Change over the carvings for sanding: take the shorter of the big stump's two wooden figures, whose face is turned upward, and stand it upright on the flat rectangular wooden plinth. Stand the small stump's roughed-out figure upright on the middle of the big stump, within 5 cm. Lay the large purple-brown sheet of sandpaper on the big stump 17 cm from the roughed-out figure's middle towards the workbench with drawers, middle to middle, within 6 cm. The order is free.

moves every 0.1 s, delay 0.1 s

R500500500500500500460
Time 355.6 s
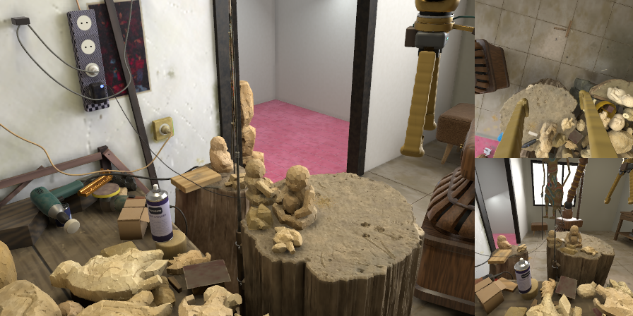C524 R594593473500600500452500412140

R498500504499501499460
R494501510497504498460
R489502518495508497500
R484503526494511496500
R480504530492512495460
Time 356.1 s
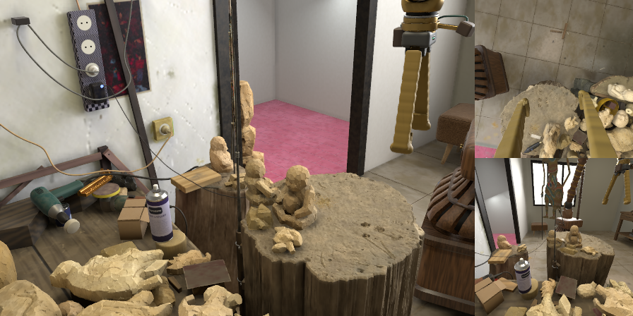C524 R590593479503600494444497417133

R479506533492514495460
R479505534492515495460
R479504534492515495466
R479504533492515496500
R478505533492515497500
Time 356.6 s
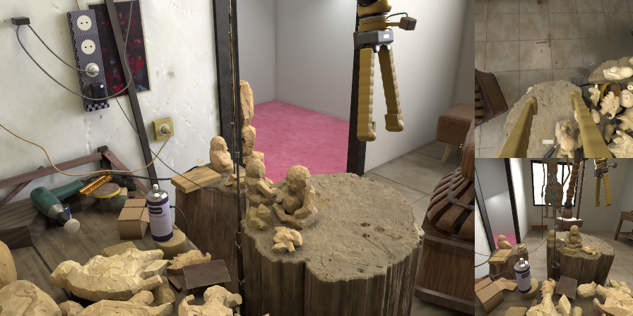C524 R581596496508597479426492434093

R479505533493515497500
R479505533493516497500
R479505533493516497500
R478505533494516497500
R479505533494516497500
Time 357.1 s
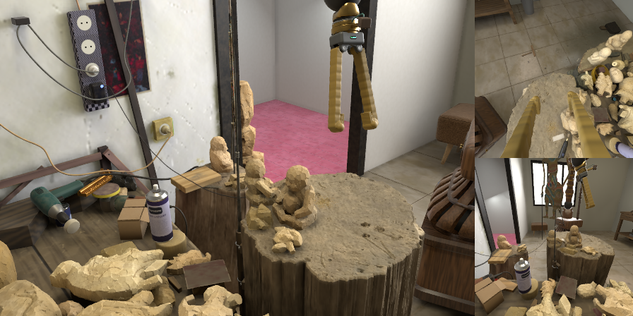C524 R568599516505592461408489463077

R479505533494516498500
R479505533494516499500
R478505534494516499500
R477504534495517498500
R478505534495517498500
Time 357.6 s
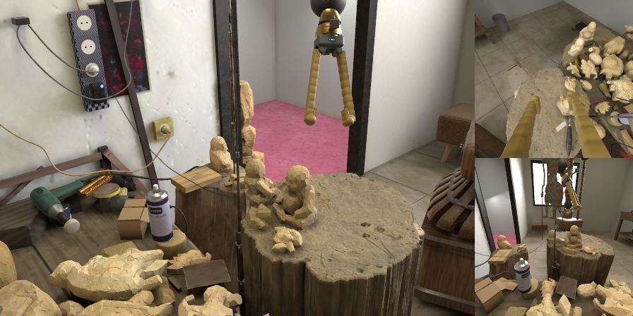C524 R557602535494586449401490494077

R478505534495517499500
R478505534496517499500
R477505534496517499500
R477505535496517499500
R476506535496517500500
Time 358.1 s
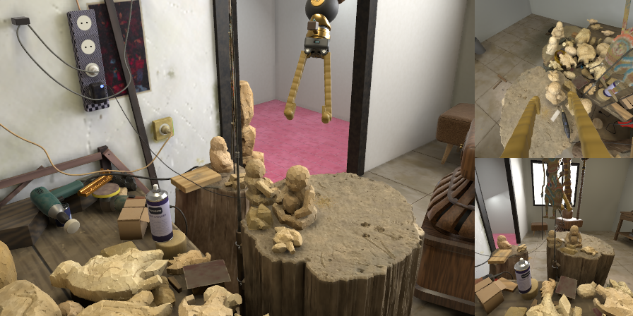C524 R545605554480581445404494526077

R475508534496518500500
R474512531496518500500
R472516528497517499500
R470522521497515499500
R470528511498513500500
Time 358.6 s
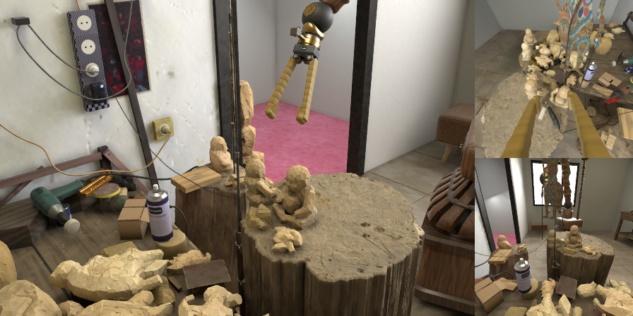C524 R531612571464577447417499555077

R474530500499509501500
R479530491500505501500
R484524488
R490516489
R495509493
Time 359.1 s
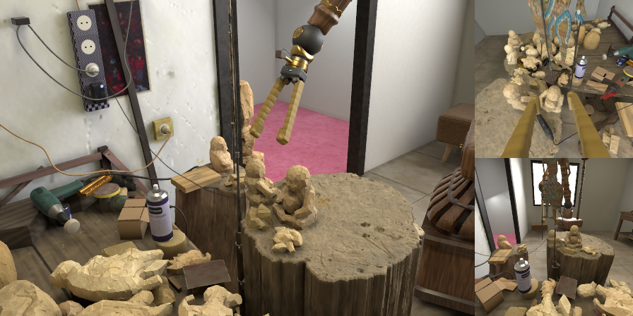C524 R519626570459576450423500564077

R498503497
hold
hold
R498504497
R494510493
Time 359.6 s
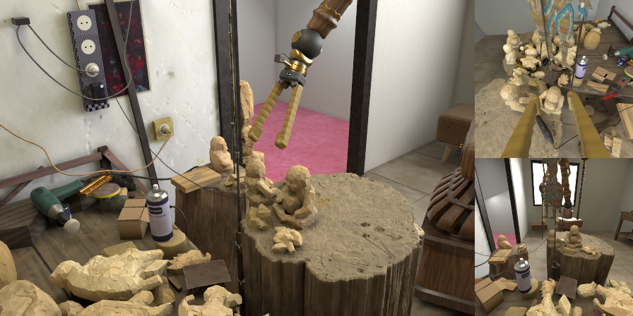C524 R518628568458576451423500564077

R490518488
R487522485
R488521485
R490518487
R491515489
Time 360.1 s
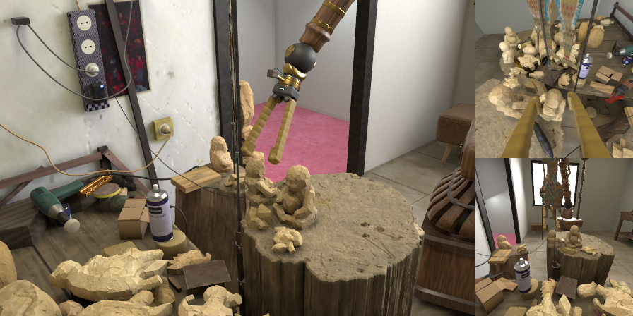C524 R512638561459576451423500564077

R492514491
R493510493
R495509494
hold
R500501499
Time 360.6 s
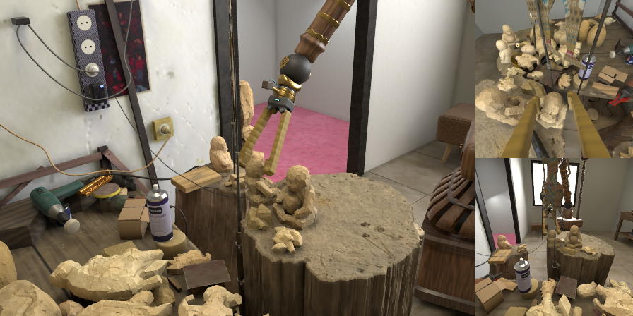C524 R508645558458576451423500564077

hold
R500499499500500500461
hold
R500500500
hold
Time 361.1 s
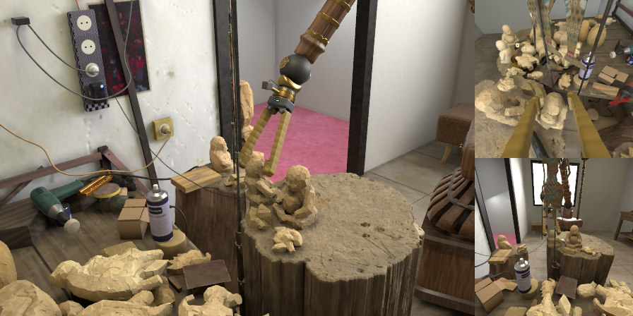C524 R508645557458576451423500564077

hold
hold
hold
hold
hold
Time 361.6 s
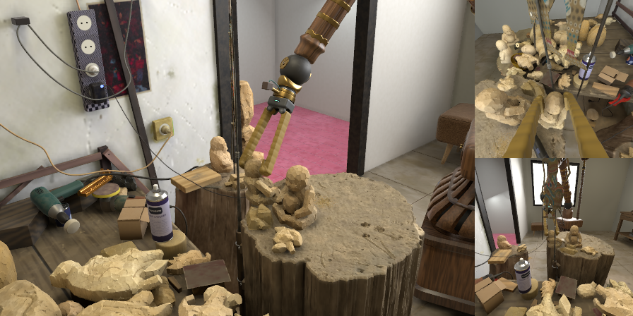C524 R508645557458576451423500564054

hold
hold
hold
hold
hold
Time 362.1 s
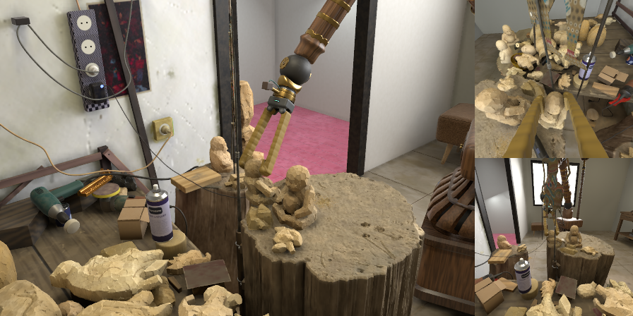C524 R508645557458576451423500564053

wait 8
R500498500
R501492501
R502485502
R505480506
R509478511
R512479515
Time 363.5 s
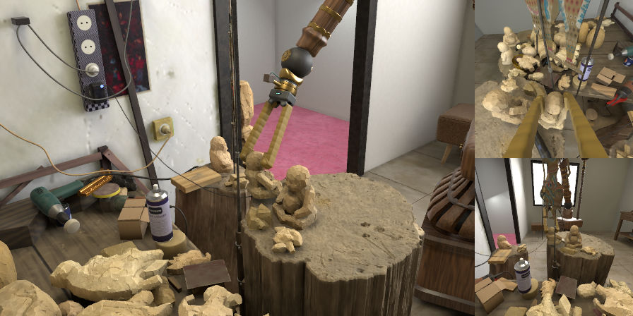C524 R509640558458576451423500564053

R513481517
R511487515
R507490510
R504496504
R502498501
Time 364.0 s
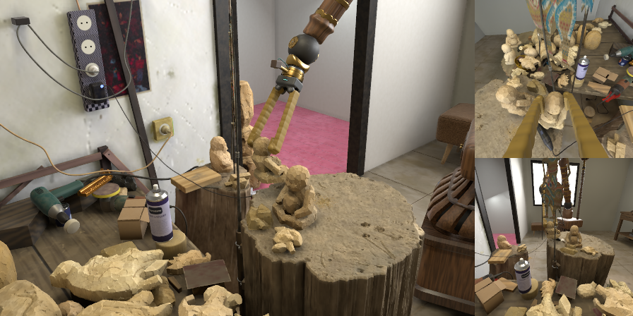C524 R515632566458576451424500564053

hold
hold
R497499509
R493499519
R487499530499501500500
R481500539
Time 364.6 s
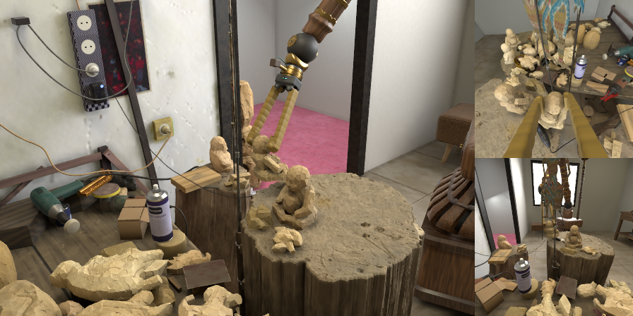C524 R514631570458576451423500564053

R475503543500502500500
R471505543500504500500
R468507541501505500500
R465508539501505501500
R464510537500505501500
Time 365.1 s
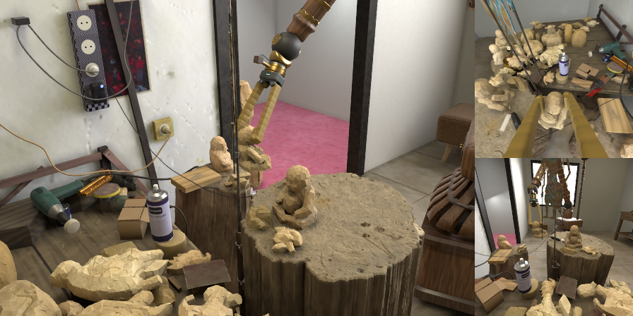C524 R503633590457576451426501567053

R464510538500505501500
R465511537501505500500
R465510538500506501500
R465510537500506501500
R464509538500505501500
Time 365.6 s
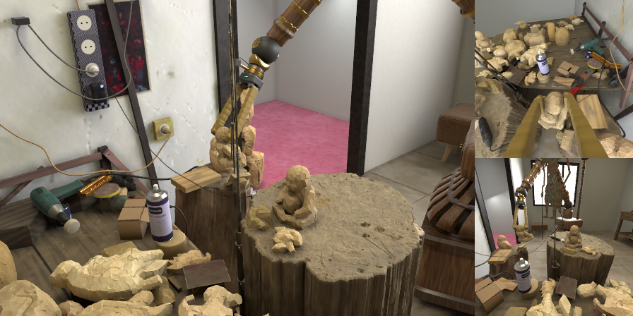C524 R484639611453577456432501573053

R464510537501505501500
R465511537500505501500
R467514533500505501500
R470518531500505501500
R475520524
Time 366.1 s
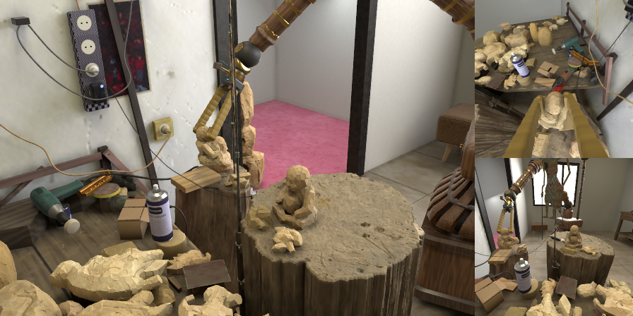C524 R464646634449576460439501579053

R480521517500502501500
R484524513
R487525510
R491521507500501500500
R495516504
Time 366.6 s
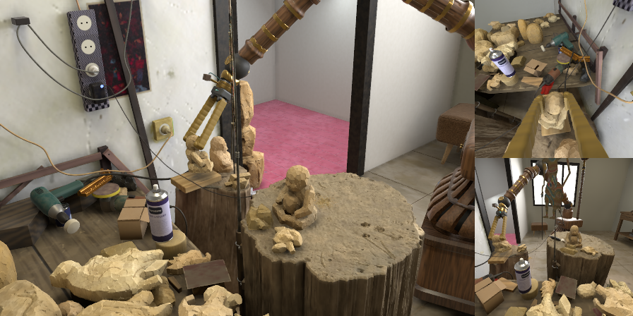C524 R453659644448576462441500581053

R497507502
hold
hold
hold
R501501500
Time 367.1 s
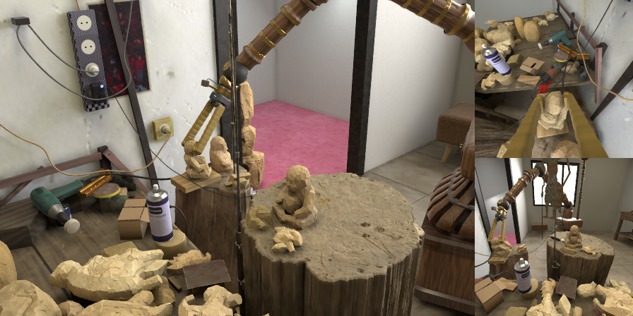C524 R452664645447576462442500581053

R500503500
R500504500
R500504500
R501504500
R501505500
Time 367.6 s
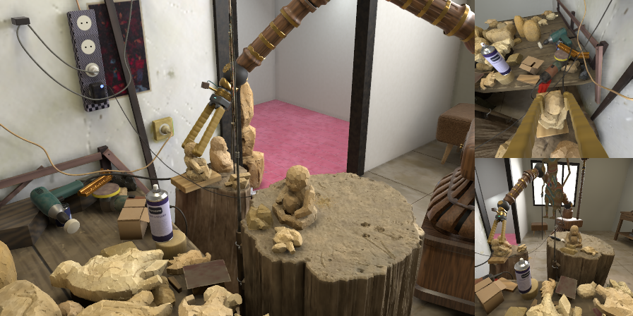C524 R452666645447576462442500581053

R500505500
R500499500
hold
hold
hold
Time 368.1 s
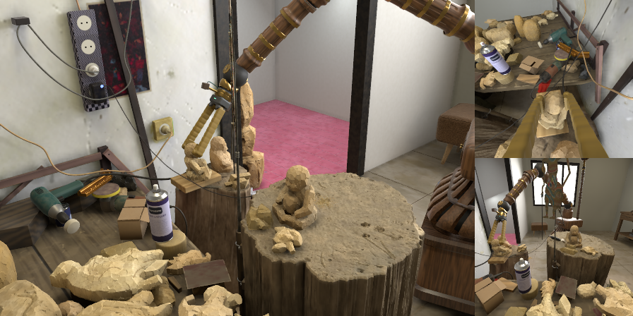C524 R452666645447576462442500581053

hold
hold
R500499500500500500531
hold
hold
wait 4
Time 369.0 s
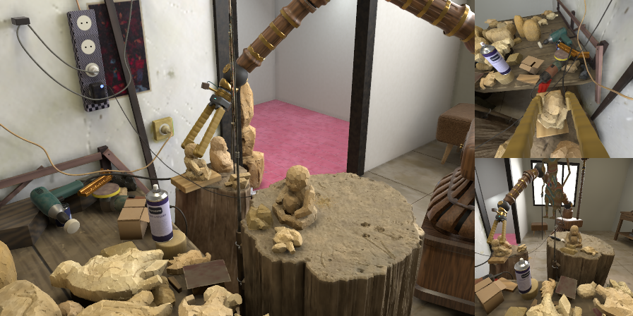C524 R452666645447576462442500581069

hold
hold
hold
R500500500
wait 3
R504492502
R508483506
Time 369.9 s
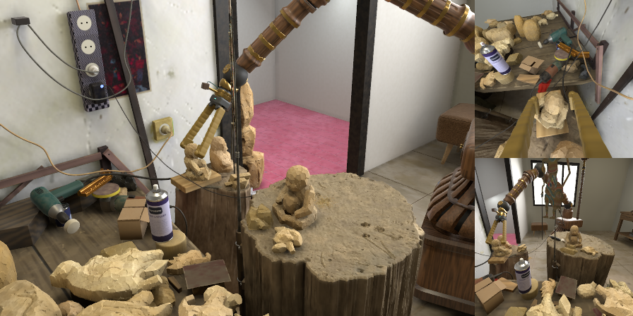C524 R452666645447576462442500581085

R513473511
R519468515500501500500
R526471523499504500500
R532480530497507500500
R535490533496510500500
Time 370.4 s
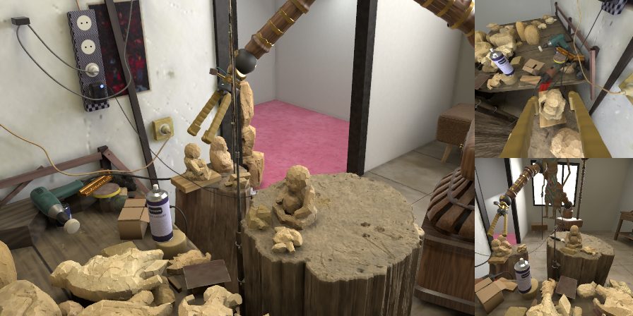C524 R461653652445575463444500583085

R536496534497511501500
R537499535497511501500
R536500534496511501500
R531505531497510500500
R524509525498508500500
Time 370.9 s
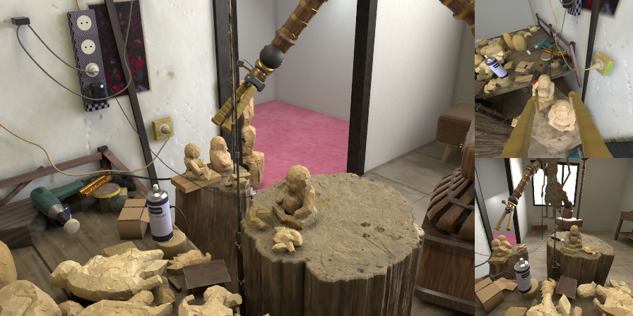C524 R481651670436571470462505592085

R512513514499505500500
R501513503
R498508499
R499503500500500499500
hold
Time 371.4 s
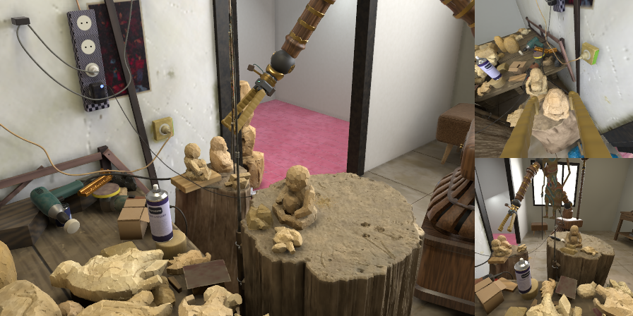C524 R487656677434570473470507595085

hold
R494506497
R488514495
R483521492
R479524492
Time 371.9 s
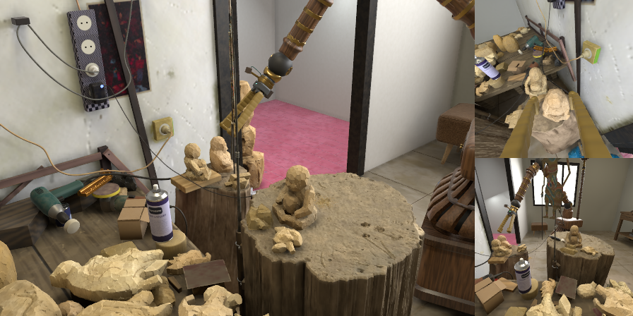C524 R485658676434570473470508595085

R480522492
R484517494
R487513495
R490511495
R494506497
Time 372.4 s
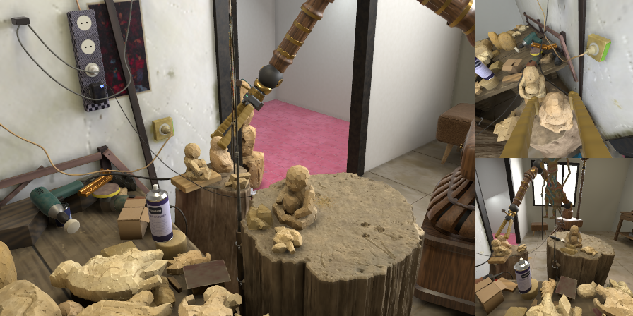C524 R474670672434571473470508595085

R498501499
hold
R500499500500500501460
R500500500500500500460
R500500500500500500460
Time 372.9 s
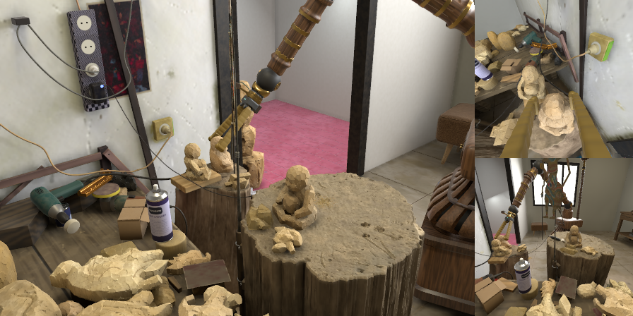C524 R473672672434570473470507595085

hold
hold
hold
R501499500500500500460
R501499500500500500462
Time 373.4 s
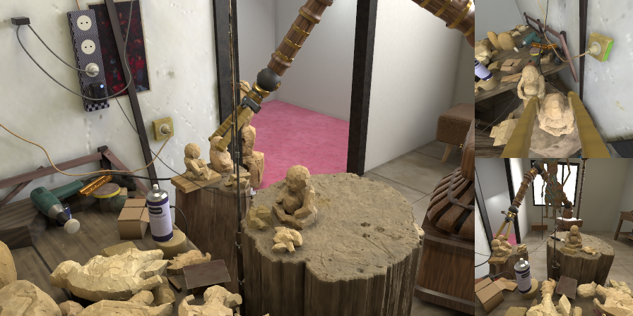C524 R473672672434570473470507595076

R500500500
hold
hold
hold
hold
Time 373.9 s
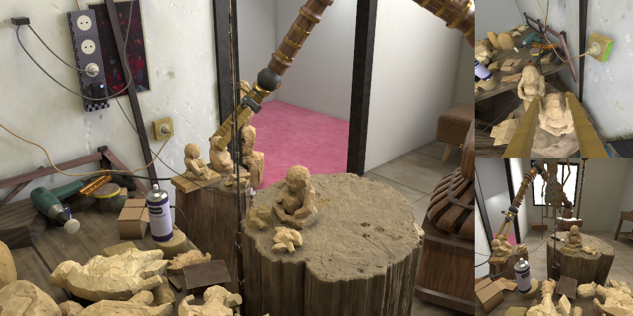C524 R473671672434570474470507595061

hold
hold
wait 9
R500500500
R500494500
R501488500
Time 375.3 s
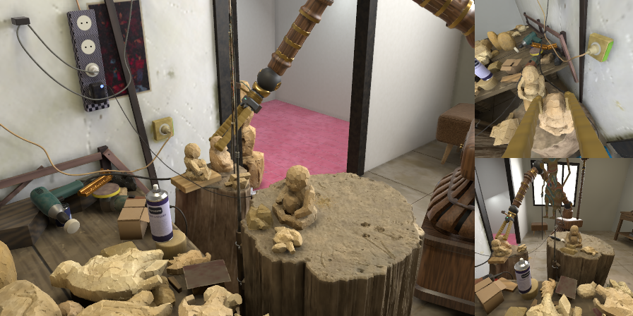C524 R473671672434570474470507595061

R504480499
R506476497
R509475494
R510478491
R508482492
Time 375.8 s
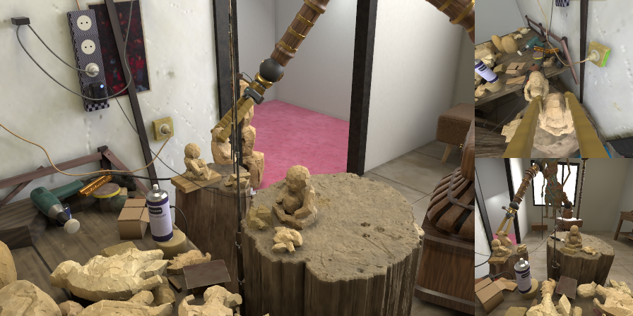C524 R476661670434570474470507595061

R506489495
R503494498
hold
R500499500
hold
R501498500
R507495496500499500500
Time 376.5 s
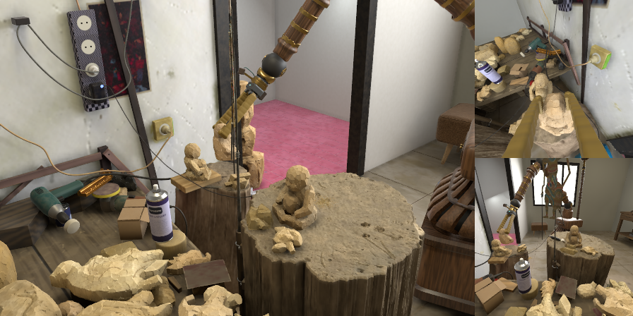C524 R478657667434570473470507595061

R514490490500497500500
R523483482500494500500
R531479476500491499500
R536476473500490499500
R538475472499490499500
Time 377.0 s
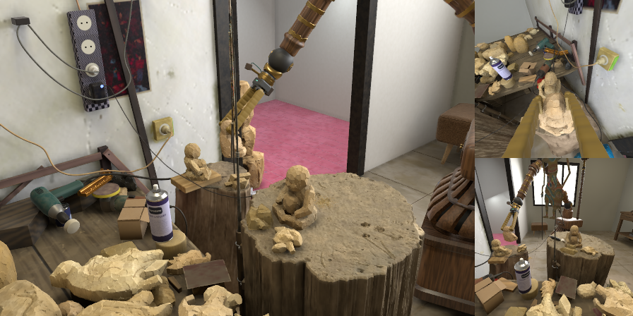C524 R485651662435570470464507593061

R539475470499489499500
R538477469500488499500
R538479467500488499500
R538481465499489499500
R537483464499489500500
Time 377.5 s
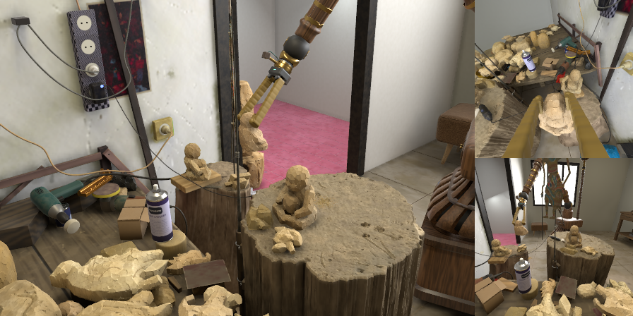C524 R507638643443570457446507584061

R536486462500488500500
R536490460500487499500
R535491459500487499500
R534495458499487499500
R532496456499488500500
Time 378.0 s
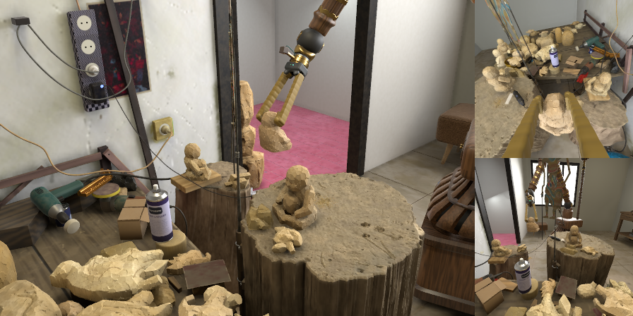C524 R526632622453570447430507571061

R532497456499488500500
R532498456500488499500
R532498457500488499500
R532498456499487499500
R532497456499487500500
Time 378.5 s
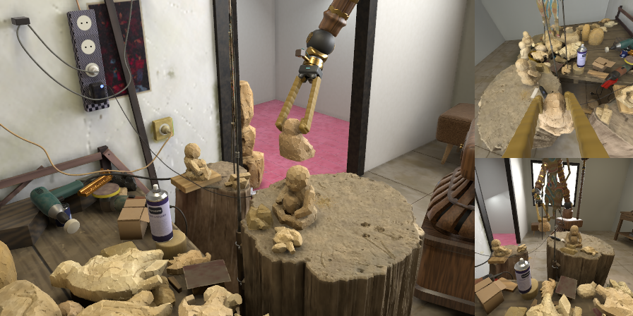C524 R540631600464571439418507556061

R532498457500488500500
R532498457500488499500
R532498457499488499500
R530498456499488500500
R529498455499488500500
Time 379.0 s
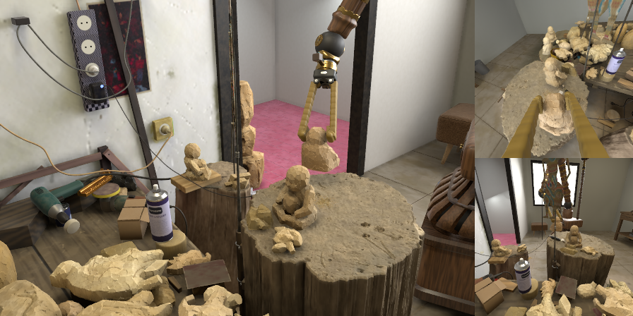C524 R558630574480570432407507535061

R526499453500488499500
R521501452500487499500
R514503450499488500500
R509504449499489500500
R503506451499489500500
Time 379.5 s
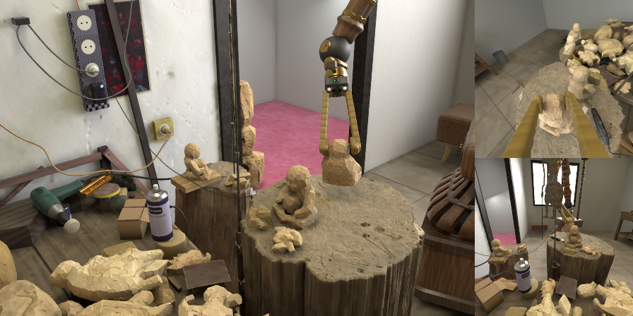C524 R570630547496571429401508513061

R499508455499490500500
R498513464499493500500
R497517475
R498517486499499500500
R498515493
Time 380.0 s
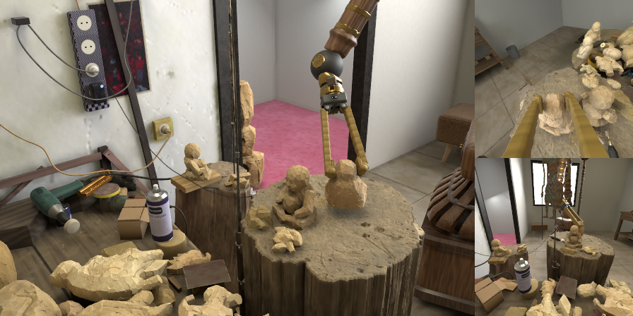C524 R570636526507570429400508498061

R499508497
hold
hold
hold
R500501500
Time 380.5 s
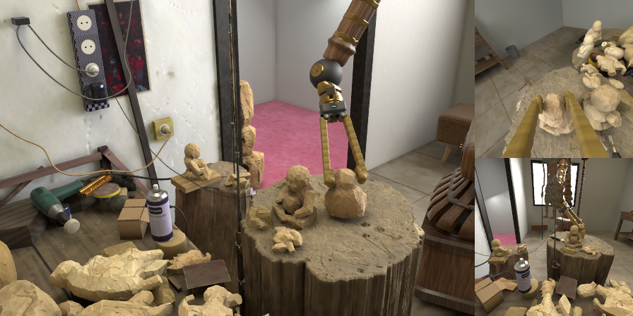C524 R569641524507570429400508498061

R500503500
R500504500
R500504501
R500503501
R500503500
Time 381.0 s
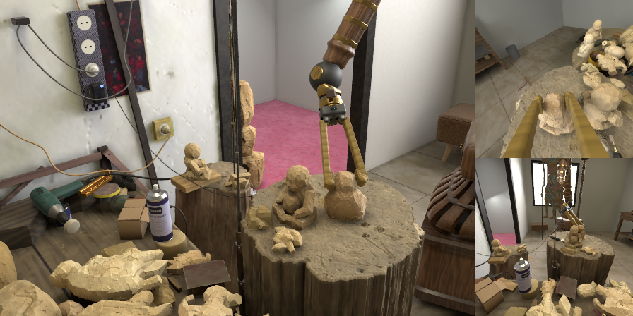C524 R569643524507570429400508498061

R500504500
R500504500
R500499500
hold
hold
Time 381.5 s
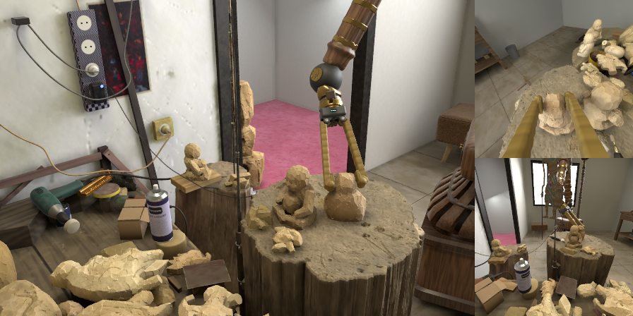C524 R569644524507570429400508498061

hold
hold
hold
R500500500500500500525
hold
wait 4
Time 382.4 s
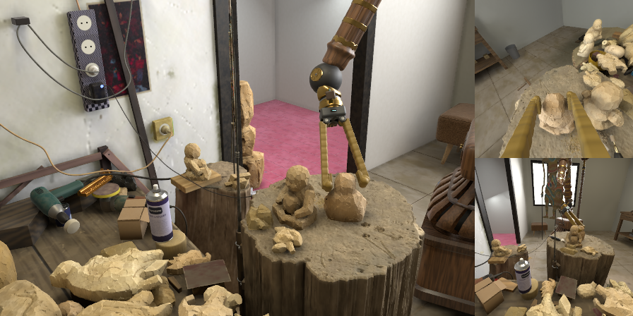C524 R569644524507570429400508498076

hold
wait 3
R500490503
R500479506
R498465509500501500500
R496458509501503500486
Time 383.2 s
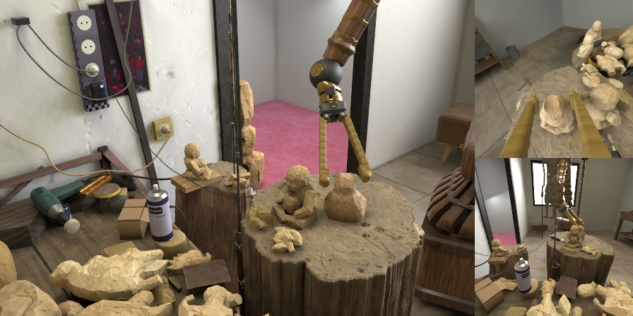C524 R569639525507570429400508498086

R492464502503509501500
R488477494505514501500
R487489488506517500500
R487497486505518501500
R487500486505519502500
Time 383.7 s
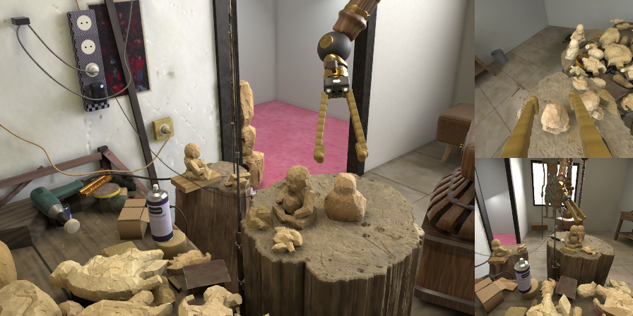C524 R564624525494574434402507517085

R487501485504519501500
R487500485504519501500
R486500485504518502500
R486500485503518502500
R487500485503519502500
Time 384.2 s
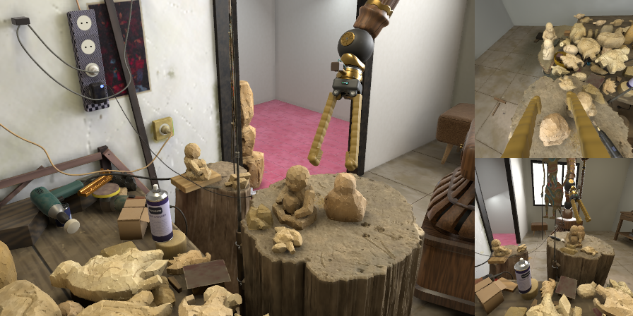C524 R557625517472579446413503550072

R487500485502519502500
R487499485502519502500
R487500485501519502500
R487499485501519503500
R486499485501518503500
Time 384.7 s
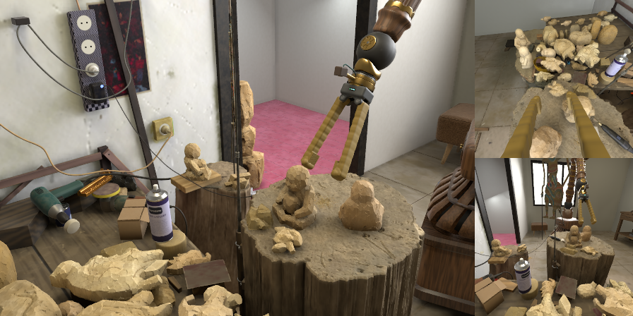C524 R549625509453580462436499577072

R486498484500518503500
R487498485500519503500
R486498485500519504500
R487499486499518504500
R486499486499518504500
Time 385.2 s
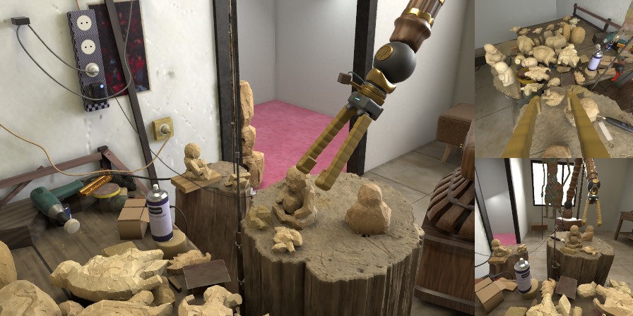C524 R542626501440578482467496594072

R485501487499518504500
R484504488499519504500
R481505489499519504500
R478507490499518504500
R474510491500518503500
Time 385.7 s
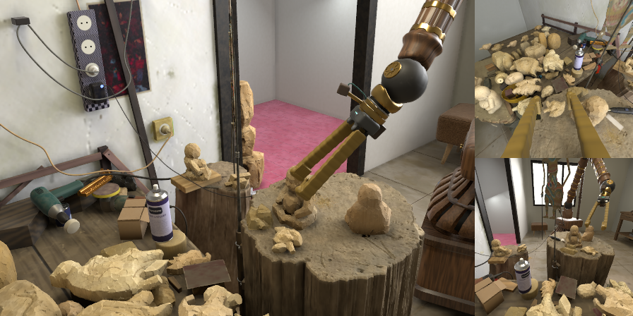C524 R533627495432574503501497600072

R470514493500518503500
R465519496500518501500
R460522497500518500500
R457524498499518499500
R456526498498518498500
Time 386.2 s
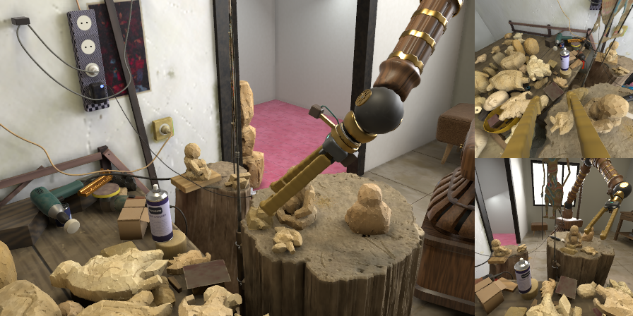C524 R515636492437573526535497593072

R456529500498516497500
R458532503497514498500
R461536507497510499500
R466540509497506499500
R471544513498503500500
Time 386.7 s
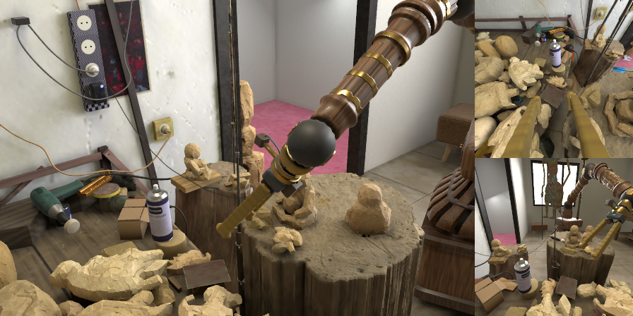C524 R493653494452578539561498579072

R475545515499501501500
R477545517
R478543516
R482538514
R485530512
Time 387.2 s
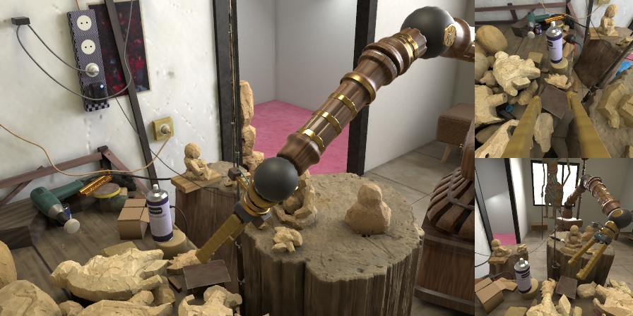C524 R480675501454579539564499577072

R488524509
R490522508
R491517506
R493514505
R496508503500500501500
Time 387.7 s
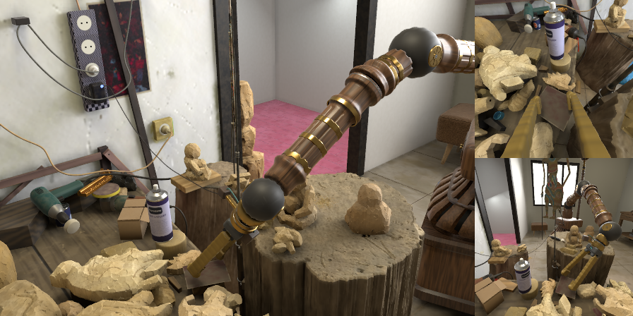C524 R473690507453579539563499577072

hold
hold
hold
hold
R503491498
R507482495
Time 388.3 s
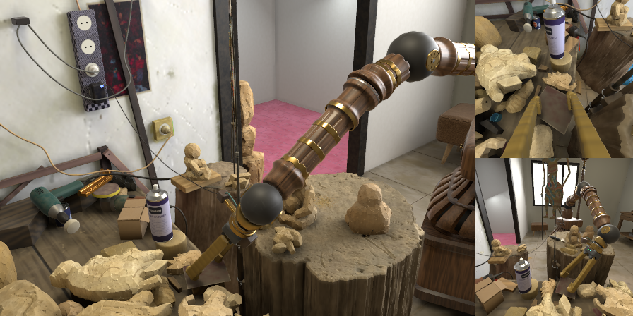C524 R472693508453579539563500577072

R512471491
R516465489
R518458486
R519455485
R520453485
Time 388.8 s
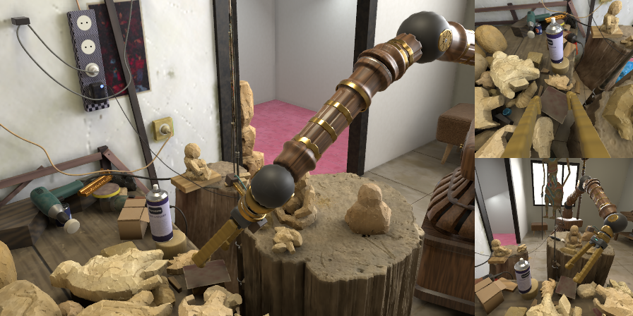C524 R478677503452579539563500578072

R520454486
R523456485500500499500
R528458486500499499520
R532461487500498500500
R537465488500497500500
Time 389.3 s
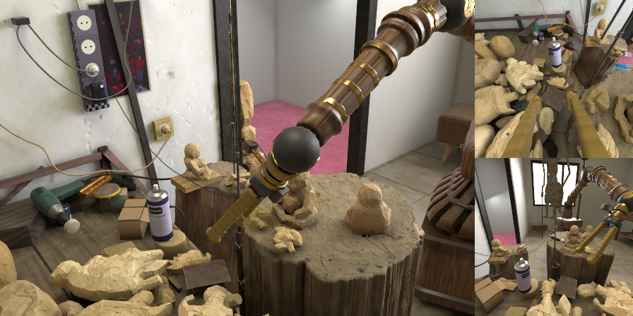C524 R489655495452579539563500578072

R542471489501496499500
R545475491501495499500
R547480491500495499500
R548482493500495499500
R549483492500494499500
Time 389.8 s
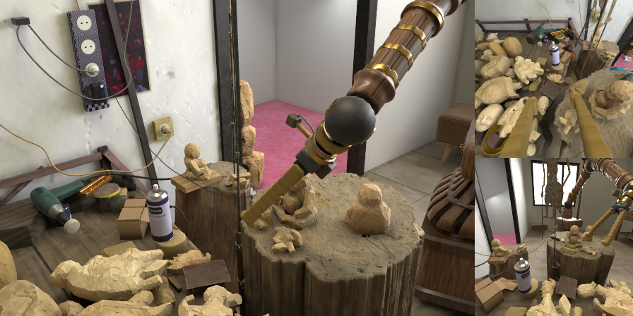C524 R511639488448578535556500583092

R549482493500494499500
R549484495500494499500
R549486499501494499500
R550488504501494499500
R550490509500494499500
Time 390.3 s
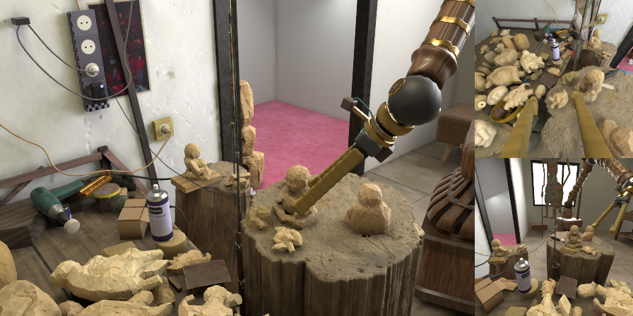C524 R540629484443577528544500590092

R549494514500493499500
R548497519500493499500
R546499523501493499500
R545500525501493499500
R544502527500494499500
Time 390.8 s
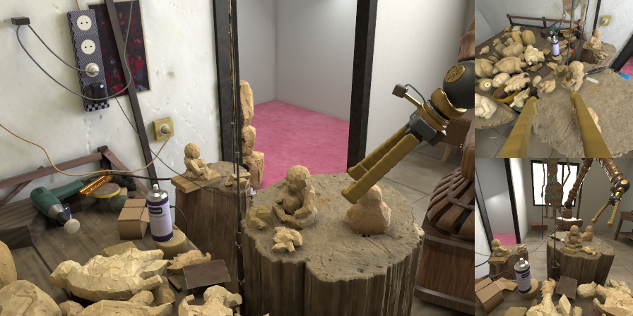C524 R567626492439577520531500595092

R543502527500494499500
R539502525501494499500
R533502522501495499500
R524501516501497499500
R516501511501498499500
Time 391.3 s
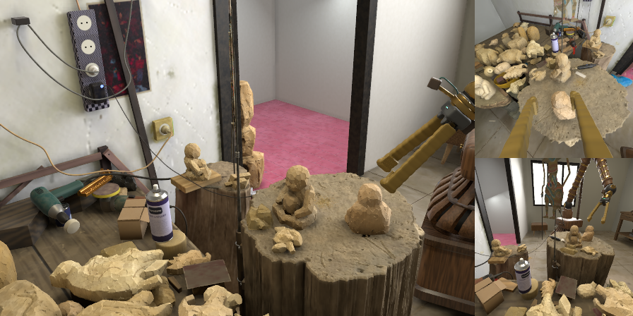C524 R588627503436576513520500598092

R508500505
R502500501
hold
hold
R494507501
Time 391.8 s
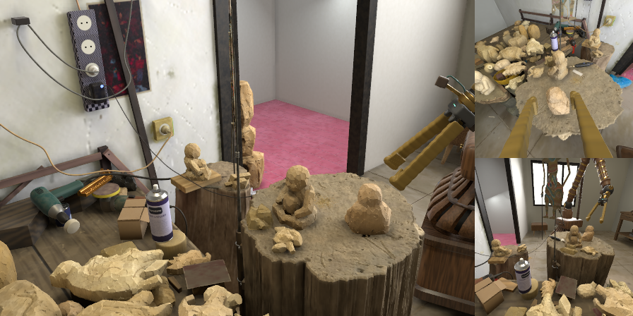C524 R594628507437576511517500599092

R488515503
R482522504
R478525504
R480524503
R484519502
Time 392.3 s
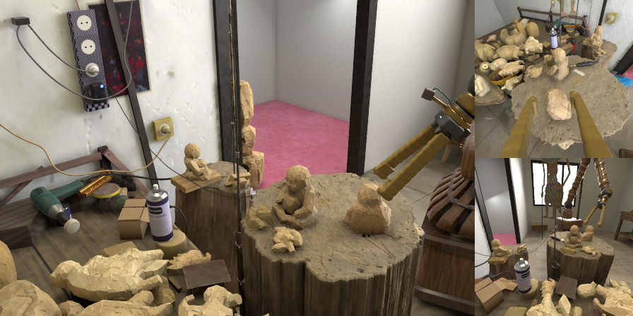C524 R588635508437577512517499598092

R487515502
R490511502
R495506501
hold
hold
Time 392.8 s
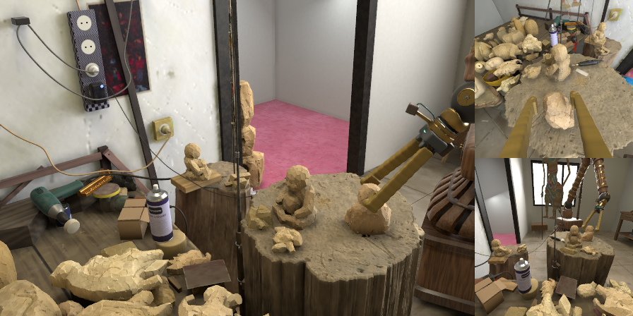C524 R580644510437577512517499598092

R500500500500500500460
R500500500500500500460
R500500500500500500460
hold
hold
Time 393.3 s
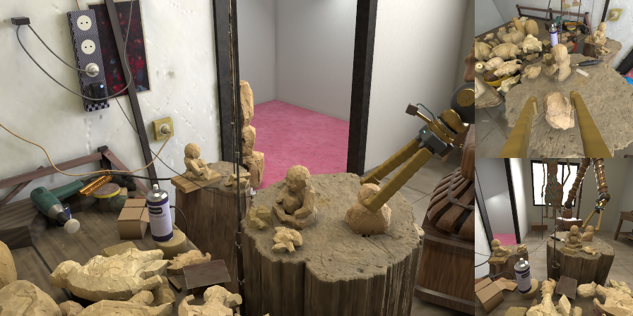C524 R580644510437577512517499598092

R500499500500500500460
R500499500500500500460
R500499500500500500465
hold
hold
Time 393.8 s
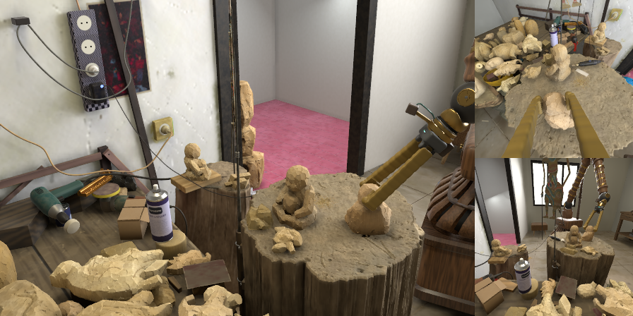C524 R580644510437577512517499598064

hold
hold
hold
hold
hold
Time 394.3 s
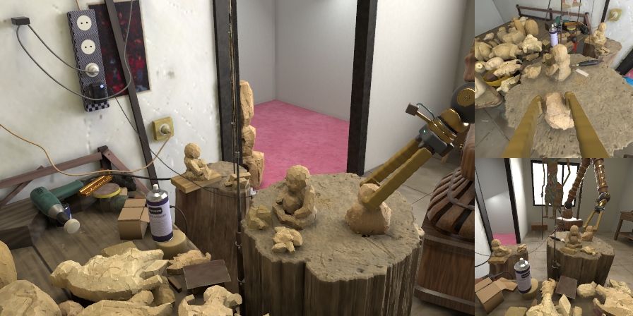C524 R580644510437577512517499598063

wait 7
R500499500
R500492500
R499485501
R494483507
R489486514
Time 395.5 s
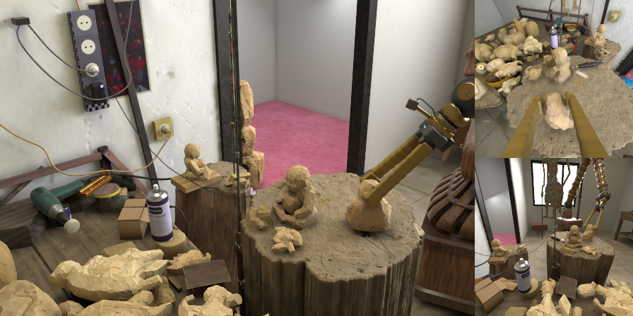C524 R580641510437577512517499599063

R485491519
R483496521
R483499521
R484499521
R486502518
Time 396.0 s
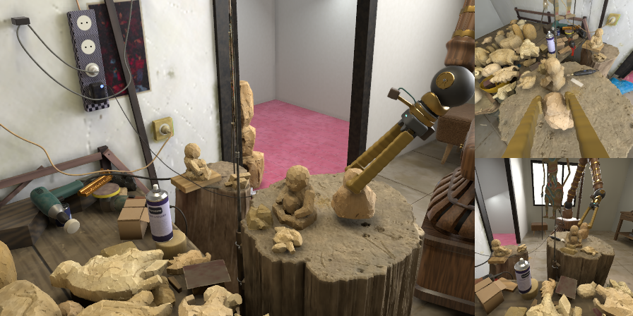C524 R572638520437577511517500599063

R488506515
R493510509
R497510504
R500506501
hold
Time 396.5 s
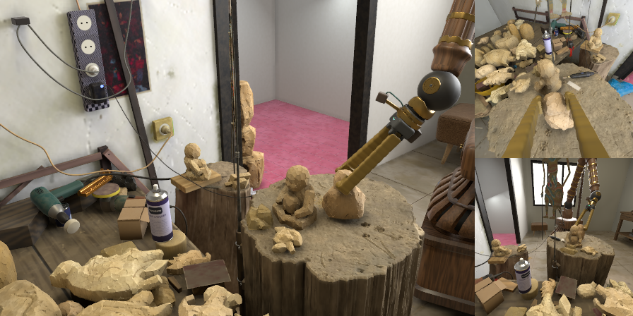C524 R567642527437577512517499598063

hold
hold
R500500500
R500502500
R500503500
R501504500
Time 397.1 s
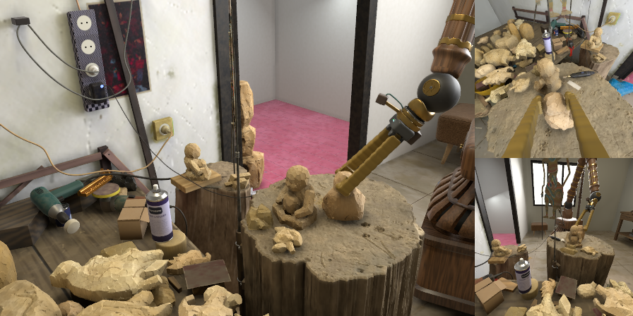C524 R567643527437577512517499598063

R501504500
R500503500
R500499500
hold
hold
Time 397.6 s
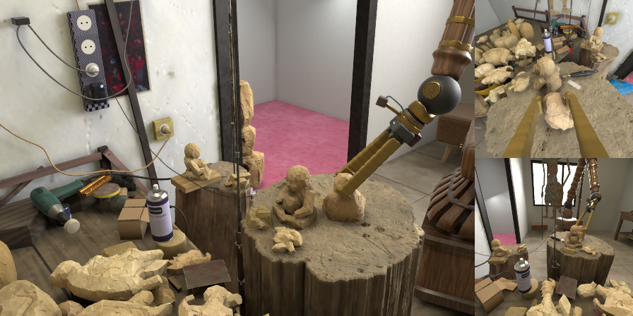C524 R567644526437577512517499598063

hold
hold
hold
R500499500500500500527
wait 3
R500500501
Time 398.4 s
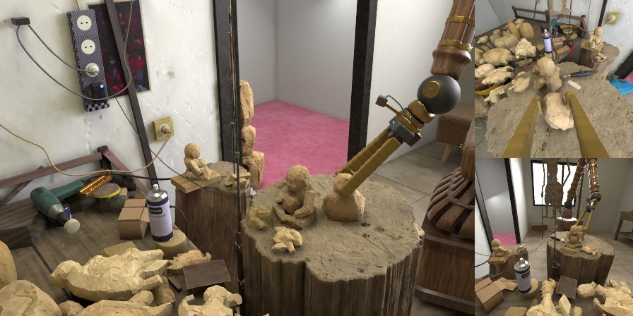C524 R567644526437577512517499598069

hold
R500500500
hold
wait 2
R503491500
R507480499
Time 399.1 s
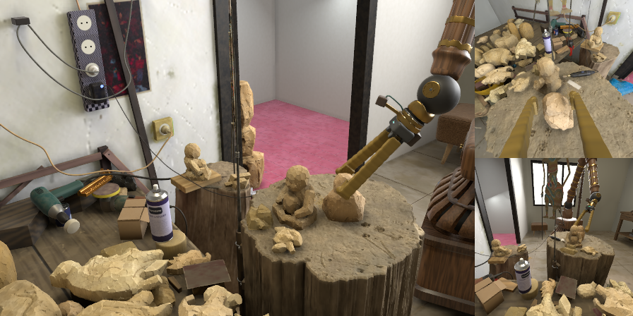C524 R567644527437577512517499598090

R511466497
R511458495500500500482
R496465485500503500500
R478478474499506499500
R465491468500508499500
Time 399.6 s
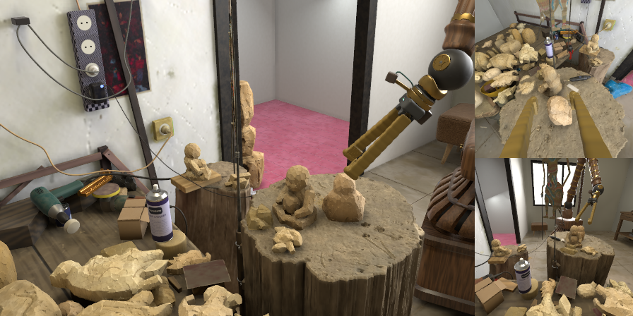C524 R569627523437576512519500598090

R459499467500508500500
R457504467499507501500
R456504467499507501500
R456506469499508501500
R455508472499508501500
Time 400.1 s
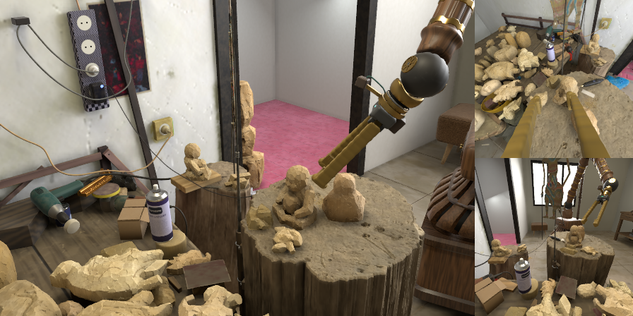C524 R548626506441578521534499594072

R453511476499507501500
R452515480499508501500
R451519485500508502500
R451522489500507502500
R452524492499507502500
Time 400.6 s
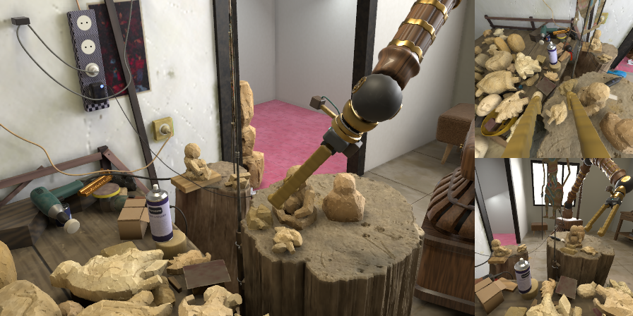C524 R522634494447579531549499587072

R453526495499508501500
R454529499499507501500
R456532501500506502500
R460536505500504502500
R465541509500503502500
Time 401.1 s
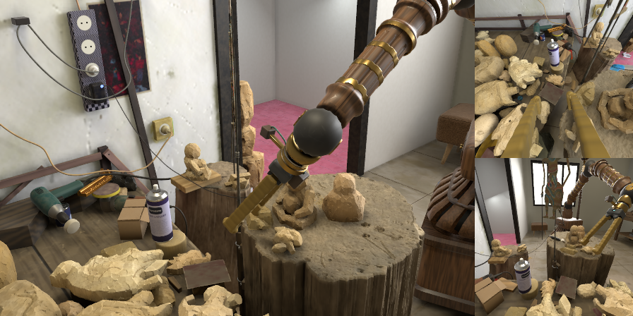C524 R497649493452580537561499579072

R470543513
R475545515
R477545517
R479544516
R482537514
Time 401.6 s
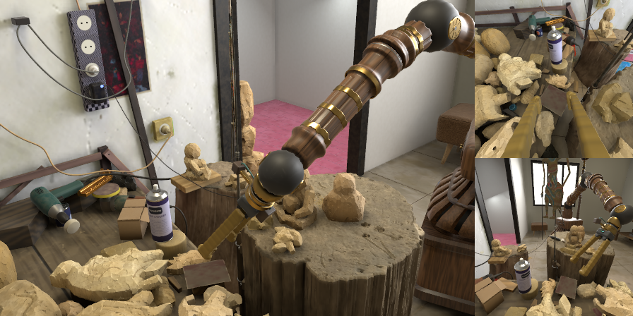C524 R481672500453579539563500577072

R485530512
R488524509
R490522508
R491517506
R493514505
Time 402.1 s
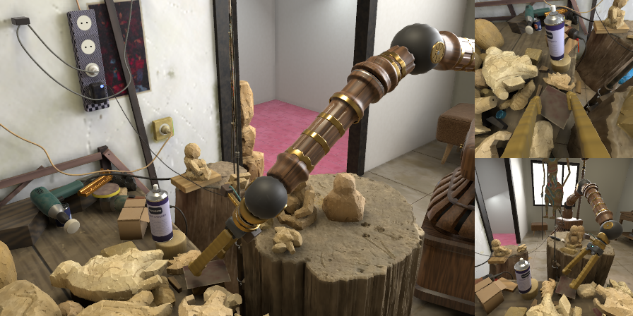C524 R473689506452579539563500578072

R496508503
hold
hold
hold
hold
hold
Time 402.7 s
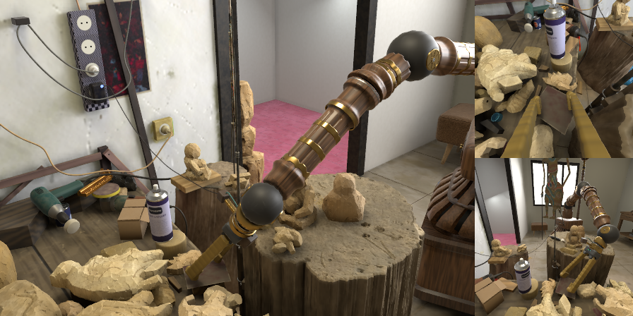C524 R472693508452579539563500578072

R500501501
R500504501
R500505500
R500505499
R500505500
R500506500
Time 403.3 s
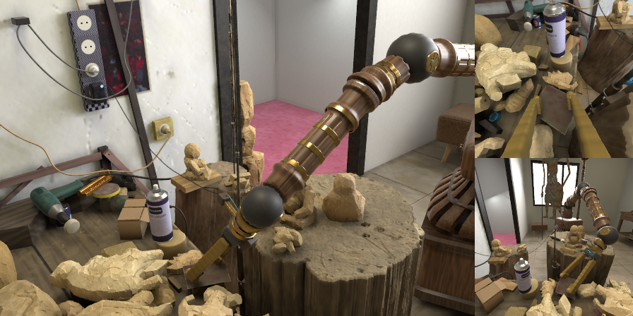C524 R471695508452579539563500578072

R500500500
hold
R500500501
hold
hold
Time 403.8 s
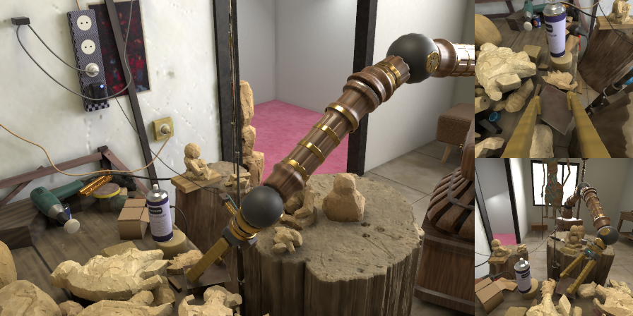C524 R472695508452579539563500578072

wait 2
R500501500
R500502500
hold
R500503500500500500490
R500503500499500500490
R500503500499500500490
hold
R500502501
hold
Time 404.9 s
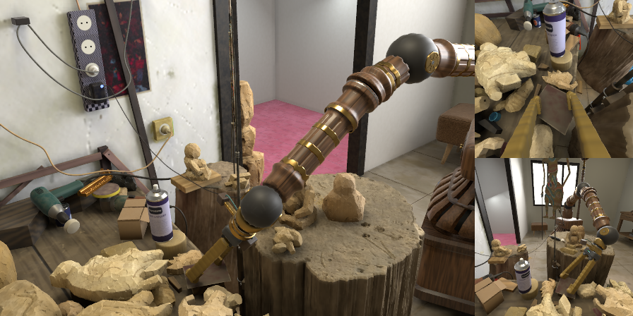C524 R471695508452579539563500578072

hold
R500503500
R500503500500500500490
R500503500500500500490
R500503500500500501490
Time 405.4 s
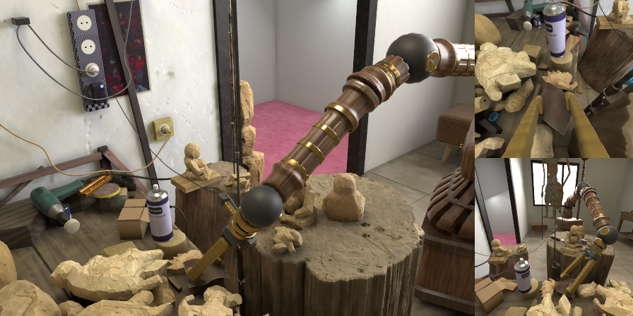C524 R472695508452579539563500578062

R500502500500500501490
hold
R500503501499500500490
R500503501500500500490
R500503500500500500490
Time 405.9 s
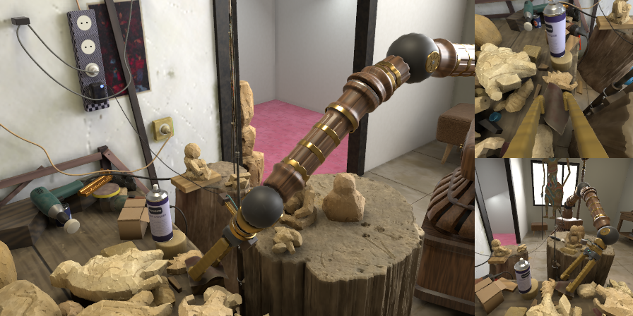C524 R472695508452579539563500578049

R500503500
hold
R500502501
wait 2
R501493500
R501483500
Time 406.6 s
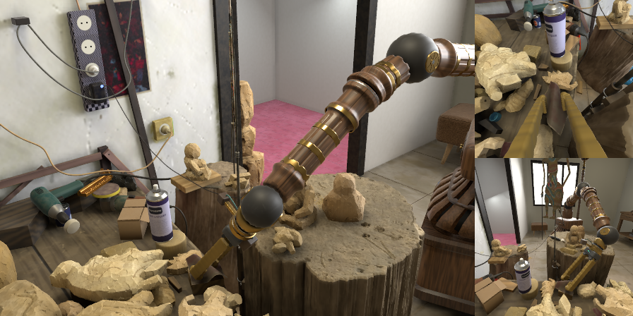C524 R472695508452579539563500578039

R501472499
R501467500
R501471499
R500479500
R500490500
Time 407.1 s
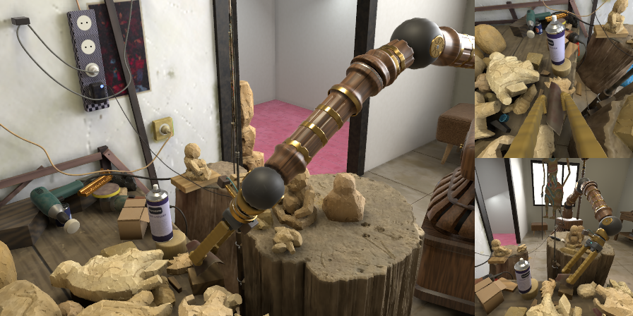C524 R472683508452579538563500578039

R500497500
hold
hold
hold
R501490499
R502479499
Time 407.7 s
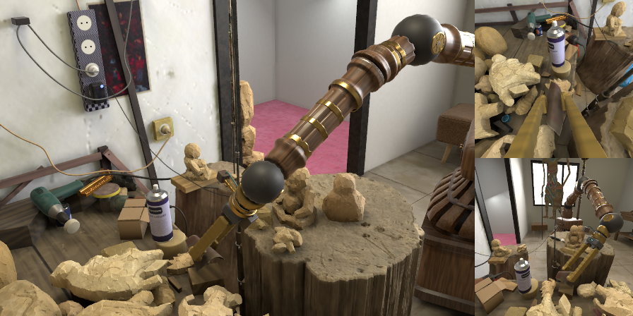C524 R472679507452579539563500578039

R504466497
R505457497
R508451496
R512449495
R521453492500499499500
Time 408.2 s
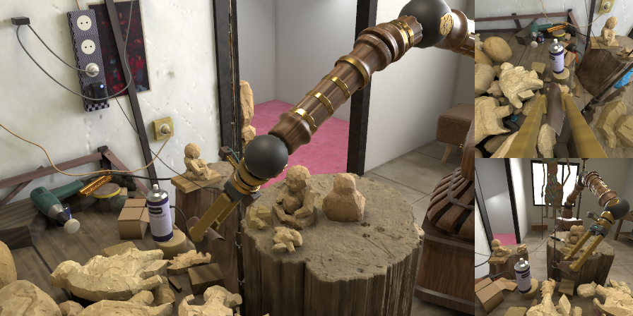C524 R474663506452579539563501578039

R530460491500497499500
R539471489500496500500
R546481489500496500500
R550490488501495499500
R551495488501494499500
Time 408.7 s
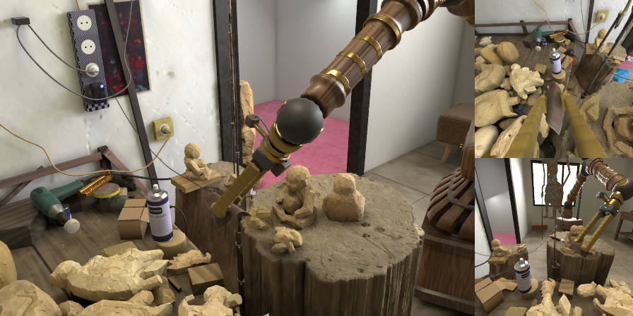C524 R492642500449578535558501581039

R551498488500495499500
R551496488500495498500
R551496488500495498500
R551497488500494498500
R551498488500494499500
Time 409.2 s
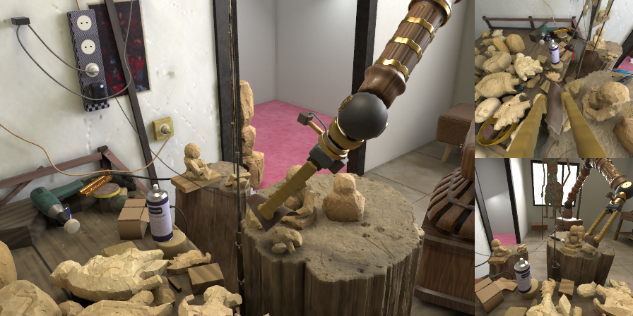C524 R520640493445578530548501587039

R551497489500495499500
R552497490500495498500
R552498493500494498500
R552499498500494499500
R552502503500494499500
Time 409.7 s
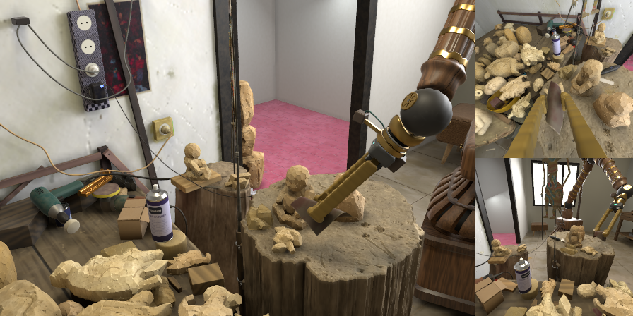C524 R545639486442578524539500592039

R550504510500494498500
R549505516500494498500
R546507522500495498500
R544509526500495499500
R543509529500495499500
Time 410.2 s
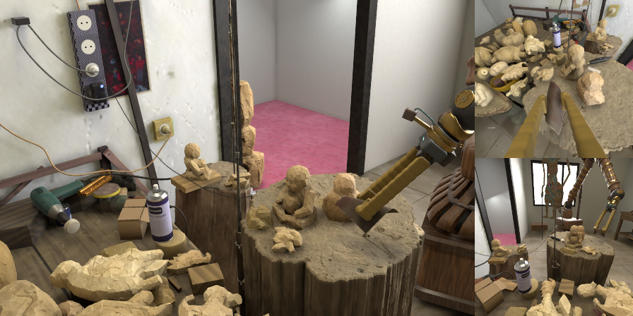C524 R573641490440578517527501596039

R540510530501495498500
R534514526501496498500
R526518521501497499500
R518521514
R511523508500499499500
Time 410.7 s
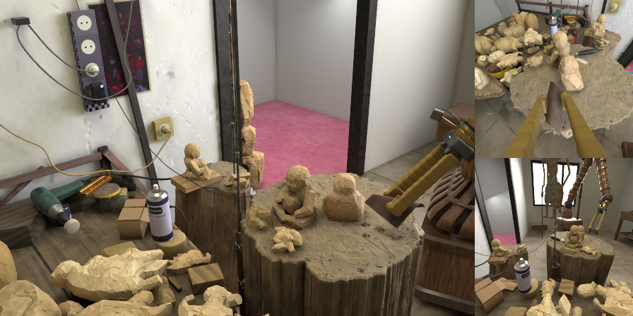C524 R595648505439578510517500599039

R505525504
R502525503
R501522501
R500516500
R500509500
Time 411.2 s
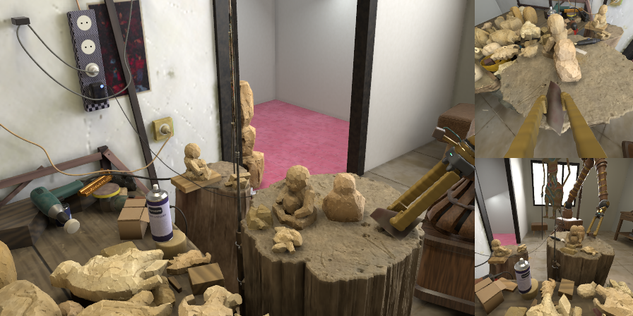C524 R598661507439579510516500599039

hold
hold
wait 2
R500500500500500500540
R500500500500500500540
R500500500500500500540
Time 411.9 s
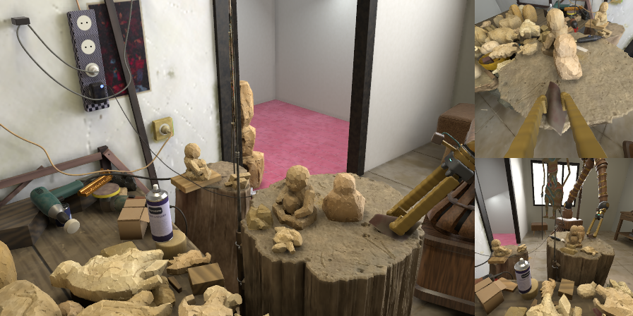C524 R598664507439579510516500599039

R500499500500500500540
R500499500500500500540
R500499500500500500537
hold
hold
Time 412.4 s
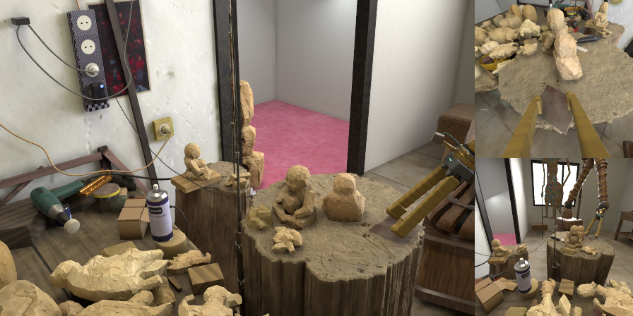C524 R598663507439579510516500599073

hold
hold
hold
hold
R502496500
R504488500
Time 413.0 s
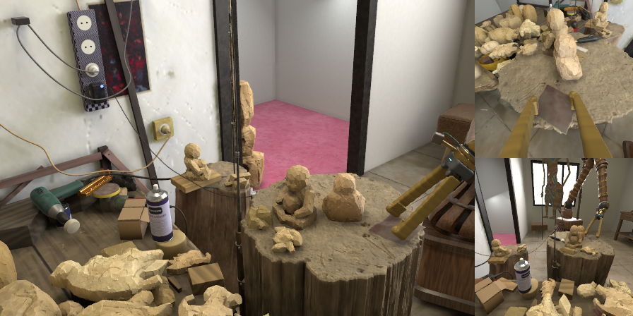C524 R598663507439579510516500599088

R508476499
R513464498
R517457498
R520455497
R521457497
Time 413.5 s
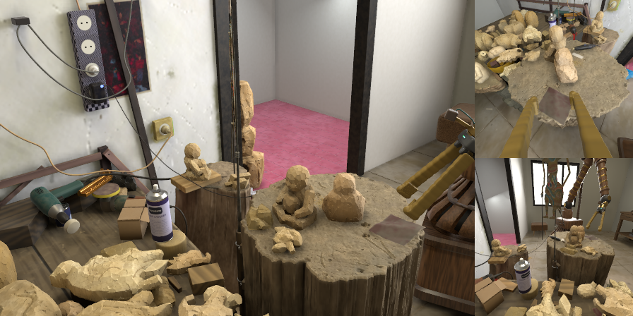C524 R605646506439579510516501599088

R519461498
R515469499
R511478499
R506488499
R502495499
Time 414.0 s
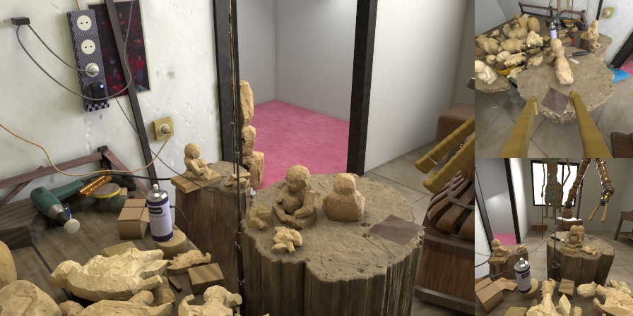C524 R613629505439579510516501599088

R500499500
hold
hold
hold
hold
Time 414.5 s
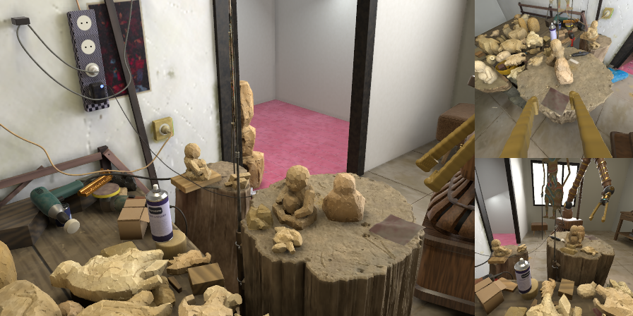C524 R614629505439579510516500599088

hold
hold
hold
hold
hold
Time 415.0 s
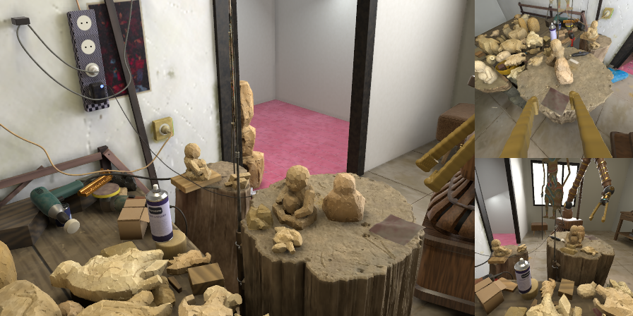C524 R614629505439579510516500599088

done
